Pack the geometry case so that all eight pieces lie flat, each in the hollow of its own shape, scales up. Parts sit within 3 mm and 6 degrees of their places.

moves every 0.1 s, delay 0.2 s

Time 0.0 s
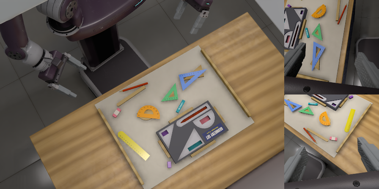C573 R447751338563574477475492404094e424646377 L540764399463575445448533579094e545654439

hold
B500497495
B499490483
B497480467
R496501498 L496499498 B496471452
B495464441
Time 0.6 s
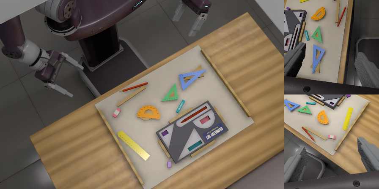C573 R440750337562574474470491405094e417646377 L536764394460574446452533581094e541654432

B494461435
B494461433
R501498503 B495463437
B495467445
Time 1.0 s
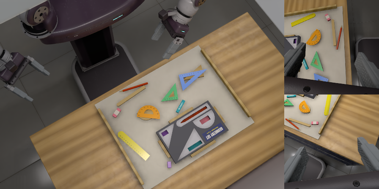C573 R405751334556574463452492412094e392646378 L510764371451575456469532589094e524654409

B496474457
B498484472
B499494488
hold
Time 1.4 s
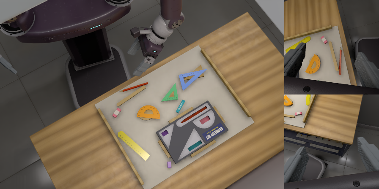C573 R381751337551574455441492420094e375646382 L490763360446575462481533593094e510654395

hold
hold
hold
hold
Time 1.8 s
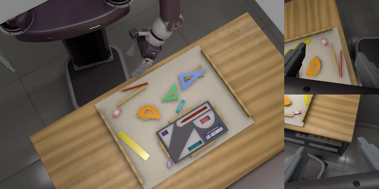C573 R383751338550574455441491420094e375646382 L492764360445575462481533593094e510654394

hold
hold
hold
hold
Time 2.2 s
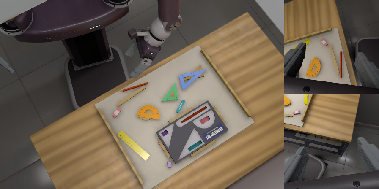C573 R381751337550574455441492420094e375646382 L491764360445575462481533593094e510654394

R500504500e500504500 L500504500e500504500
R499512500e500512500 L499511500e500512500
R499519500e500519500 L499519500e500519500
R500523500e498523499 L500524501e502524499
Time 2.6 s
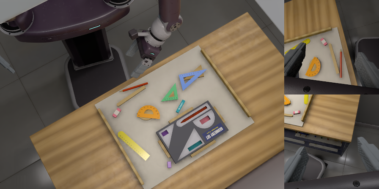C573 R382753337550574455441492420094e374649382 L491766360445575462481533593094e510656394

R500526501e497524497 L501526501e503525498
R500525501e497524498 L500525500e502524498
R500521501e500522500 L500522500e500522500
R500520501e501521501 L500520501e499521501
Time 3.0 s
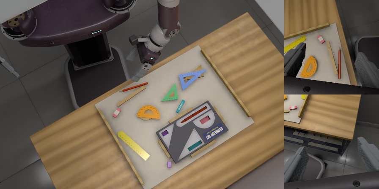C573 R381765337550574455441492420094e373659381 L491778360445575462481533593094e511667393

R500520501e502521501 L500519501e499520501
R500515500e505519504 L500515501e496517503
R500507500e505511504 L500508500e496510504
Le498503501
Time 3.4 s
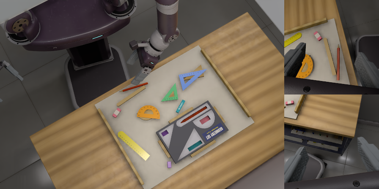C573 R382773337550574455441492420094e374668382 L491786360445575462481533593094e510676394

hold
hold
hold
L504500499500499499477
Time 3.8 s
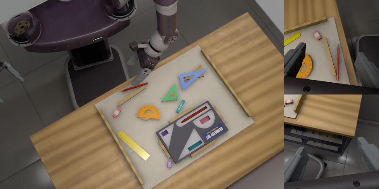C573 R382773338550574455441492420094e375669382 L491786360445575462481533593094e510677394

L509501497501497499500
L514503493504492497500
L517504491507488496500
L517504491509486496500
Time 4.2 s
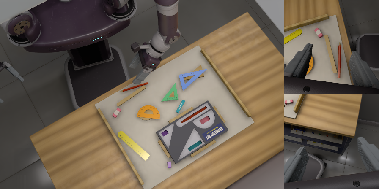C573 R382773338550574455441492420094e375669382 L495787358449577461476531592071e510677394

L516504491509485496500
L514504492509485496500
L512504493508485496500
L512503493507484496500
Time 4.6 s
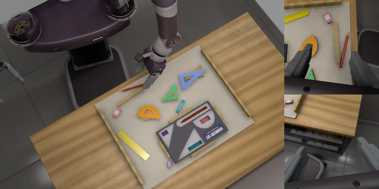C573 R382774337550574455441492420094e375669382 L502789354462585463458520589071e508675393

L512503494506483496500
L512503495505483497500
L511503495505483497500
L511504494504483497500
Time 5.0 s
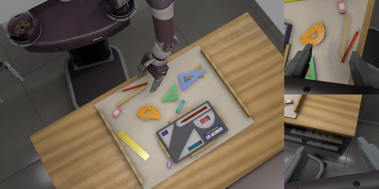C573 R381774337550574455441492420094e375669382 L507791351476590464438514577071e505674391

L510503494503482498500
L510503495503482498500
L511503495502483497500
L511503496501482498500
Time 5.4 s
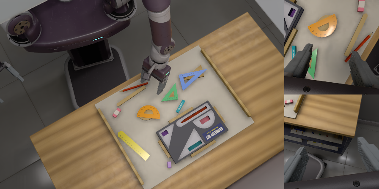C573 R382774337550574455441492420094e375669382 L512793348489593465420512558071e503675389

L510503496501482498500
L511502496500482498500
L511502496500482498500
L510502496499482498500
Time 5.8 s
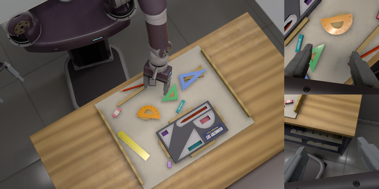C573 R382774337550574455441492420094e375669382 L516795346502594465407514534071e501677389

L510503496498483498500
L510503497498483498500
L510502497497482499500
L509502497496482499500
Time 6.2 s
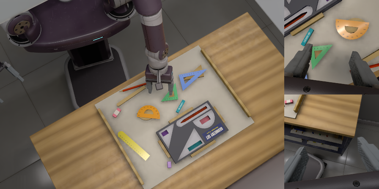C573 R381774337550574455441492420094e375669382 L521797344514593466402517508071e498681392

L509503498496483499500
L509503499496483499500
L509503499496483499500e492515508
Re502500501 L509504498495484499500e496511502
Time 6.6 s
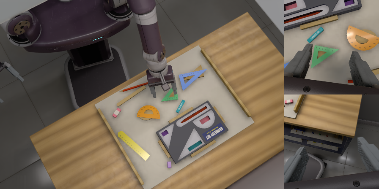C573 R381774337550574455441492420094e375669382 L525798343524591465404518480071e493689398

Re499500500 L510505498494483499500e498509498
Re498500499 L510504498494482499500e499509497
Re498500499 L509504497493483499500e498510498
Re498500499 L509505498492484499500e498511498
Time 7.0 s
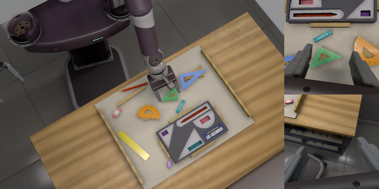C573 R382774338550574455441492420094e375669382 L529800342535587466413517455071e492693397

L509505499492484499500
L509506499492483499500
Re499500500 L510506499492483499500e499512496
Re498500500 L510508499491484499500e501512494
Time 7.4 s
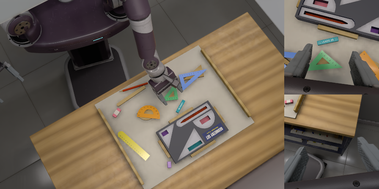C573 R381774338550574455441492420094e374669382 L533803341545583466427512433071e491698397

L510510498491485499500
L510512498492487500500e503513490
Re498500499 L509512498494489500500e505511487
L506510499496493500500e504509490
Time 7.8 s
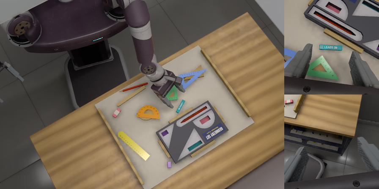C573 R381774338550574455441492420094e374668382 L538807340553578467444503417071e492704394

L503507499
L502503500500499499500
hold
L500499501500500500500
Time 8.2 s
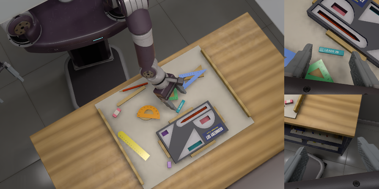C573 R382774337550574455441492420094e374668382 L540811339556576468450500413071e494707390

hold
hold
L502502498
L505505496
L508510494500501500500e508508489
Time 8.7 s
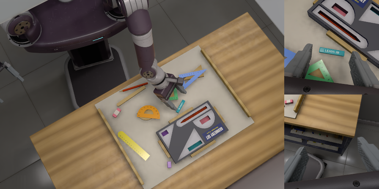C573 R381774337550574455441492420094e374668382 L540811339556576468450500413071e494707390

L510516492e511511484
Re500500500 L508518493e510513486
L504516497e507512489
L501510499e504507493
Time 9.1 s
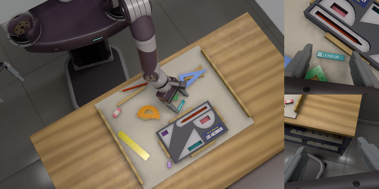C573 R381774337550574455441492420094e374668382 L544817336556577468449500414071e498712384

L500504500e503503496
L500501501e501501498
L500500501500501500500e501500500
hold
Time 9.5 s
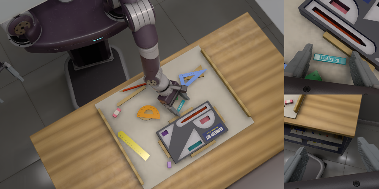C573 R381774337550574455441492420094e374668382 L544820335556577467449500414071e499714382

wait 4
L500499501
hold
hold
L500499501500500500485
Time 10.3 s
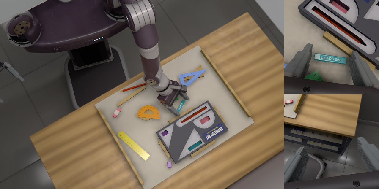C573 R382774337550574455441492420094e374668382 L544820335555577467448500414071e499714382

hold
hold
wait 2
L500495500500500500494
L501488498500501500500
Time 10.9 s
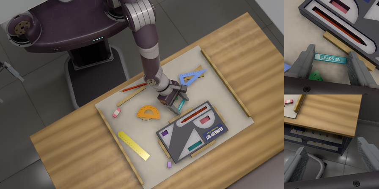C573 R382774337550574455441492420094e374668382 L544820335555577467448500414061e499714382

L503478487500506500500
L506471475500511500500
L509474465500515500500
L510482458500518500500
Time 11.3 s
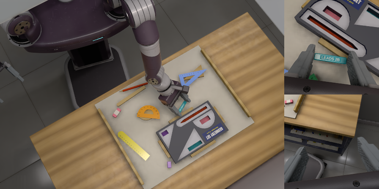C573 R381774337550574455441492420094e374668382 L545812330552577462441500419061e499708383

L511490454499519500500
L511495454499519500500
L509499459499516500500
L507503466499513500500
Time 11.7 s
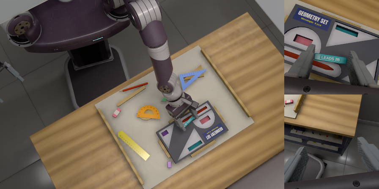C573 R382774337550574455441492420094e374668382 L550807310540577450422500438061e505710379

L504505477500508500500
L502503489
L500501497499501500500
hold
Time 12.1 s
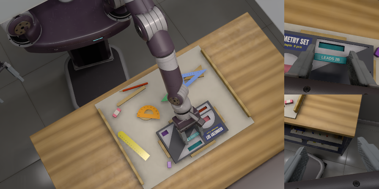C573 R382774337550574455441492420094e374668382 L553809299533577446414500448061e508716374

L500499501
hold
hold
L501500499
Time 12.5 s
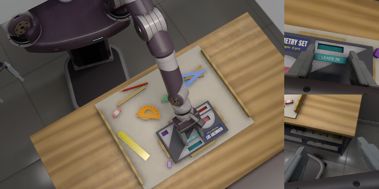C573 R382774337550574455441492420094e374668382 L553809299533576445414500449061e508718375

L503501496
L505503492
L507506488
L507509488
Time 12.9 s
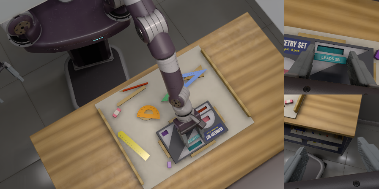C573 R382774337550574455441492420094e374668382 L554810297533577445414500449061e509718372

L505511492500500499500
L503509496
L501506499
L500504501
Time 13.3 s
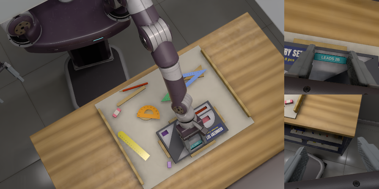C573 R382774337550574455441492420094e374668382 L556815293533577445414501449061e512723368

hold
L500500501
hold
hold
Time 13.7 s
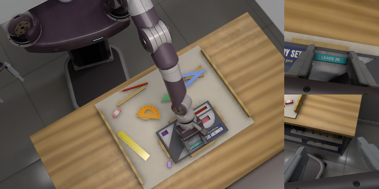C573 R382774337550574455441492420094e374668382 L556817293533577445414501449061e512724368

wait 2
L499499501500500500510
L500499501500500500509
hold
L500499501
hold
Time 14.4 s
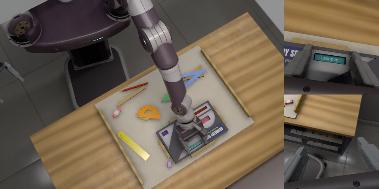C573 R382774337550574455441492420094e374668382 L556817293533577445414501449070e512724368

hold
L499495501
L496489503500499500500
L484482508500497500500
L471478513499495500482
L462481518499494500500
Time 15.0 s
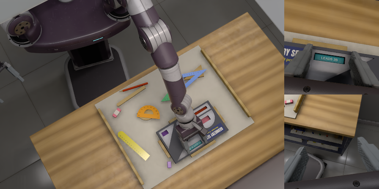C573 R382774337550574455441492420094e374668382 L555813293534577445415501448070e510718368

L457486520499493500500
L456491521499492499500
L455495521500493499500
L455497521500493500500
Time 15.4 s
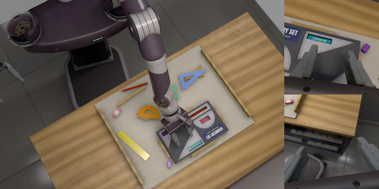C573 R381774337550574455441492420094e374668382 L538806301540575447420500440052e498707372

L455498522500492500500
L454499522499492500500
L454501521499493500500
L455502521500493499500
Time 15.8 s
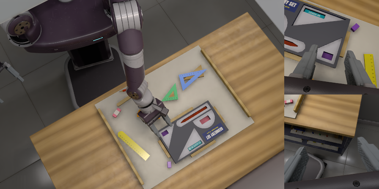C573 R381774337550574455441492420094e374668382 L518804310547574452428500431052e485702374

L455504521500493499500
L454505521500493500500e466499498
L454506521500494500500
L455508521500494500500
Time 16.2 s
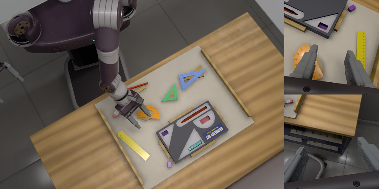C573 R381774337550574455441492420094e373668381 L498805319553573456435501424052e470701374

L457510521500494500500
L463511518500495500500
L471511514500497500500
L482508509
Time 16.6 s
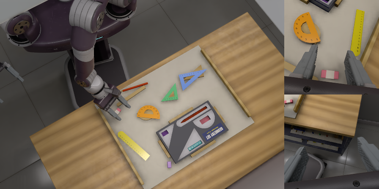C573 R381774337550574455441492420094e373668381 L479809327557572460442500418052e456704375

L492505505
L498503502
hold
hold
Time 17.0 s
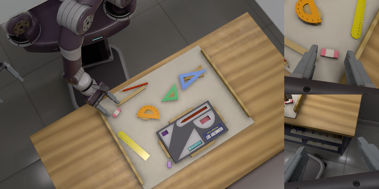C573 R381774337550574455441492420094e373668381 L473812331558571461444501417052e452706375

hold
L503500499
L507503497
L510508495
L511511494
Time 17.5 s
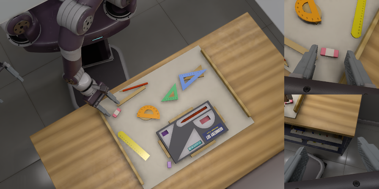C573 R381774337550574455441492420094e373668381 L473812330558572461444501417052e453707375

L509513496500501500500
L505512499
L502507500
L501503500
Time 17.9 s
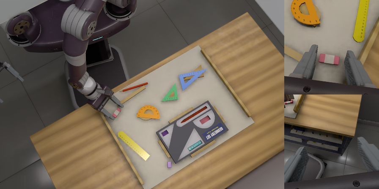C573 R381774337550574455441492420094e373668381 L477818328558572461443501418052e454712372

hold
hold
hold
L501499501500500500484
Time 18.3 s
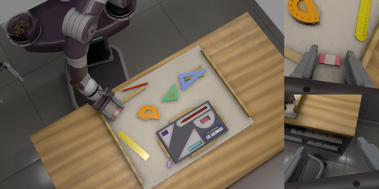C573 R381774337550574455441492420094e373668381 L477819327558572461443501418052e454713371

hold
hold
hold
L501497501
L502493501500500501496
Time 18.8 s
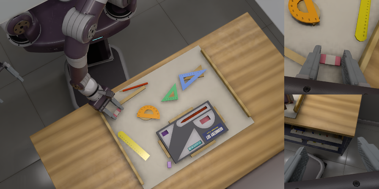C573 R381774337550574455441492420094e373668381 L477819327558572461443501418040e454713371

L508486501503499503500
L519479500507498506500
L528478499510497508500
L533483499512498510500
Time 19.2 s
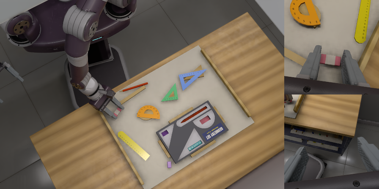C573 R381774337550574455441492420094e373668381 L479815328555575464444502417039e459705372

Re506503506 L536488499511499513500
L539490499509500514500
L542492500506502514500
L545493500502505515500
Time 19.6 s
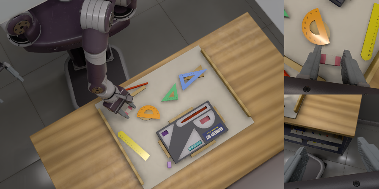C573 R381774337550574455441492420094e374669382 L494808327541589479445506417039e476694370

L547495500497506513500
L548496499494507510500
L548497499491509506500
L549497500488510501500
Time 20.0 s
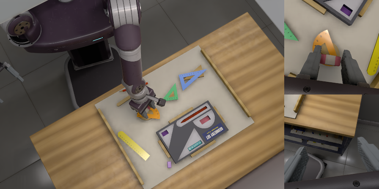C573 R381774337550574455441492420094e374669382 L514806326520595477439494421039e496689371

L548497500487510496500
L545498500488509493500
L542499500489508489500
L540500500491508486500
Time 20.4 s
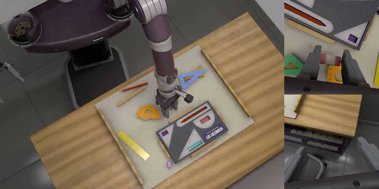C573 R382774337550574455441492420094e374669382 L535806326514590459428480433039e508695381

L538502500493507485500
L536504500494506484500
L533505500496505484500
Re499500500 L529507500497503486500e499529509
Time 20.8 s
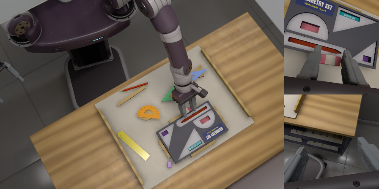C573 R382774337550574455441492420094e374669382 L552807326524580446418487444039e509708391

L522507500499501490500
L512505500500500495500
L504502500
L500501501
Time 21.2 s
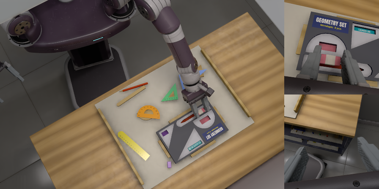C573 R382774338550574455441492420094e374669382 L564810326535573442415500448039e510717393

hold
hold
hold
hold
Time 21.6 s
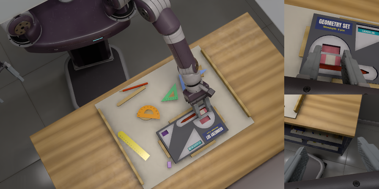C573 R382774337550574455441492420094e374669382 L564811326536573442415500448039e510718393

L501500498
L503501495e505499493
L506503490e509502490
L508506487499500500500e509506488
Re500500500 L507508488e507511491
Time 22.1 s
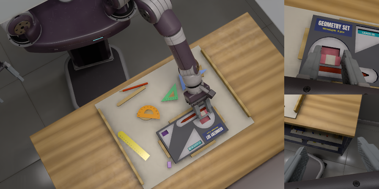C573 R381773337550574455441492420094e374668382 L566811323536573442415500448039e512718390

Re499500500 L505510491e505513494
L502510496
L500507500
L500503501
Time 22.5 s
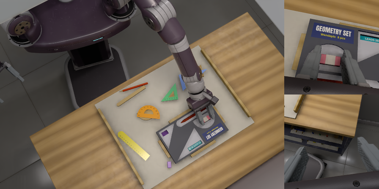C573 R382774337550574455441492420094e374668382 L568816319536573441415500448039e515723387

L500502501
hold
hold
hold
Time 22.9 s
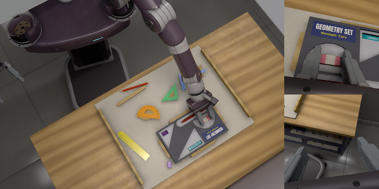C573 R382774337550574455441492420094e374668382 L568817319536573441415500448039e515724387

L499499500500500500511
hold
L500499501
hold
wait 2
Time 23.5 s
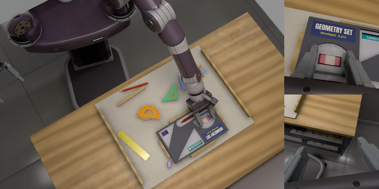C573 R382774337550574455441492420094e374668382 L568817319536573441415500448050e515724387

L499498500501500501500
L499495500503499502500
Re502501502 L497491501508498505500
L493487503511496508469
L486486506512493509500
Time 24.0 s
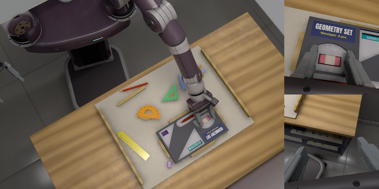C573 R382774337550574455441492420094e374669382 L568816319534576444415500447050e517718383

L480487508512490508500
L473488511510487507500
L468489513507485506500
L466491515504483504500
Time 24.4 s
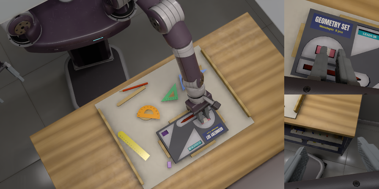C573 R382774337550574455441492420094e374669382 L562810321530588462423500437019e517702375

L463493517502482502500
L463494517500482500500
L463496517499482499500
L463498516498482497500
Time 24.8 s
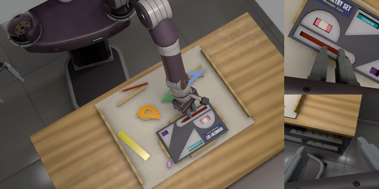C573 R382774337550574455441492420094e374669382 L547806328535590475441500419019e504699379

L463498516498483496500
L463499516498483495500
L463500516499483494500
L463501516499483494500e475502498
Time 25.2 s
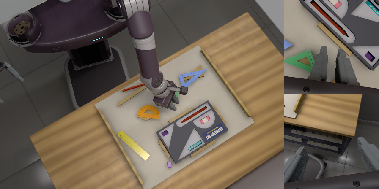C573 R381774337550574455441492420094e374669382 L531805334546587482464500407019e490700386

L463501516499483494500
L463502516499483493500
L463503516500483493500
L462504516501483493500
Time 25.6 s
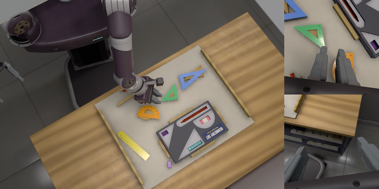C573 R381774337550574455441492420094e374668382 L515805341558581493489500401019e479702385

L460506517501484493500
L459507517502484493500
Re499500500 L459509518502484493500e473522489
L463511516502487494500e476523492
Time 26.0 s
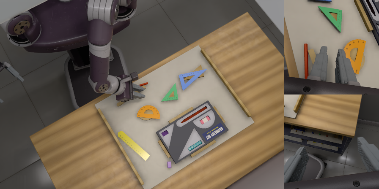C573 R381774337550574455441492420094e374668382 L498807348567574509513500401019e467708379

L470511513502490497500
L481508509501494499500
L491505505
hold
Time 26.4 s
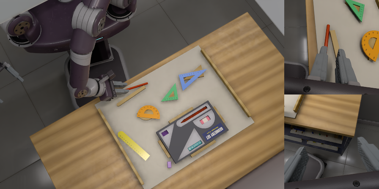C573 R381774337550574455441492420094e375669382 L483810353570568522530500405019e458716377

L500501501
hold
hold
L505501502
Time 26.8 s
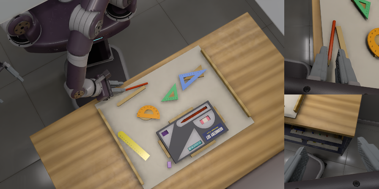C573 R381774337550574455441492420094e374669382 L482812354570568523531500405019e458716377

L510503504
L516508506
L519513507
L515516506
L509516504
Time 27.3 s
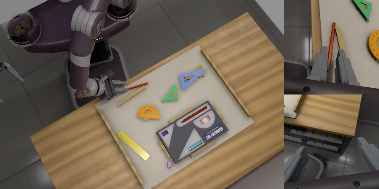C573 R381774337550574455441492420094e374669382 L486814355570568523531500405019e461718376

L504511501
L502505501
L501501501
hold
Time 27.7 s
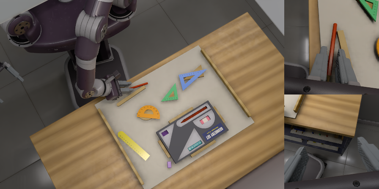C573 R381774337550574455441492420094e374669382 L490820357570568523531500405019e461721375

L501500501500499500500
hold
L500499500500500500500
L500499500500500500488
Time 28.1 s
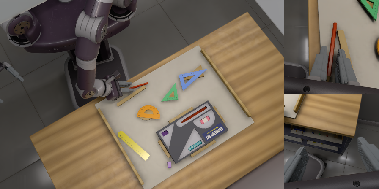C573 R381774337550574455441492420094e374669382 L490820357570568524532500405019e461721375

hold
hold
hold
hold
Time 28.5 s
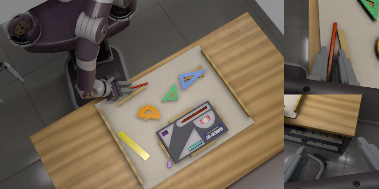C573 R381774337550574455441492420094e374669382 L490820357570567524532500405019e461721374

hold
L501499501
L501495501500500500497
L504489499
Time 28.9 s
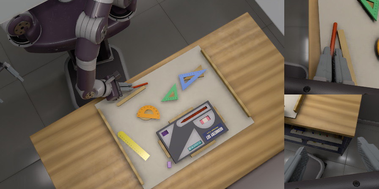C573 R381774337550574455441492420094e374669382 L490820357570567524532500405008e461721375

L512479494500499500500
L522472487500497500500
L531475482500496500500
L538481478500496500500
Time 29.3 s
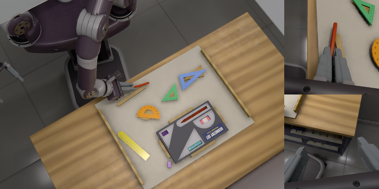C573 R381774337550574455441492420094e374669382 L493814354569568525533501406008e466715375

L541486476500495499500
L541490475500495499500
L542493475500495499500
L542495475499495499500
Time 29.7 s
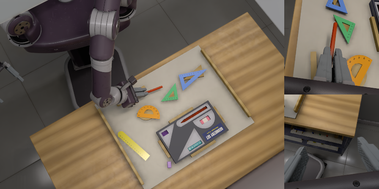C573 R381774337550574455441492420094e374669382 L510806345567568530540501408008e476714370

L542498475499496499500
L542500475500496499500
L542503475500496500500
L541505475499497500500
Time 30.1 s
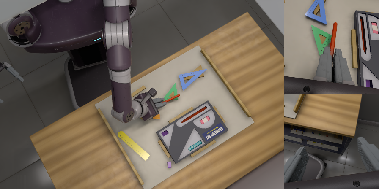C573 R381774337550574455441492420094e374669382 L528805333565568535547501412008e487720362

L535507479499498499500
L527508484499498499500
L517506490
L508504495
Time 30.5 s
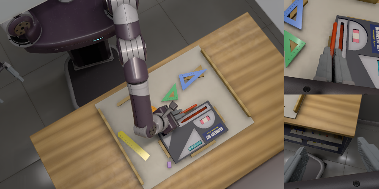C573 R382774337550574455441492420094e374669382 L544807323562568539552501415008e496730356

hold
L500500501
hold
hold
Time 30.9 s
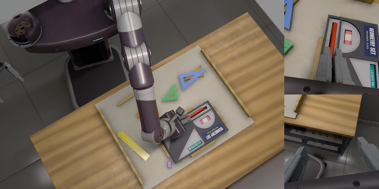C573 R381774337550574455441492420094e374669382 L547809321562568539553501415008e497732355

L503501503
L507503505
L512507508
L514511510
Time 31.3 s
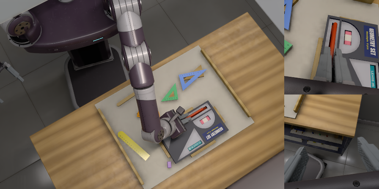C573 R381774337550574455441492420094e374669382 L549809322563568539552500415008e497733355

L511513508
L507512505500500500500
L503508502
L501503501
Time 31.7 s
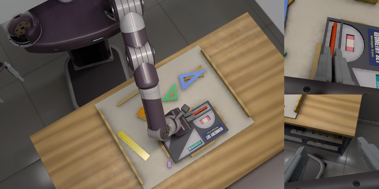C573 R382774337550574455441492420094e374669382 L553815325562568539553501415008e500736356

L500500501
hold
hold
hold
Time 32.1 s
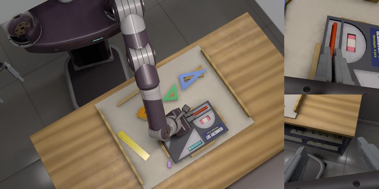C573 R382774337550574455441492420094e374669382 L554816325562568539552501415008e501737356

L500499501500500500509
hold
hold
hold
hold
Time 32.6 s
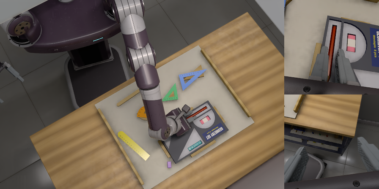C573 R382774337550574455441492420094e374669382 L554816325562568539552501415017e501737356

hold
L500495502
L499490505500499501500
L499484517499497502500
L498481531498495503508
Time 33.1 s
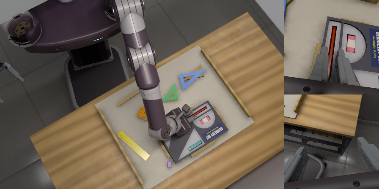C573 R382774337550574455441492420094e374669382 L553814326562568539553501415017e501734356

L497484542498493503500
L497491548498492504500e503473526
L497498548497492504500e503478527
Re500500501 L497503547497493504500e503483525
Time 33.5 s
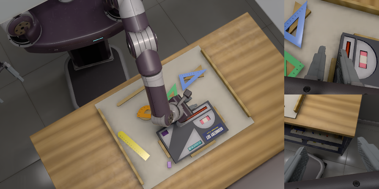C573 R381774337550574455441492420094e374669382 L552808342555572542560501420025e502721366

L497507541498494503500
L498508533499495502500
L499506520
L499504510
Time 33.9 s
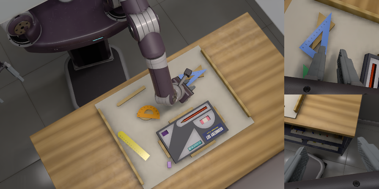C573 R382774337550574455441492420094e374669382 L551811359548576543567500425025e503715375

hold
hold
hold
L502501503
L505504505
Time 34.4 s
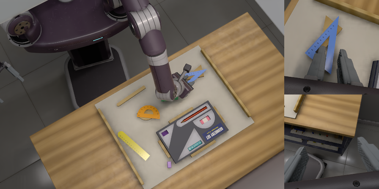C573 R382774337550574455441492420094e374669382 L551812362548576544567501426025e503715376

L507508507
L508512508
L506513506
L503512504
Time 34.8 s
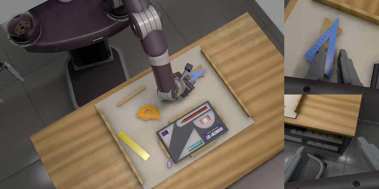C573 R382774337550574455441492420094e374669382 L553814364547576544567501426025e505718376

L501508502
L500504501
hold
hold
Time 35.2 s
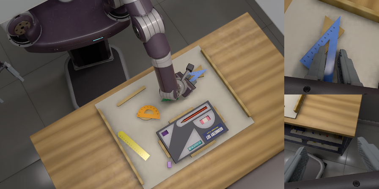C573 R382774337550574455441492420094e374669382 L555819365547576544567501426025e506720376

L500499501500500501485
hold
hold
hold
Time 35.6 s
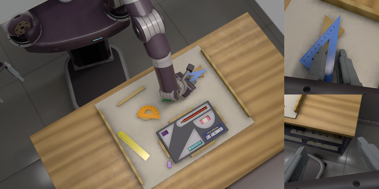C573 R382774337550574455441492420094e374669382 L555819365547576544567501426015e507720376

hold
L500495500500501500495
L500489498499504500504
L500485495499509500500
L500484492499514501500
L501486489499517502500
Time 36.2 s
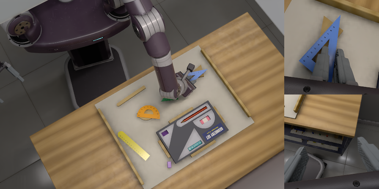C573 R382774337550574455441492420094e374669382 L555817364549577541564501423015e505717377

L502489488499518502500
L502491488499518502500
L501493488499518502500
L501494488499518502500
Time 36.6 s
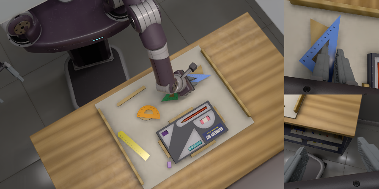C573 R382774337550574455441492420094e374669382 L555811359556579526542501409015e502711381

L501494487499518502500
L501495488499518503500
L501496488499518503500
L501496487499519503500
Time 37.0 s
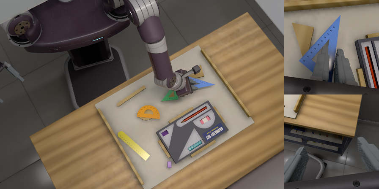C573 R382774337550574455441492420094e374669382 L556809353558581510515501401015e501707385

L501496487500519503500
L501496488500518502500
L501497487500518502500
L500497487500518502500
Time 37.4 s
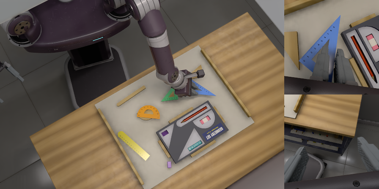C573 R382774337550574455441492420094e374669382 L556808347554584494487501401015e502704387

L500498488500518502500
L500497487500519502500
L500497487500519502500
L500498487500518501500
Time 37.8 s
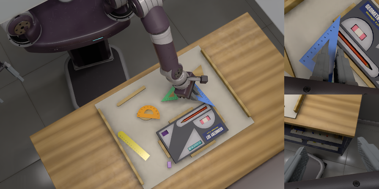C573 R382774337550574455441492420094e374669382 L556807341548585479460501409015e505702388

L499498487500518501500
L499498487500519500500
L499498488500519500500
L499499488500518500500
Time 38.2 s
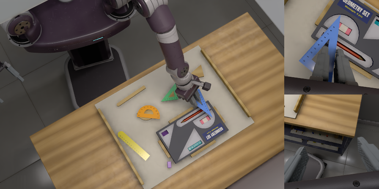C573 R382774337550574455441492420094e374669382 L556806335538586468435500424015e508701387

L499499487500518500500
L499498487499518500500
L499498488499518500500
L499499488499519500500
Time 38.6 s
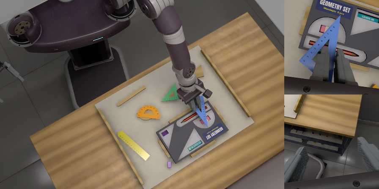C573 R382774337550574455441492420094e374669382 L556806329528587458417500445015e513700385

L499499488498519500500
L499499487497518499500
L499499488497518499500
L499499488497518499500
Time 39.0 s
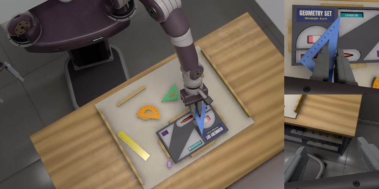C573 R382774337550574455441492420094e374669382 L555806324515586451404500471015e518702383

L498499488497518500500
L498499488497518500500
L498500488496518500500
L499501488496518501500
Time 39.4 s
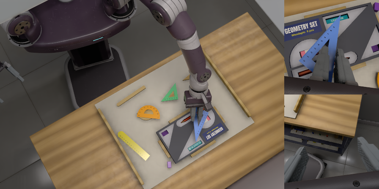C573 R382774337550574455441492420094e374669382 L554806318500584445400500498015e522706381

L499501488496518501500
L499501487495518501500
L499502487495517501500
L499503488496515501500
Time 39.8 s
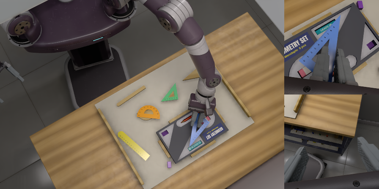C573 R382774337550574455441492420094e374669382 L554807312484580443404499526015e528713379

L499503488497512501500
L499503491498507501500
L499502495499503500500
hold
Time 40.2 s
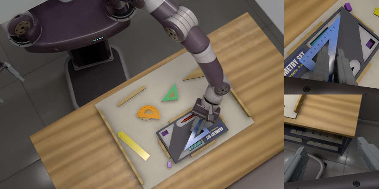C573 R382774337550574455441492420094e374669382 L554809306470577444411499546015e532721375

hold
hold
hold
L498500497
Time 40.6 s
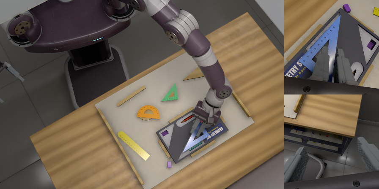C573 R382774337550574455441492420094e374669382 L554809305469577444412499547015e532722375

L496502493
L493506489
L492509487500500499500
L493511489
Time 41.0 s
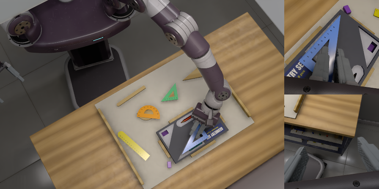C573 R382774337550574455441492420094e374669382 L552811302469577444412499547015e531724373

L495512493
L498508497500500500500
L499503500
hold
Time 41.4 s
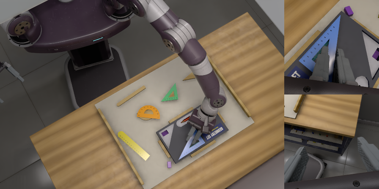C573 R382774337550574455441492420094e374669382 L550816299469577444412500548015e531728370

hold
hold
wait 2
L500499501500500500510
L500499501500500500509
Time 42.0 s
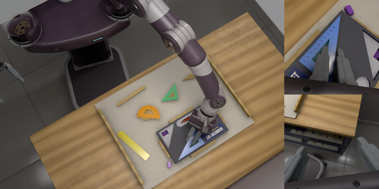C573 R382774337550574455441492420094e374669382 L550816299470577444412500548015e531728370

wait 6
L499499501
hold
hold
L498494500
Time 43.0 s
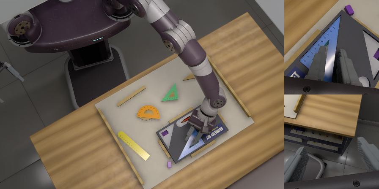C573 R382774337550574455441492420094e374669382 L550816299469577444412499548024e531728370

L497489498500498499500
L492485492501493499500
L485483486502489499497
L482486482502486499500
L481492481502484500500
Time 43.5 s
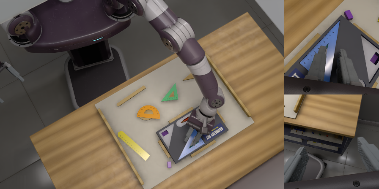C573 R382774337550574455441492420094e374669382 L548812296474578443409500541024e526722369

L480496481502484500500
L480498480502485499500
L480500480502485499500
L480502480502485500500
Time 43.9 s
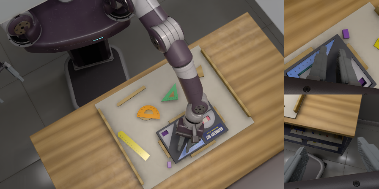C573 R382774337550574455441492420094e374669382 L539809287489580442402500519021e516717364

L481505482501487500500
L483507484501490500500
L489506490501494500500
L495503496
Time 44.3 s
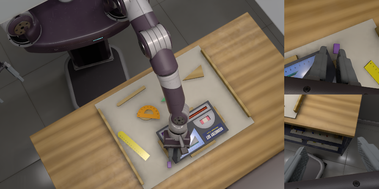C573 R381774337550574455441492420094e374669382 L531811278501582443400500498021e509717357

L499501500
hold
hold
hold
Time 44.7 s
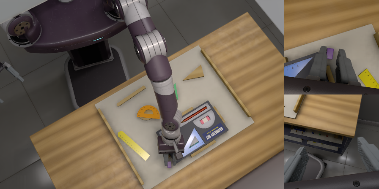C573 R382774337550574455441492420094e374669382 L529813276503582443400500494021e508718356

L500501498
L500503494
L500508491500499500500
L501512491
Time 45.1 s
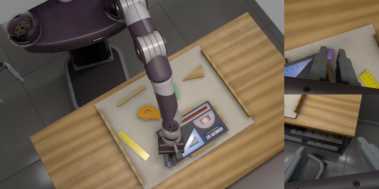C573 R381774337550574455441492420094e374669382 L529813275503582443400500494021e508719355

L501513493
L500511496
L500507499
hold
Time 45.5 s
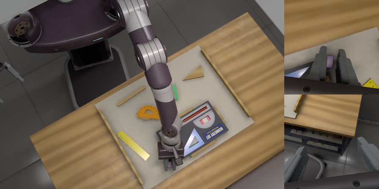C573 R382774337550574455441492420094e374669382 L529819271503583444400500494021e508725352

L500500501
hold
hold
hold
L500499502500500500488
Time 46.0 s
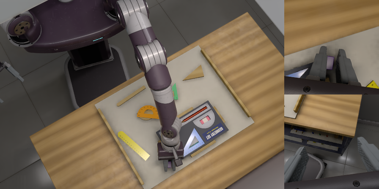C573 R382774337550574455441492420094e374669382 L529820271504582444400500494021e508726352

hold
hold
hold
L500497501498499500500
L500494501497499499500
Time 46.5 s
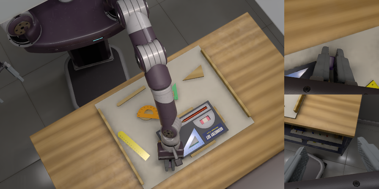C573 R382774337550574455441492420094e374669382 L529820271504583444400500494014e508726352

L500489502495496499500
L499485505492491499500
L499484508491487499500
L498486511493485499500
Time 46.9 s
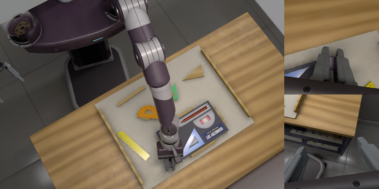C573 R382774337550574455441492420094e374669382 L529816272509578437401500486014e505725357

L498491512496483499500
L499494511498482499500
L498495510498481499500
L498495511499481499500
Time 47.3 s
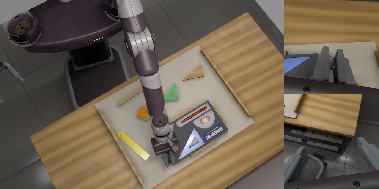C573 R381774337550574455441492420094e374669382 L529811276527572436408500462014e498725364

L498495511500481500500
L498495511500481500500
L499496511501481500500
L499497510501482501500
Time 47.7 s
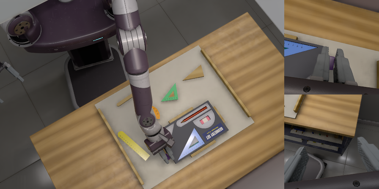C573 R381774337550574455441492420094e374669382 L528809280544571445422500437014e492723364

L498498511501482501500
L498497511501481501500
L498497511501481501500
L499497511501482501500
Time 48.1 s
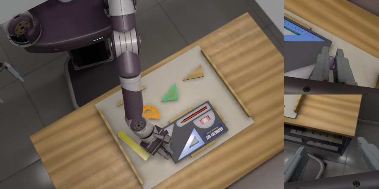C573 R381774337550574455441492420094e374669382 L527808285557572461443500418014e488722360

L498498510501482502500
L498498511501481502500
L498499511501481502500
L498499511501482503500
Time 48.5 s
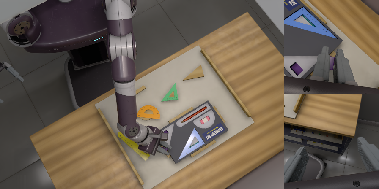C573 R381774337550574455441492420094e374669382 L527807289564574479469500405014e485723357

L499499512500482503500
L499499512500482502500
L498499512500482503500
L498500512500481503500
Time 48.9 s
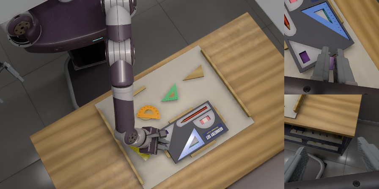C573 R381774337550574455441492420094e374669382 L526807294564577497496500400014e484725353

L498500512500481503500
L497501513500482503500
L497501513500482502500
L497501513499482502500
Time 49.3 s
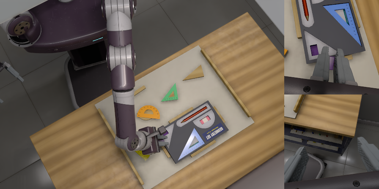C573 R381774337550574455441492420094e374669382 L524807299559579515524500403014e485729351

L497502513499484503500
L498503512499486502500
L498503509500490501500
L499503506500494501500
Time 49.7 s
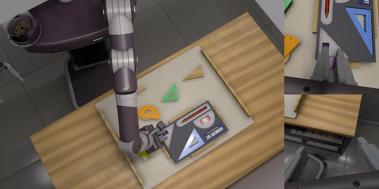C573 R381774337550574455441492420094e374669382 L523808304551581528548500412014e487731349

L499502504
L500500503
hold
hold
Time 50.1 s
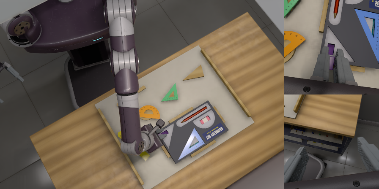C573 R381774337550574455441492420094e374669382 L522809305549582530552500415014e487732349

hold
hold
hold
L501500501
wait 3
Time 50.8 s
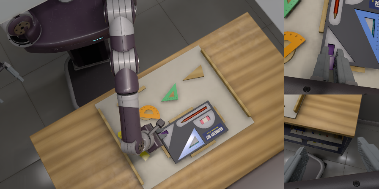C573 R381774337550574455441492420094e374669382 L523810305549582530552500415014e488732349

L503499503
L506501505
L510503508
L513505509
Re499500500 L512508508e506506504
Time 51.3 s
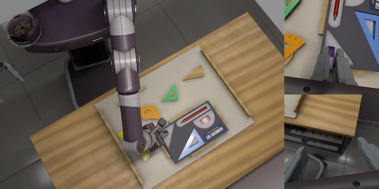C573 R381774337550574455441492420094e374669382 L525810307549582530552501415014e489731350

L509511506
L505510503
L502508502
L500505502
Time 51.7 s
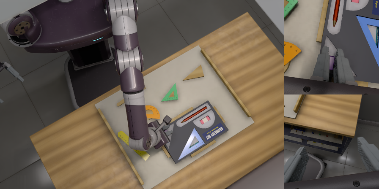C573 R381774337550574455441492420094e374669382 L529815309549582530552501415014e491734351

hold
hold
hold
L500499500500500500510
L500499500500500500509
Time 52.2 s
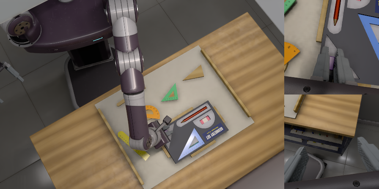C573 R381774337550574455441492420094e374669382 L529816310549582530552500415014e491735351

hold
hold
hold
hold
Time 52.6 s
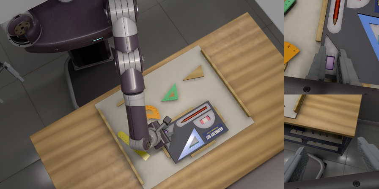C573 R381774337550574455441492420094e374669382 L529816309549582530552501415023e491735351

L500495502
L497490504500499500500
L488484511501497498500
L478481520502496497506
L470484526503495496500
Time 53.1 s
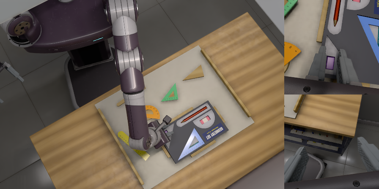C573 R382774337550574455441492420094e374669382 L528814310549581531553500415023e490731352

L466490530504494495500
L465497531505494495500
L466502529505494495500
L471506525504495496500
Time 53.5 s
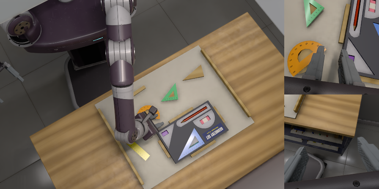C573 R381774337550574455441492420094e374669382 L514808321552576538559500419029e481724356

L477508521502496498500
L486506514501497499500
L494503507
hold
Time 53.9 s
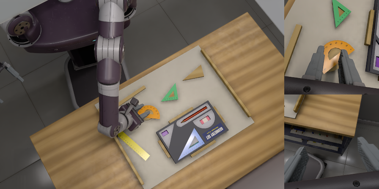C573 R381774337550574455441492420094e374669382 L503811331554572544564500423029e475724357

L500501502
hold
hold
L503500503
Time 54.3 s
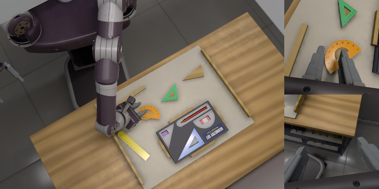C573 R381774337550574455441492420094e374669382 L502812332553572545565500424029e475725357

L506503505
L508508507500501500500
L509512508
L507513507500501500500
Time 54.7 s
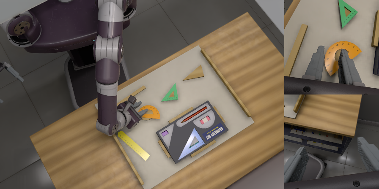C573 R381774337550574455441492420094e374669382 L503813333553572545564500424029e476725357

L504511505
L502507502
L501504501
hold
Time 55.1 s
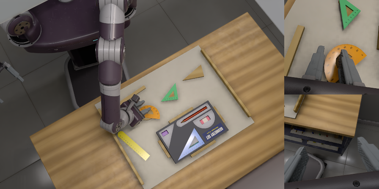C573 R381774337550574455441492420094e374669382 L506818335554571545564501423029e477728357

hold
hold
L500499501500500500486
hold
hold
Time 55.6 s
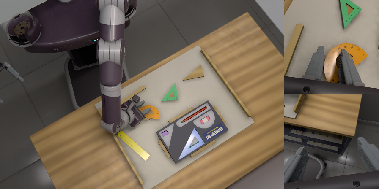C573 R381774337550574455441492420094e374669382 L506819335554571545563500423029e477728357

hold
L501497501500501500500
L502492501500502500494
L506486500500505500500
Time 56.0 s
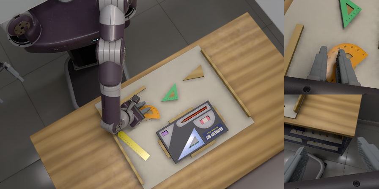C573 R381774337550574455441492420094e374669382 L506819335554571545563501422020e477728357

L511482500499511500500
L515482500499516501500
L517485499500518501500
L518489498500518501500
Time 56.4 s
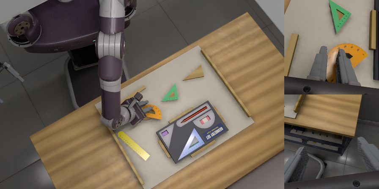C573 R381774337550574455441492420094e374669382 L510812335560572535550500414020e477720361

L517491497499518501500
L517492498499518501500
L517493498499519502500
L517494498499519502500
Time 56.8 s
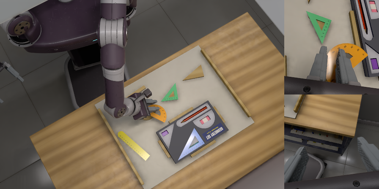C573 R381774337550574455441492420094e374669382 L518808333565574517524501403020e480712367

L518495498499518502500
L518496498500518502500
L517496498500518502500
L516496498500518502500
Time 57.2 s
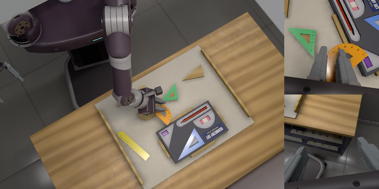C573 R381774337550574455441492420094e374669382 L525806332565576498496501400020e484707374

L517496498500518503500
L517497498500518503500
L517497497500518502500
L517497497501518502500
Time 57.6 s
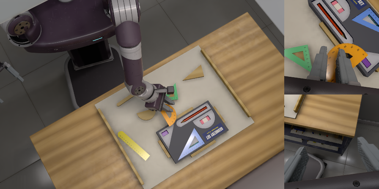C573 R381774337550574455441492420094e374669382 L533805331558579481469500405020e490703381

L516498498501518502500
L516498498501518502500
L517497497501518502500
L517498498501518501500
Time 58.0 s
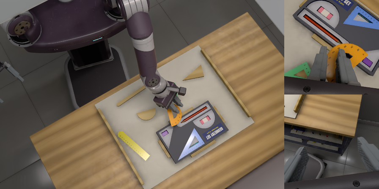C573 R381774337550574455441492420094e374669382 L540805329548582467444500417020e496702386

L517499498500518501500
L517499498500519501500
L516499498500518500500
L516499498500518499500
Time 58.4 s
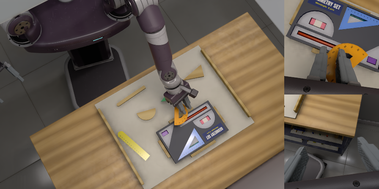C573 R382774337550574455441492420094e374669382 L547805328535583457423500437020e502704390

L517499498499518499500
L517499499498518500500e516509503
L517500499498518499500e521506500
L517500498497518499500
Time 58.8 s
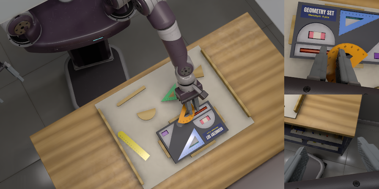C573 R382774338550574455441492420094e374668382 L554805327522582448408499461020e508708393

L517501498497518499500
L517501499496518499500
L518501499495518499500
L518501499495517499500
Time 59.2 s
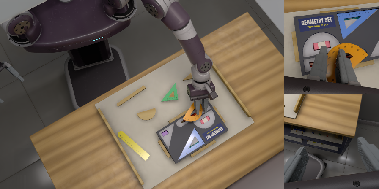C573 R382774337550574455441492420094e374668382 L562806326507580440401499488020e518713393

L518503499494517500500
L519504500494516500500
L518505500495513500500
L514505500497509501500
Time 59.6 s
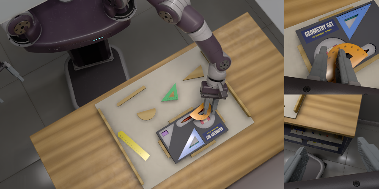C573 R382774337550574455441492420094e374668382 L570807325490574434401500514020e529723393

L508504500498504500500
L503501500499501500500
hold
L500499501
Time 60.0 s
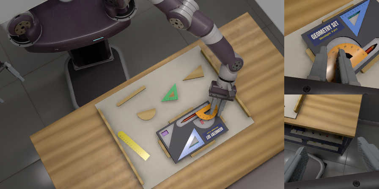C573 R382774337550574455441492420094e374668382 L575809325484572433403499523020e535729392

hold
hold
hold
hold
L498498500
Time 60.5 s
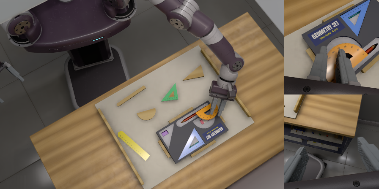C573 R382774337550574455441492420094e374668382 L575809325484572433403499523020e535729392

hold
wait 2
L498500497
L497501492
L496505487
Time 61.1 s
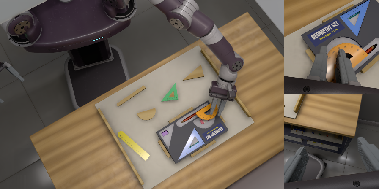C573 R382774337550574455441492420094e374668382 L575809325484572433403499523020e535729392

L495510485500501499500
L496512488
L498511493
L499508497
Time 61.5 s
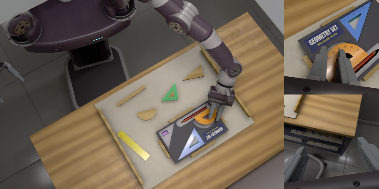C573 R382774337550574455441492420094e374668382 L573813319483572433403500524020e535733388

L499504500
hold
hold
hold
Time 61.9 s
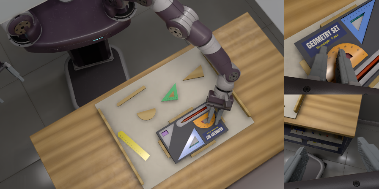C573 R382774337550574455441492420094e374668382 L573816318484572433403500524020e535735387

L500497501
hold
hold
L499500501
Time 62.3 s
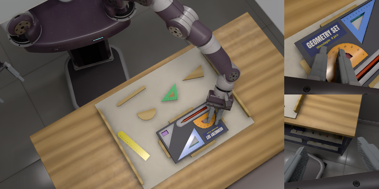C573 R382774337550574455441492420094e374668382 L573816318484572433403500524020e535735388

hold
hold
hold
L499499501500500500510
L499499501500500500509
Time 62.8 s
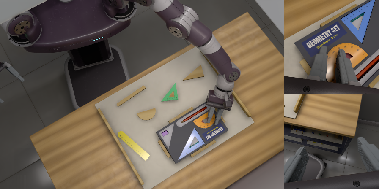C573 R382774337550574455441492420094e374668382 L573816318484572433403500524020e535735388

hold
hold
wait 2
L499494500
L496487499500498500500
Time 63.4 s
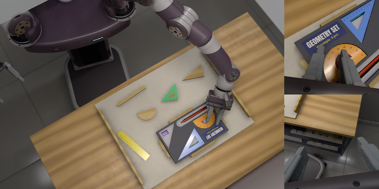C573 R382774337550574455441492420094e374668382 L573816318484572433403500524029e535735388

L484479496501494499500
L472474493502489499517
L463476492504485500500
L458482490505484500500e459468499
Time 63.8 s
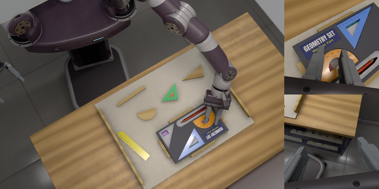C573 R382774337550574455441492420094e374668382 L567808316491573433401500514036e528724388

Re501500502 L457487490505483500500e459474499
L457491490505482501500
L456494490504482501500
L455495489502483501500
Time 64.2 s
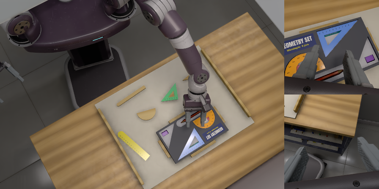C573 R382774337550574455441492420094e374669382 L548802311508578438401500487046e510712387

L454496490500483500500
L454497490499482500500
L454499490498482499500
L454501490496483498500
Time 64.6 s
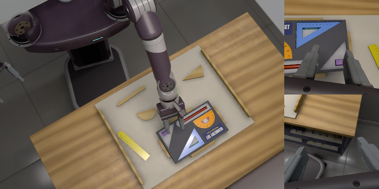C573 R382774337550574455441492420094e374669382 L528801307525579444408501461046e496706385

L454502491494484497500e469506490
Re500500500 L455503491494484496500e469505483
L455504490493485495500e467511480
Re500501501 L456507491493486495500e466518483
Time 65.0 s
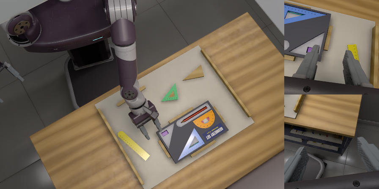C573 R381774337550574455441492420094e374668382 L508802302543573447421501438046e482708379

L461508492494489495500
L469509495496492496500
L482507497
L492504499
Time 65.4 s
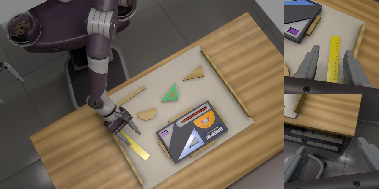C573 R381774337550574455441492420094e374669382 L491805299558564450434501425046e468716373

L498501500500500500500
hold
hold
L501499501
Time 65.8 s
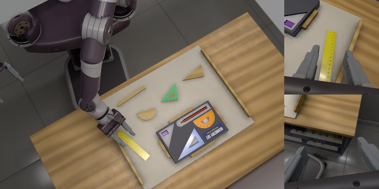C573 R381774337550574455441492420094e374669382 L489806298558564450434501425046e466718372

hold
L502500501
L503500502
hold
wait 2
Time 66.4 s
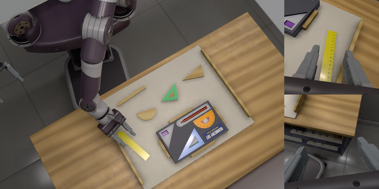C573 R381774337550574455441492420094e374669382 L489807298558564450434501425046e467718372

L503500498
L506502496
L510506493
L513510490
L514512489
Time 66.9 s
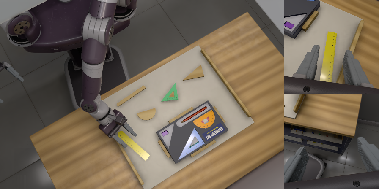C573 R381774337550574455441492420094e374669382 L491807297558564450434501425046e468719370

L513514490
L511516492
L509516493
L506515496
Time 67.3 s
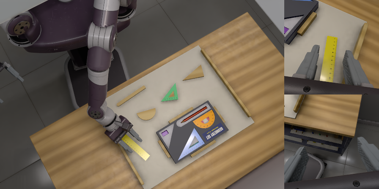C573 R381774337550574455441492420094e374669382 L497814292559564451434502425046e471726366

L504513498
L502508499
L501503501
hold
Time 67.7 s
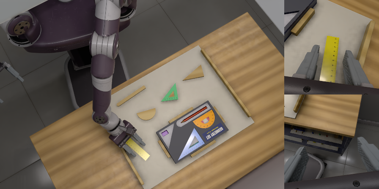C573 R381774337550574455441492420094e374669382 L499820290558564450434502425046e471731364

L500499501
hold
hold
L501500501500500501476
hold
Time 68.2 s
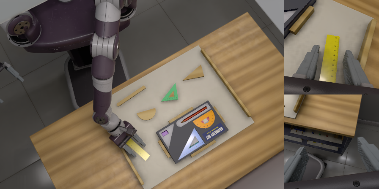C573 R381774337550574455441492420094e374669382 L499821290558564450434501425046e471732364

hold
hold
L500498501
L501494502499500500494
L503489503499498500500
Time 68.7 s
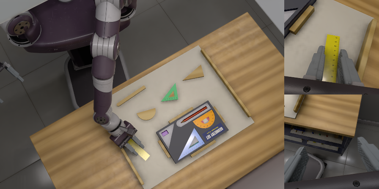C573 R381774337550574455441492420094e374669382 L499821290558565450434501425027e472731364

L510481507500493500500
L518474512501488500500
L523476515500484500500
L525483517500482499500
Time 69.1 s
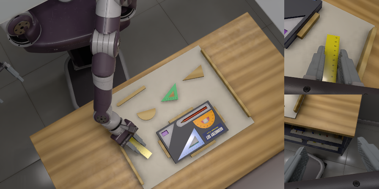C573 R381774337550574455441492420094e374669382 L503813292562565456441500419027e473725365

L526487517500482499500
L526490518501482500500
L526492518501482500500
L526494518500482500500
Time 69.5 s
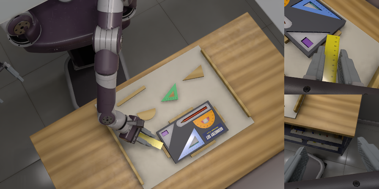C573 R381774337550574455441492420094e374669382 L514808299572564473465501406027e476722364

L527494517500482500500
L526495517500482499500
L526497518500482499500
L526498518500483500500
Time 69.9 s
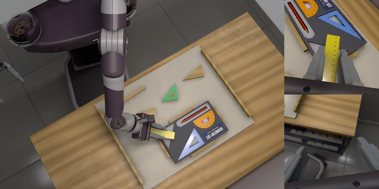C573 R381774337550574455441492420094e374669382 L525805306576564494491501400027e480722361

L526498518500483500500
L526499519500483500500
L527500519500483500500
L527500519500483500500
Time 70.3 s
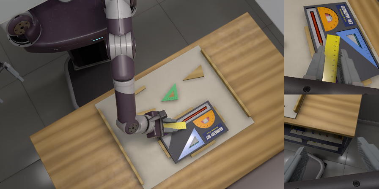C573 R381774337550574455441492420094e374669382 L537805314575564514518501402027e487724359

L528501519500483499500
L528503519500483499500
L527505518500486500500
L523506516500489500500
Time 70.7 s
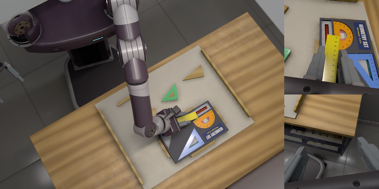C573 R381774337550574455441492420094e374669382 L549806322569564533543501410027e495729357

L515505511500494500500
L507502506500498500500
L502500502
L500500501
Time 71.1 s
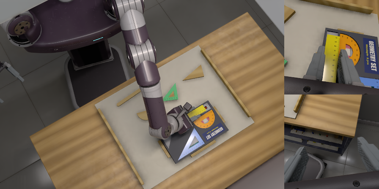C573 R382774337550574455441492420094e374669382 L556808327565564541552501415027e501732357

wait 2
L500499501
hold
L499499501
hold
L499499501
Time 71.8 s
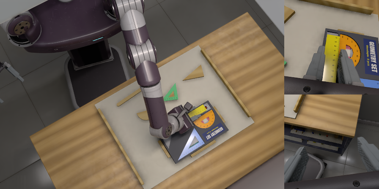C573 R382774337550574455441492420094e374669382 L556809327565564541552501415027e501732357

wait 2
L503500503
L507502505
L511506508
L514510509
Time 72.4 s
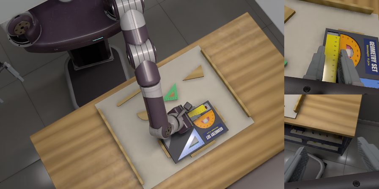C573 R381774337550574455441492420094e374669382 L557809327565564541552501415027e502732357

L512512507
L507511505
L503507503
L501504502
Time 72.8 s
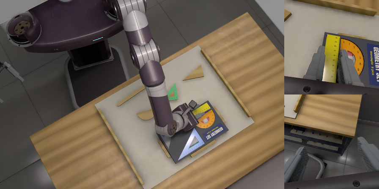C573 R382774337550574455441492420094e374669382 L562814330565564541552501415027e504735358

L500501501
hold
hold
L500499501499500500510
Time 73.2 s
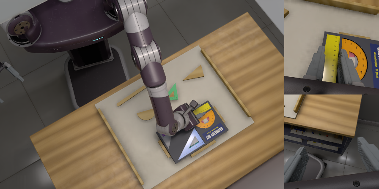C573 R382774337550574455441492420094e374669382 L562815330565564541552501415027e505736358

L500499501499500500509
L499499501500500500500
hold
L500499501
hold
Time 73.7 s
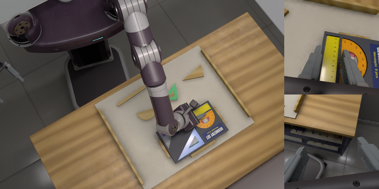C573 R382774337550574455441492420094e374669382 L562815330565564540552501415036e505736358

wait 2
L499495501
L496490503500499500500
L485484510500495500500
L473480516500490500485
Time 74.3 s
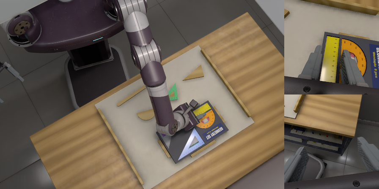C573 R382774337550574455441492420094e374669382 L561814331565564541553501415036e504734358

L464485521500486500500e486485504
L458492524500485500500e485491505
L457498525501485500500
L459503525501485500500
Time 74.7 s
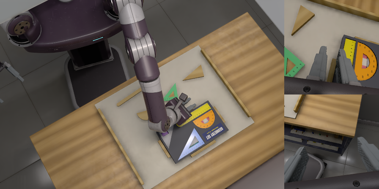C573 R381774337550574455441492420094e374669382 L547807339557564551567500425021e498727360

L464507522500488501500
L472508517500491501500
L483507511
L492505506
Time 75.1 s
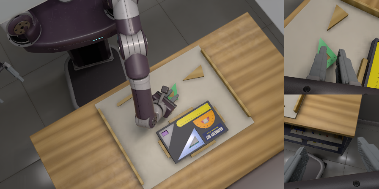C573 R381774337550574455441492420094e374669382 L532810348548564560578500438021e493725361

L497502503500499500500
hold
hold
L502501503
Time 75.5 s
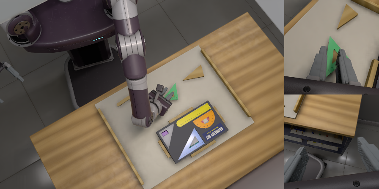C573 R381774337550574455441492420094e374669382 L529811349547564561579500439021e492726361

L504504506
L506508508
L506512509
L505513507
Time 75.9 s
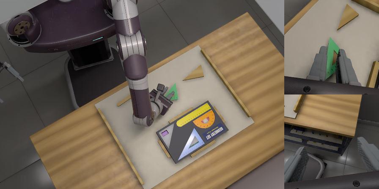C573 R381774337550574455441492420094e374669382 L531813351547564561579500439021e493727362

L503512504
L501507503
L500503501
hold
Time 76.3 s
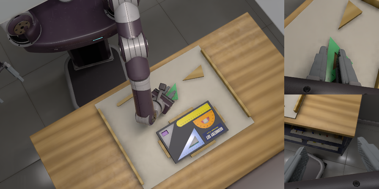C573 R382774337550574455441492420094e374669382 L532818353547564561579500439021e494730362

hold
hold
L500499501500500500488
hold
hold
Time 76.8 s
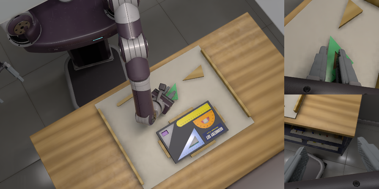C573 R381774337550574455441492420094e374669382 L532819353547564561579500439013e494730361

hold
L500497501500501500496
L500493501500502500504
L500489499500506500500
L501486495500512500500
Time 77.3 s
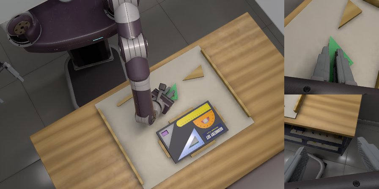C573 R382774337550574455441492420094e374669382 L532817353548564561578500438013e494729362

L501486493500516501500
L501488492499518501500
L501490492499518500500
L501492491499518500500
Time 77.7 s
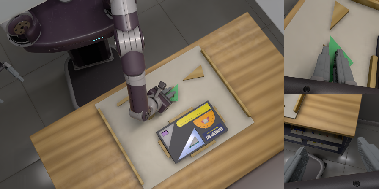C573 R381774337550574455441492420094e374669382 L533812349559565548563501422013e490722365

L501494491499519501500
L501495491499519502500
L501495492499518502500
L501495492499518503500
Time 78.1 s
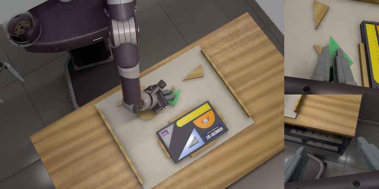C573 R381774337550574455441492420094e374669382 L533809345569566529538500408013e487716370

L501496491499518503500
L501496491499519503500
L501497491499519504500
L501497491500518504500
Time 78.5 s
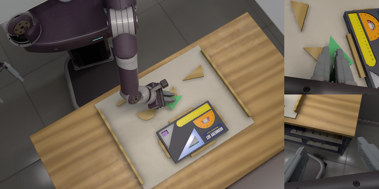C573 R381774337550574455441492420094e374669382 L533808341571570508511500401013e486711376

L501497491500518504500
L501497491500518505500
L500498491500518505500
L500498491501518505500
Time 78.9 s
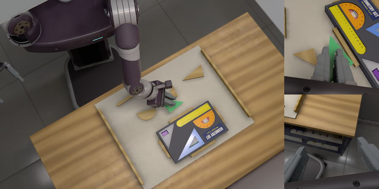C573 R381774337550574455441492420094e374669382 L534807336566574489483500402013e488707381

L501498491501518505500
L501499491502518505500
L500499491502518505500
L500499490502518505500
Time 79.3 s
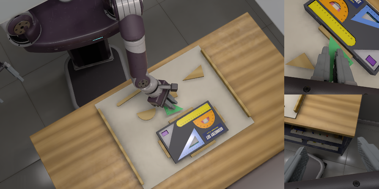C573 R381774337550574455441492420094e374669382 L534807332555580474456500410013e491704385

L500498490502518504500
L499498490503518504500
L499499491503518503500
L499500491502518502500
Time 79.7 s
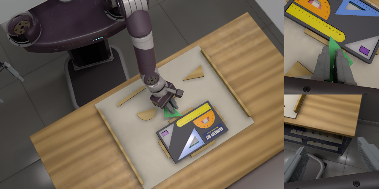C573 R381774337550574455441492420094e374669382 L533807328540584464433500426013e495702386

L499499490502518502500
L499499490501518502500
L499500491500518501500
L499499491499519500500
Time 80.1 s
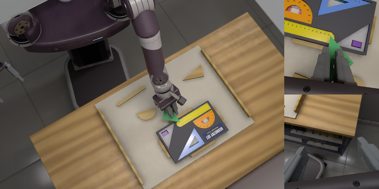C573 R381774337550574455441492420094e374669382 L533807323526587457415500447013e499701385

L498499491498519499500
L498499491496518498500
L498499491495518499500
Re499500500 L499499492493517499500e504516509
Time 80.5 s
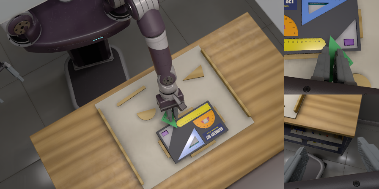C573 R382774337550574455441492420094e374669382 L532807319514585449404500473013e501705387

Re498500500 L499499492491516499500e505515508
Re498500500 L499499492490516499500e507515505
Re498500500 L499500493490516500500e510514502
L499501493489515501500e514514499
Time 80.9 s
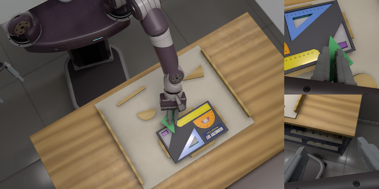C573 R381774337550574455441492420094e374668382 L531807315500578438400499499013e503712390

Re500501501 L499501493489513501500e515513496
Re499500500 L500501493490511501500e515511494
L500502495493508501500e513509494
L500502496496504501500e508506495
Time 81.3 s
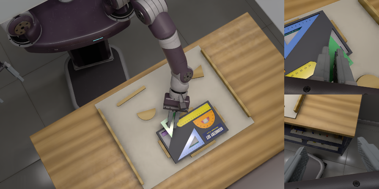C573 R382774337550574455441492420094e374668382 L531808311485568428402499519013e509717389

L500501498498502500500e504503497
hold
hold
L499500497
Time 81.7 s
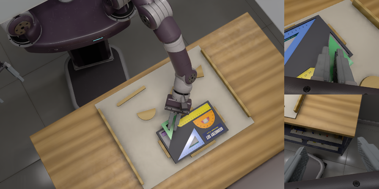C573 R382774337550574455441492420094e374668382 L531809310482565426403500523013e512719387

L497502493e502501492
L496507488e503503488
L496511485
L497512488
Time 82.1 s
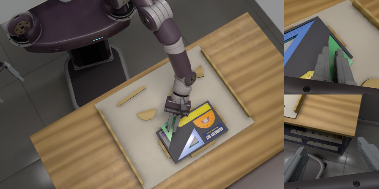C573 R382774337550574455441492420094e373668381 L530810307482565426403499523013e512720384

L498511493500500500500
L499507497
L499504500
hold
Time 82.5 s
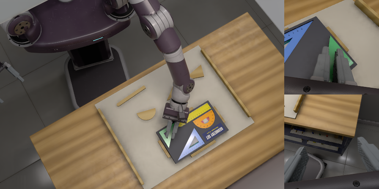C573 R382774337550574455441492420094e373668381 L529815303482565426403499524013e513724381

hold
hold
L500499501500500500510
L500499501500500500509
hold
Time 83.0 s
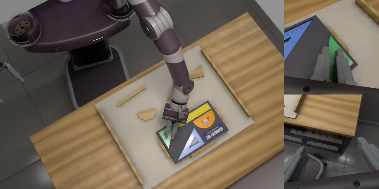C573 R382774337550574455441492420094e373668381 L529816303482565426403499523013e513725380

hold
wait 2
L500494501
L500486503
L501472507
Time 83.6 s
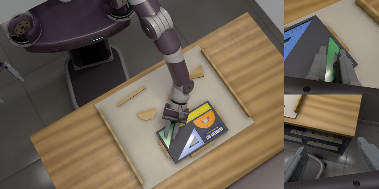C573 R382774337550574455441492420094e373668381 L529816303482565426403499523022e513724381

L503460513500500500538
L505457523
L506460531
L506467531
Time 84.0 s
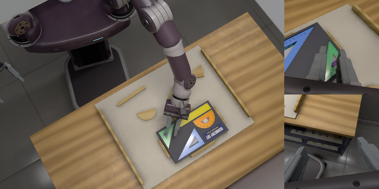C573 R382774337550574455441492420094e373668381 L530802307482565426403500523048e511711387

L506475526
L504485516
L501492507
L500496502
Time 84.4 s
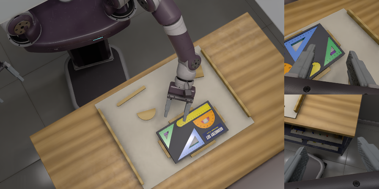C573 R382774338550574455441492420094e373668381 L533790319482565426403500523060e509702395

hold
hold
hold
hold
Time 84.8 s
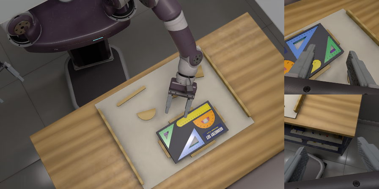C573 R382774337550574455441492420094e373668381 L533788320482565426403499523060e509701396

hold
hold
hold
hold
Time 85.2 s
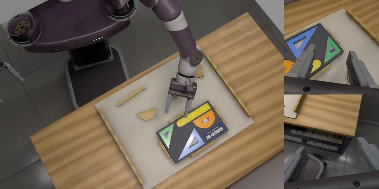C573 R382774337550574455441492420094e373668381 L533788320482565426403499523060e509701396

hold
hold
hold
hold
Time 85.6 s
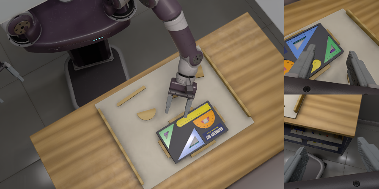C573 R382774337550574455441492420094e373668381 L533788320482565426403499523060e509701396

done
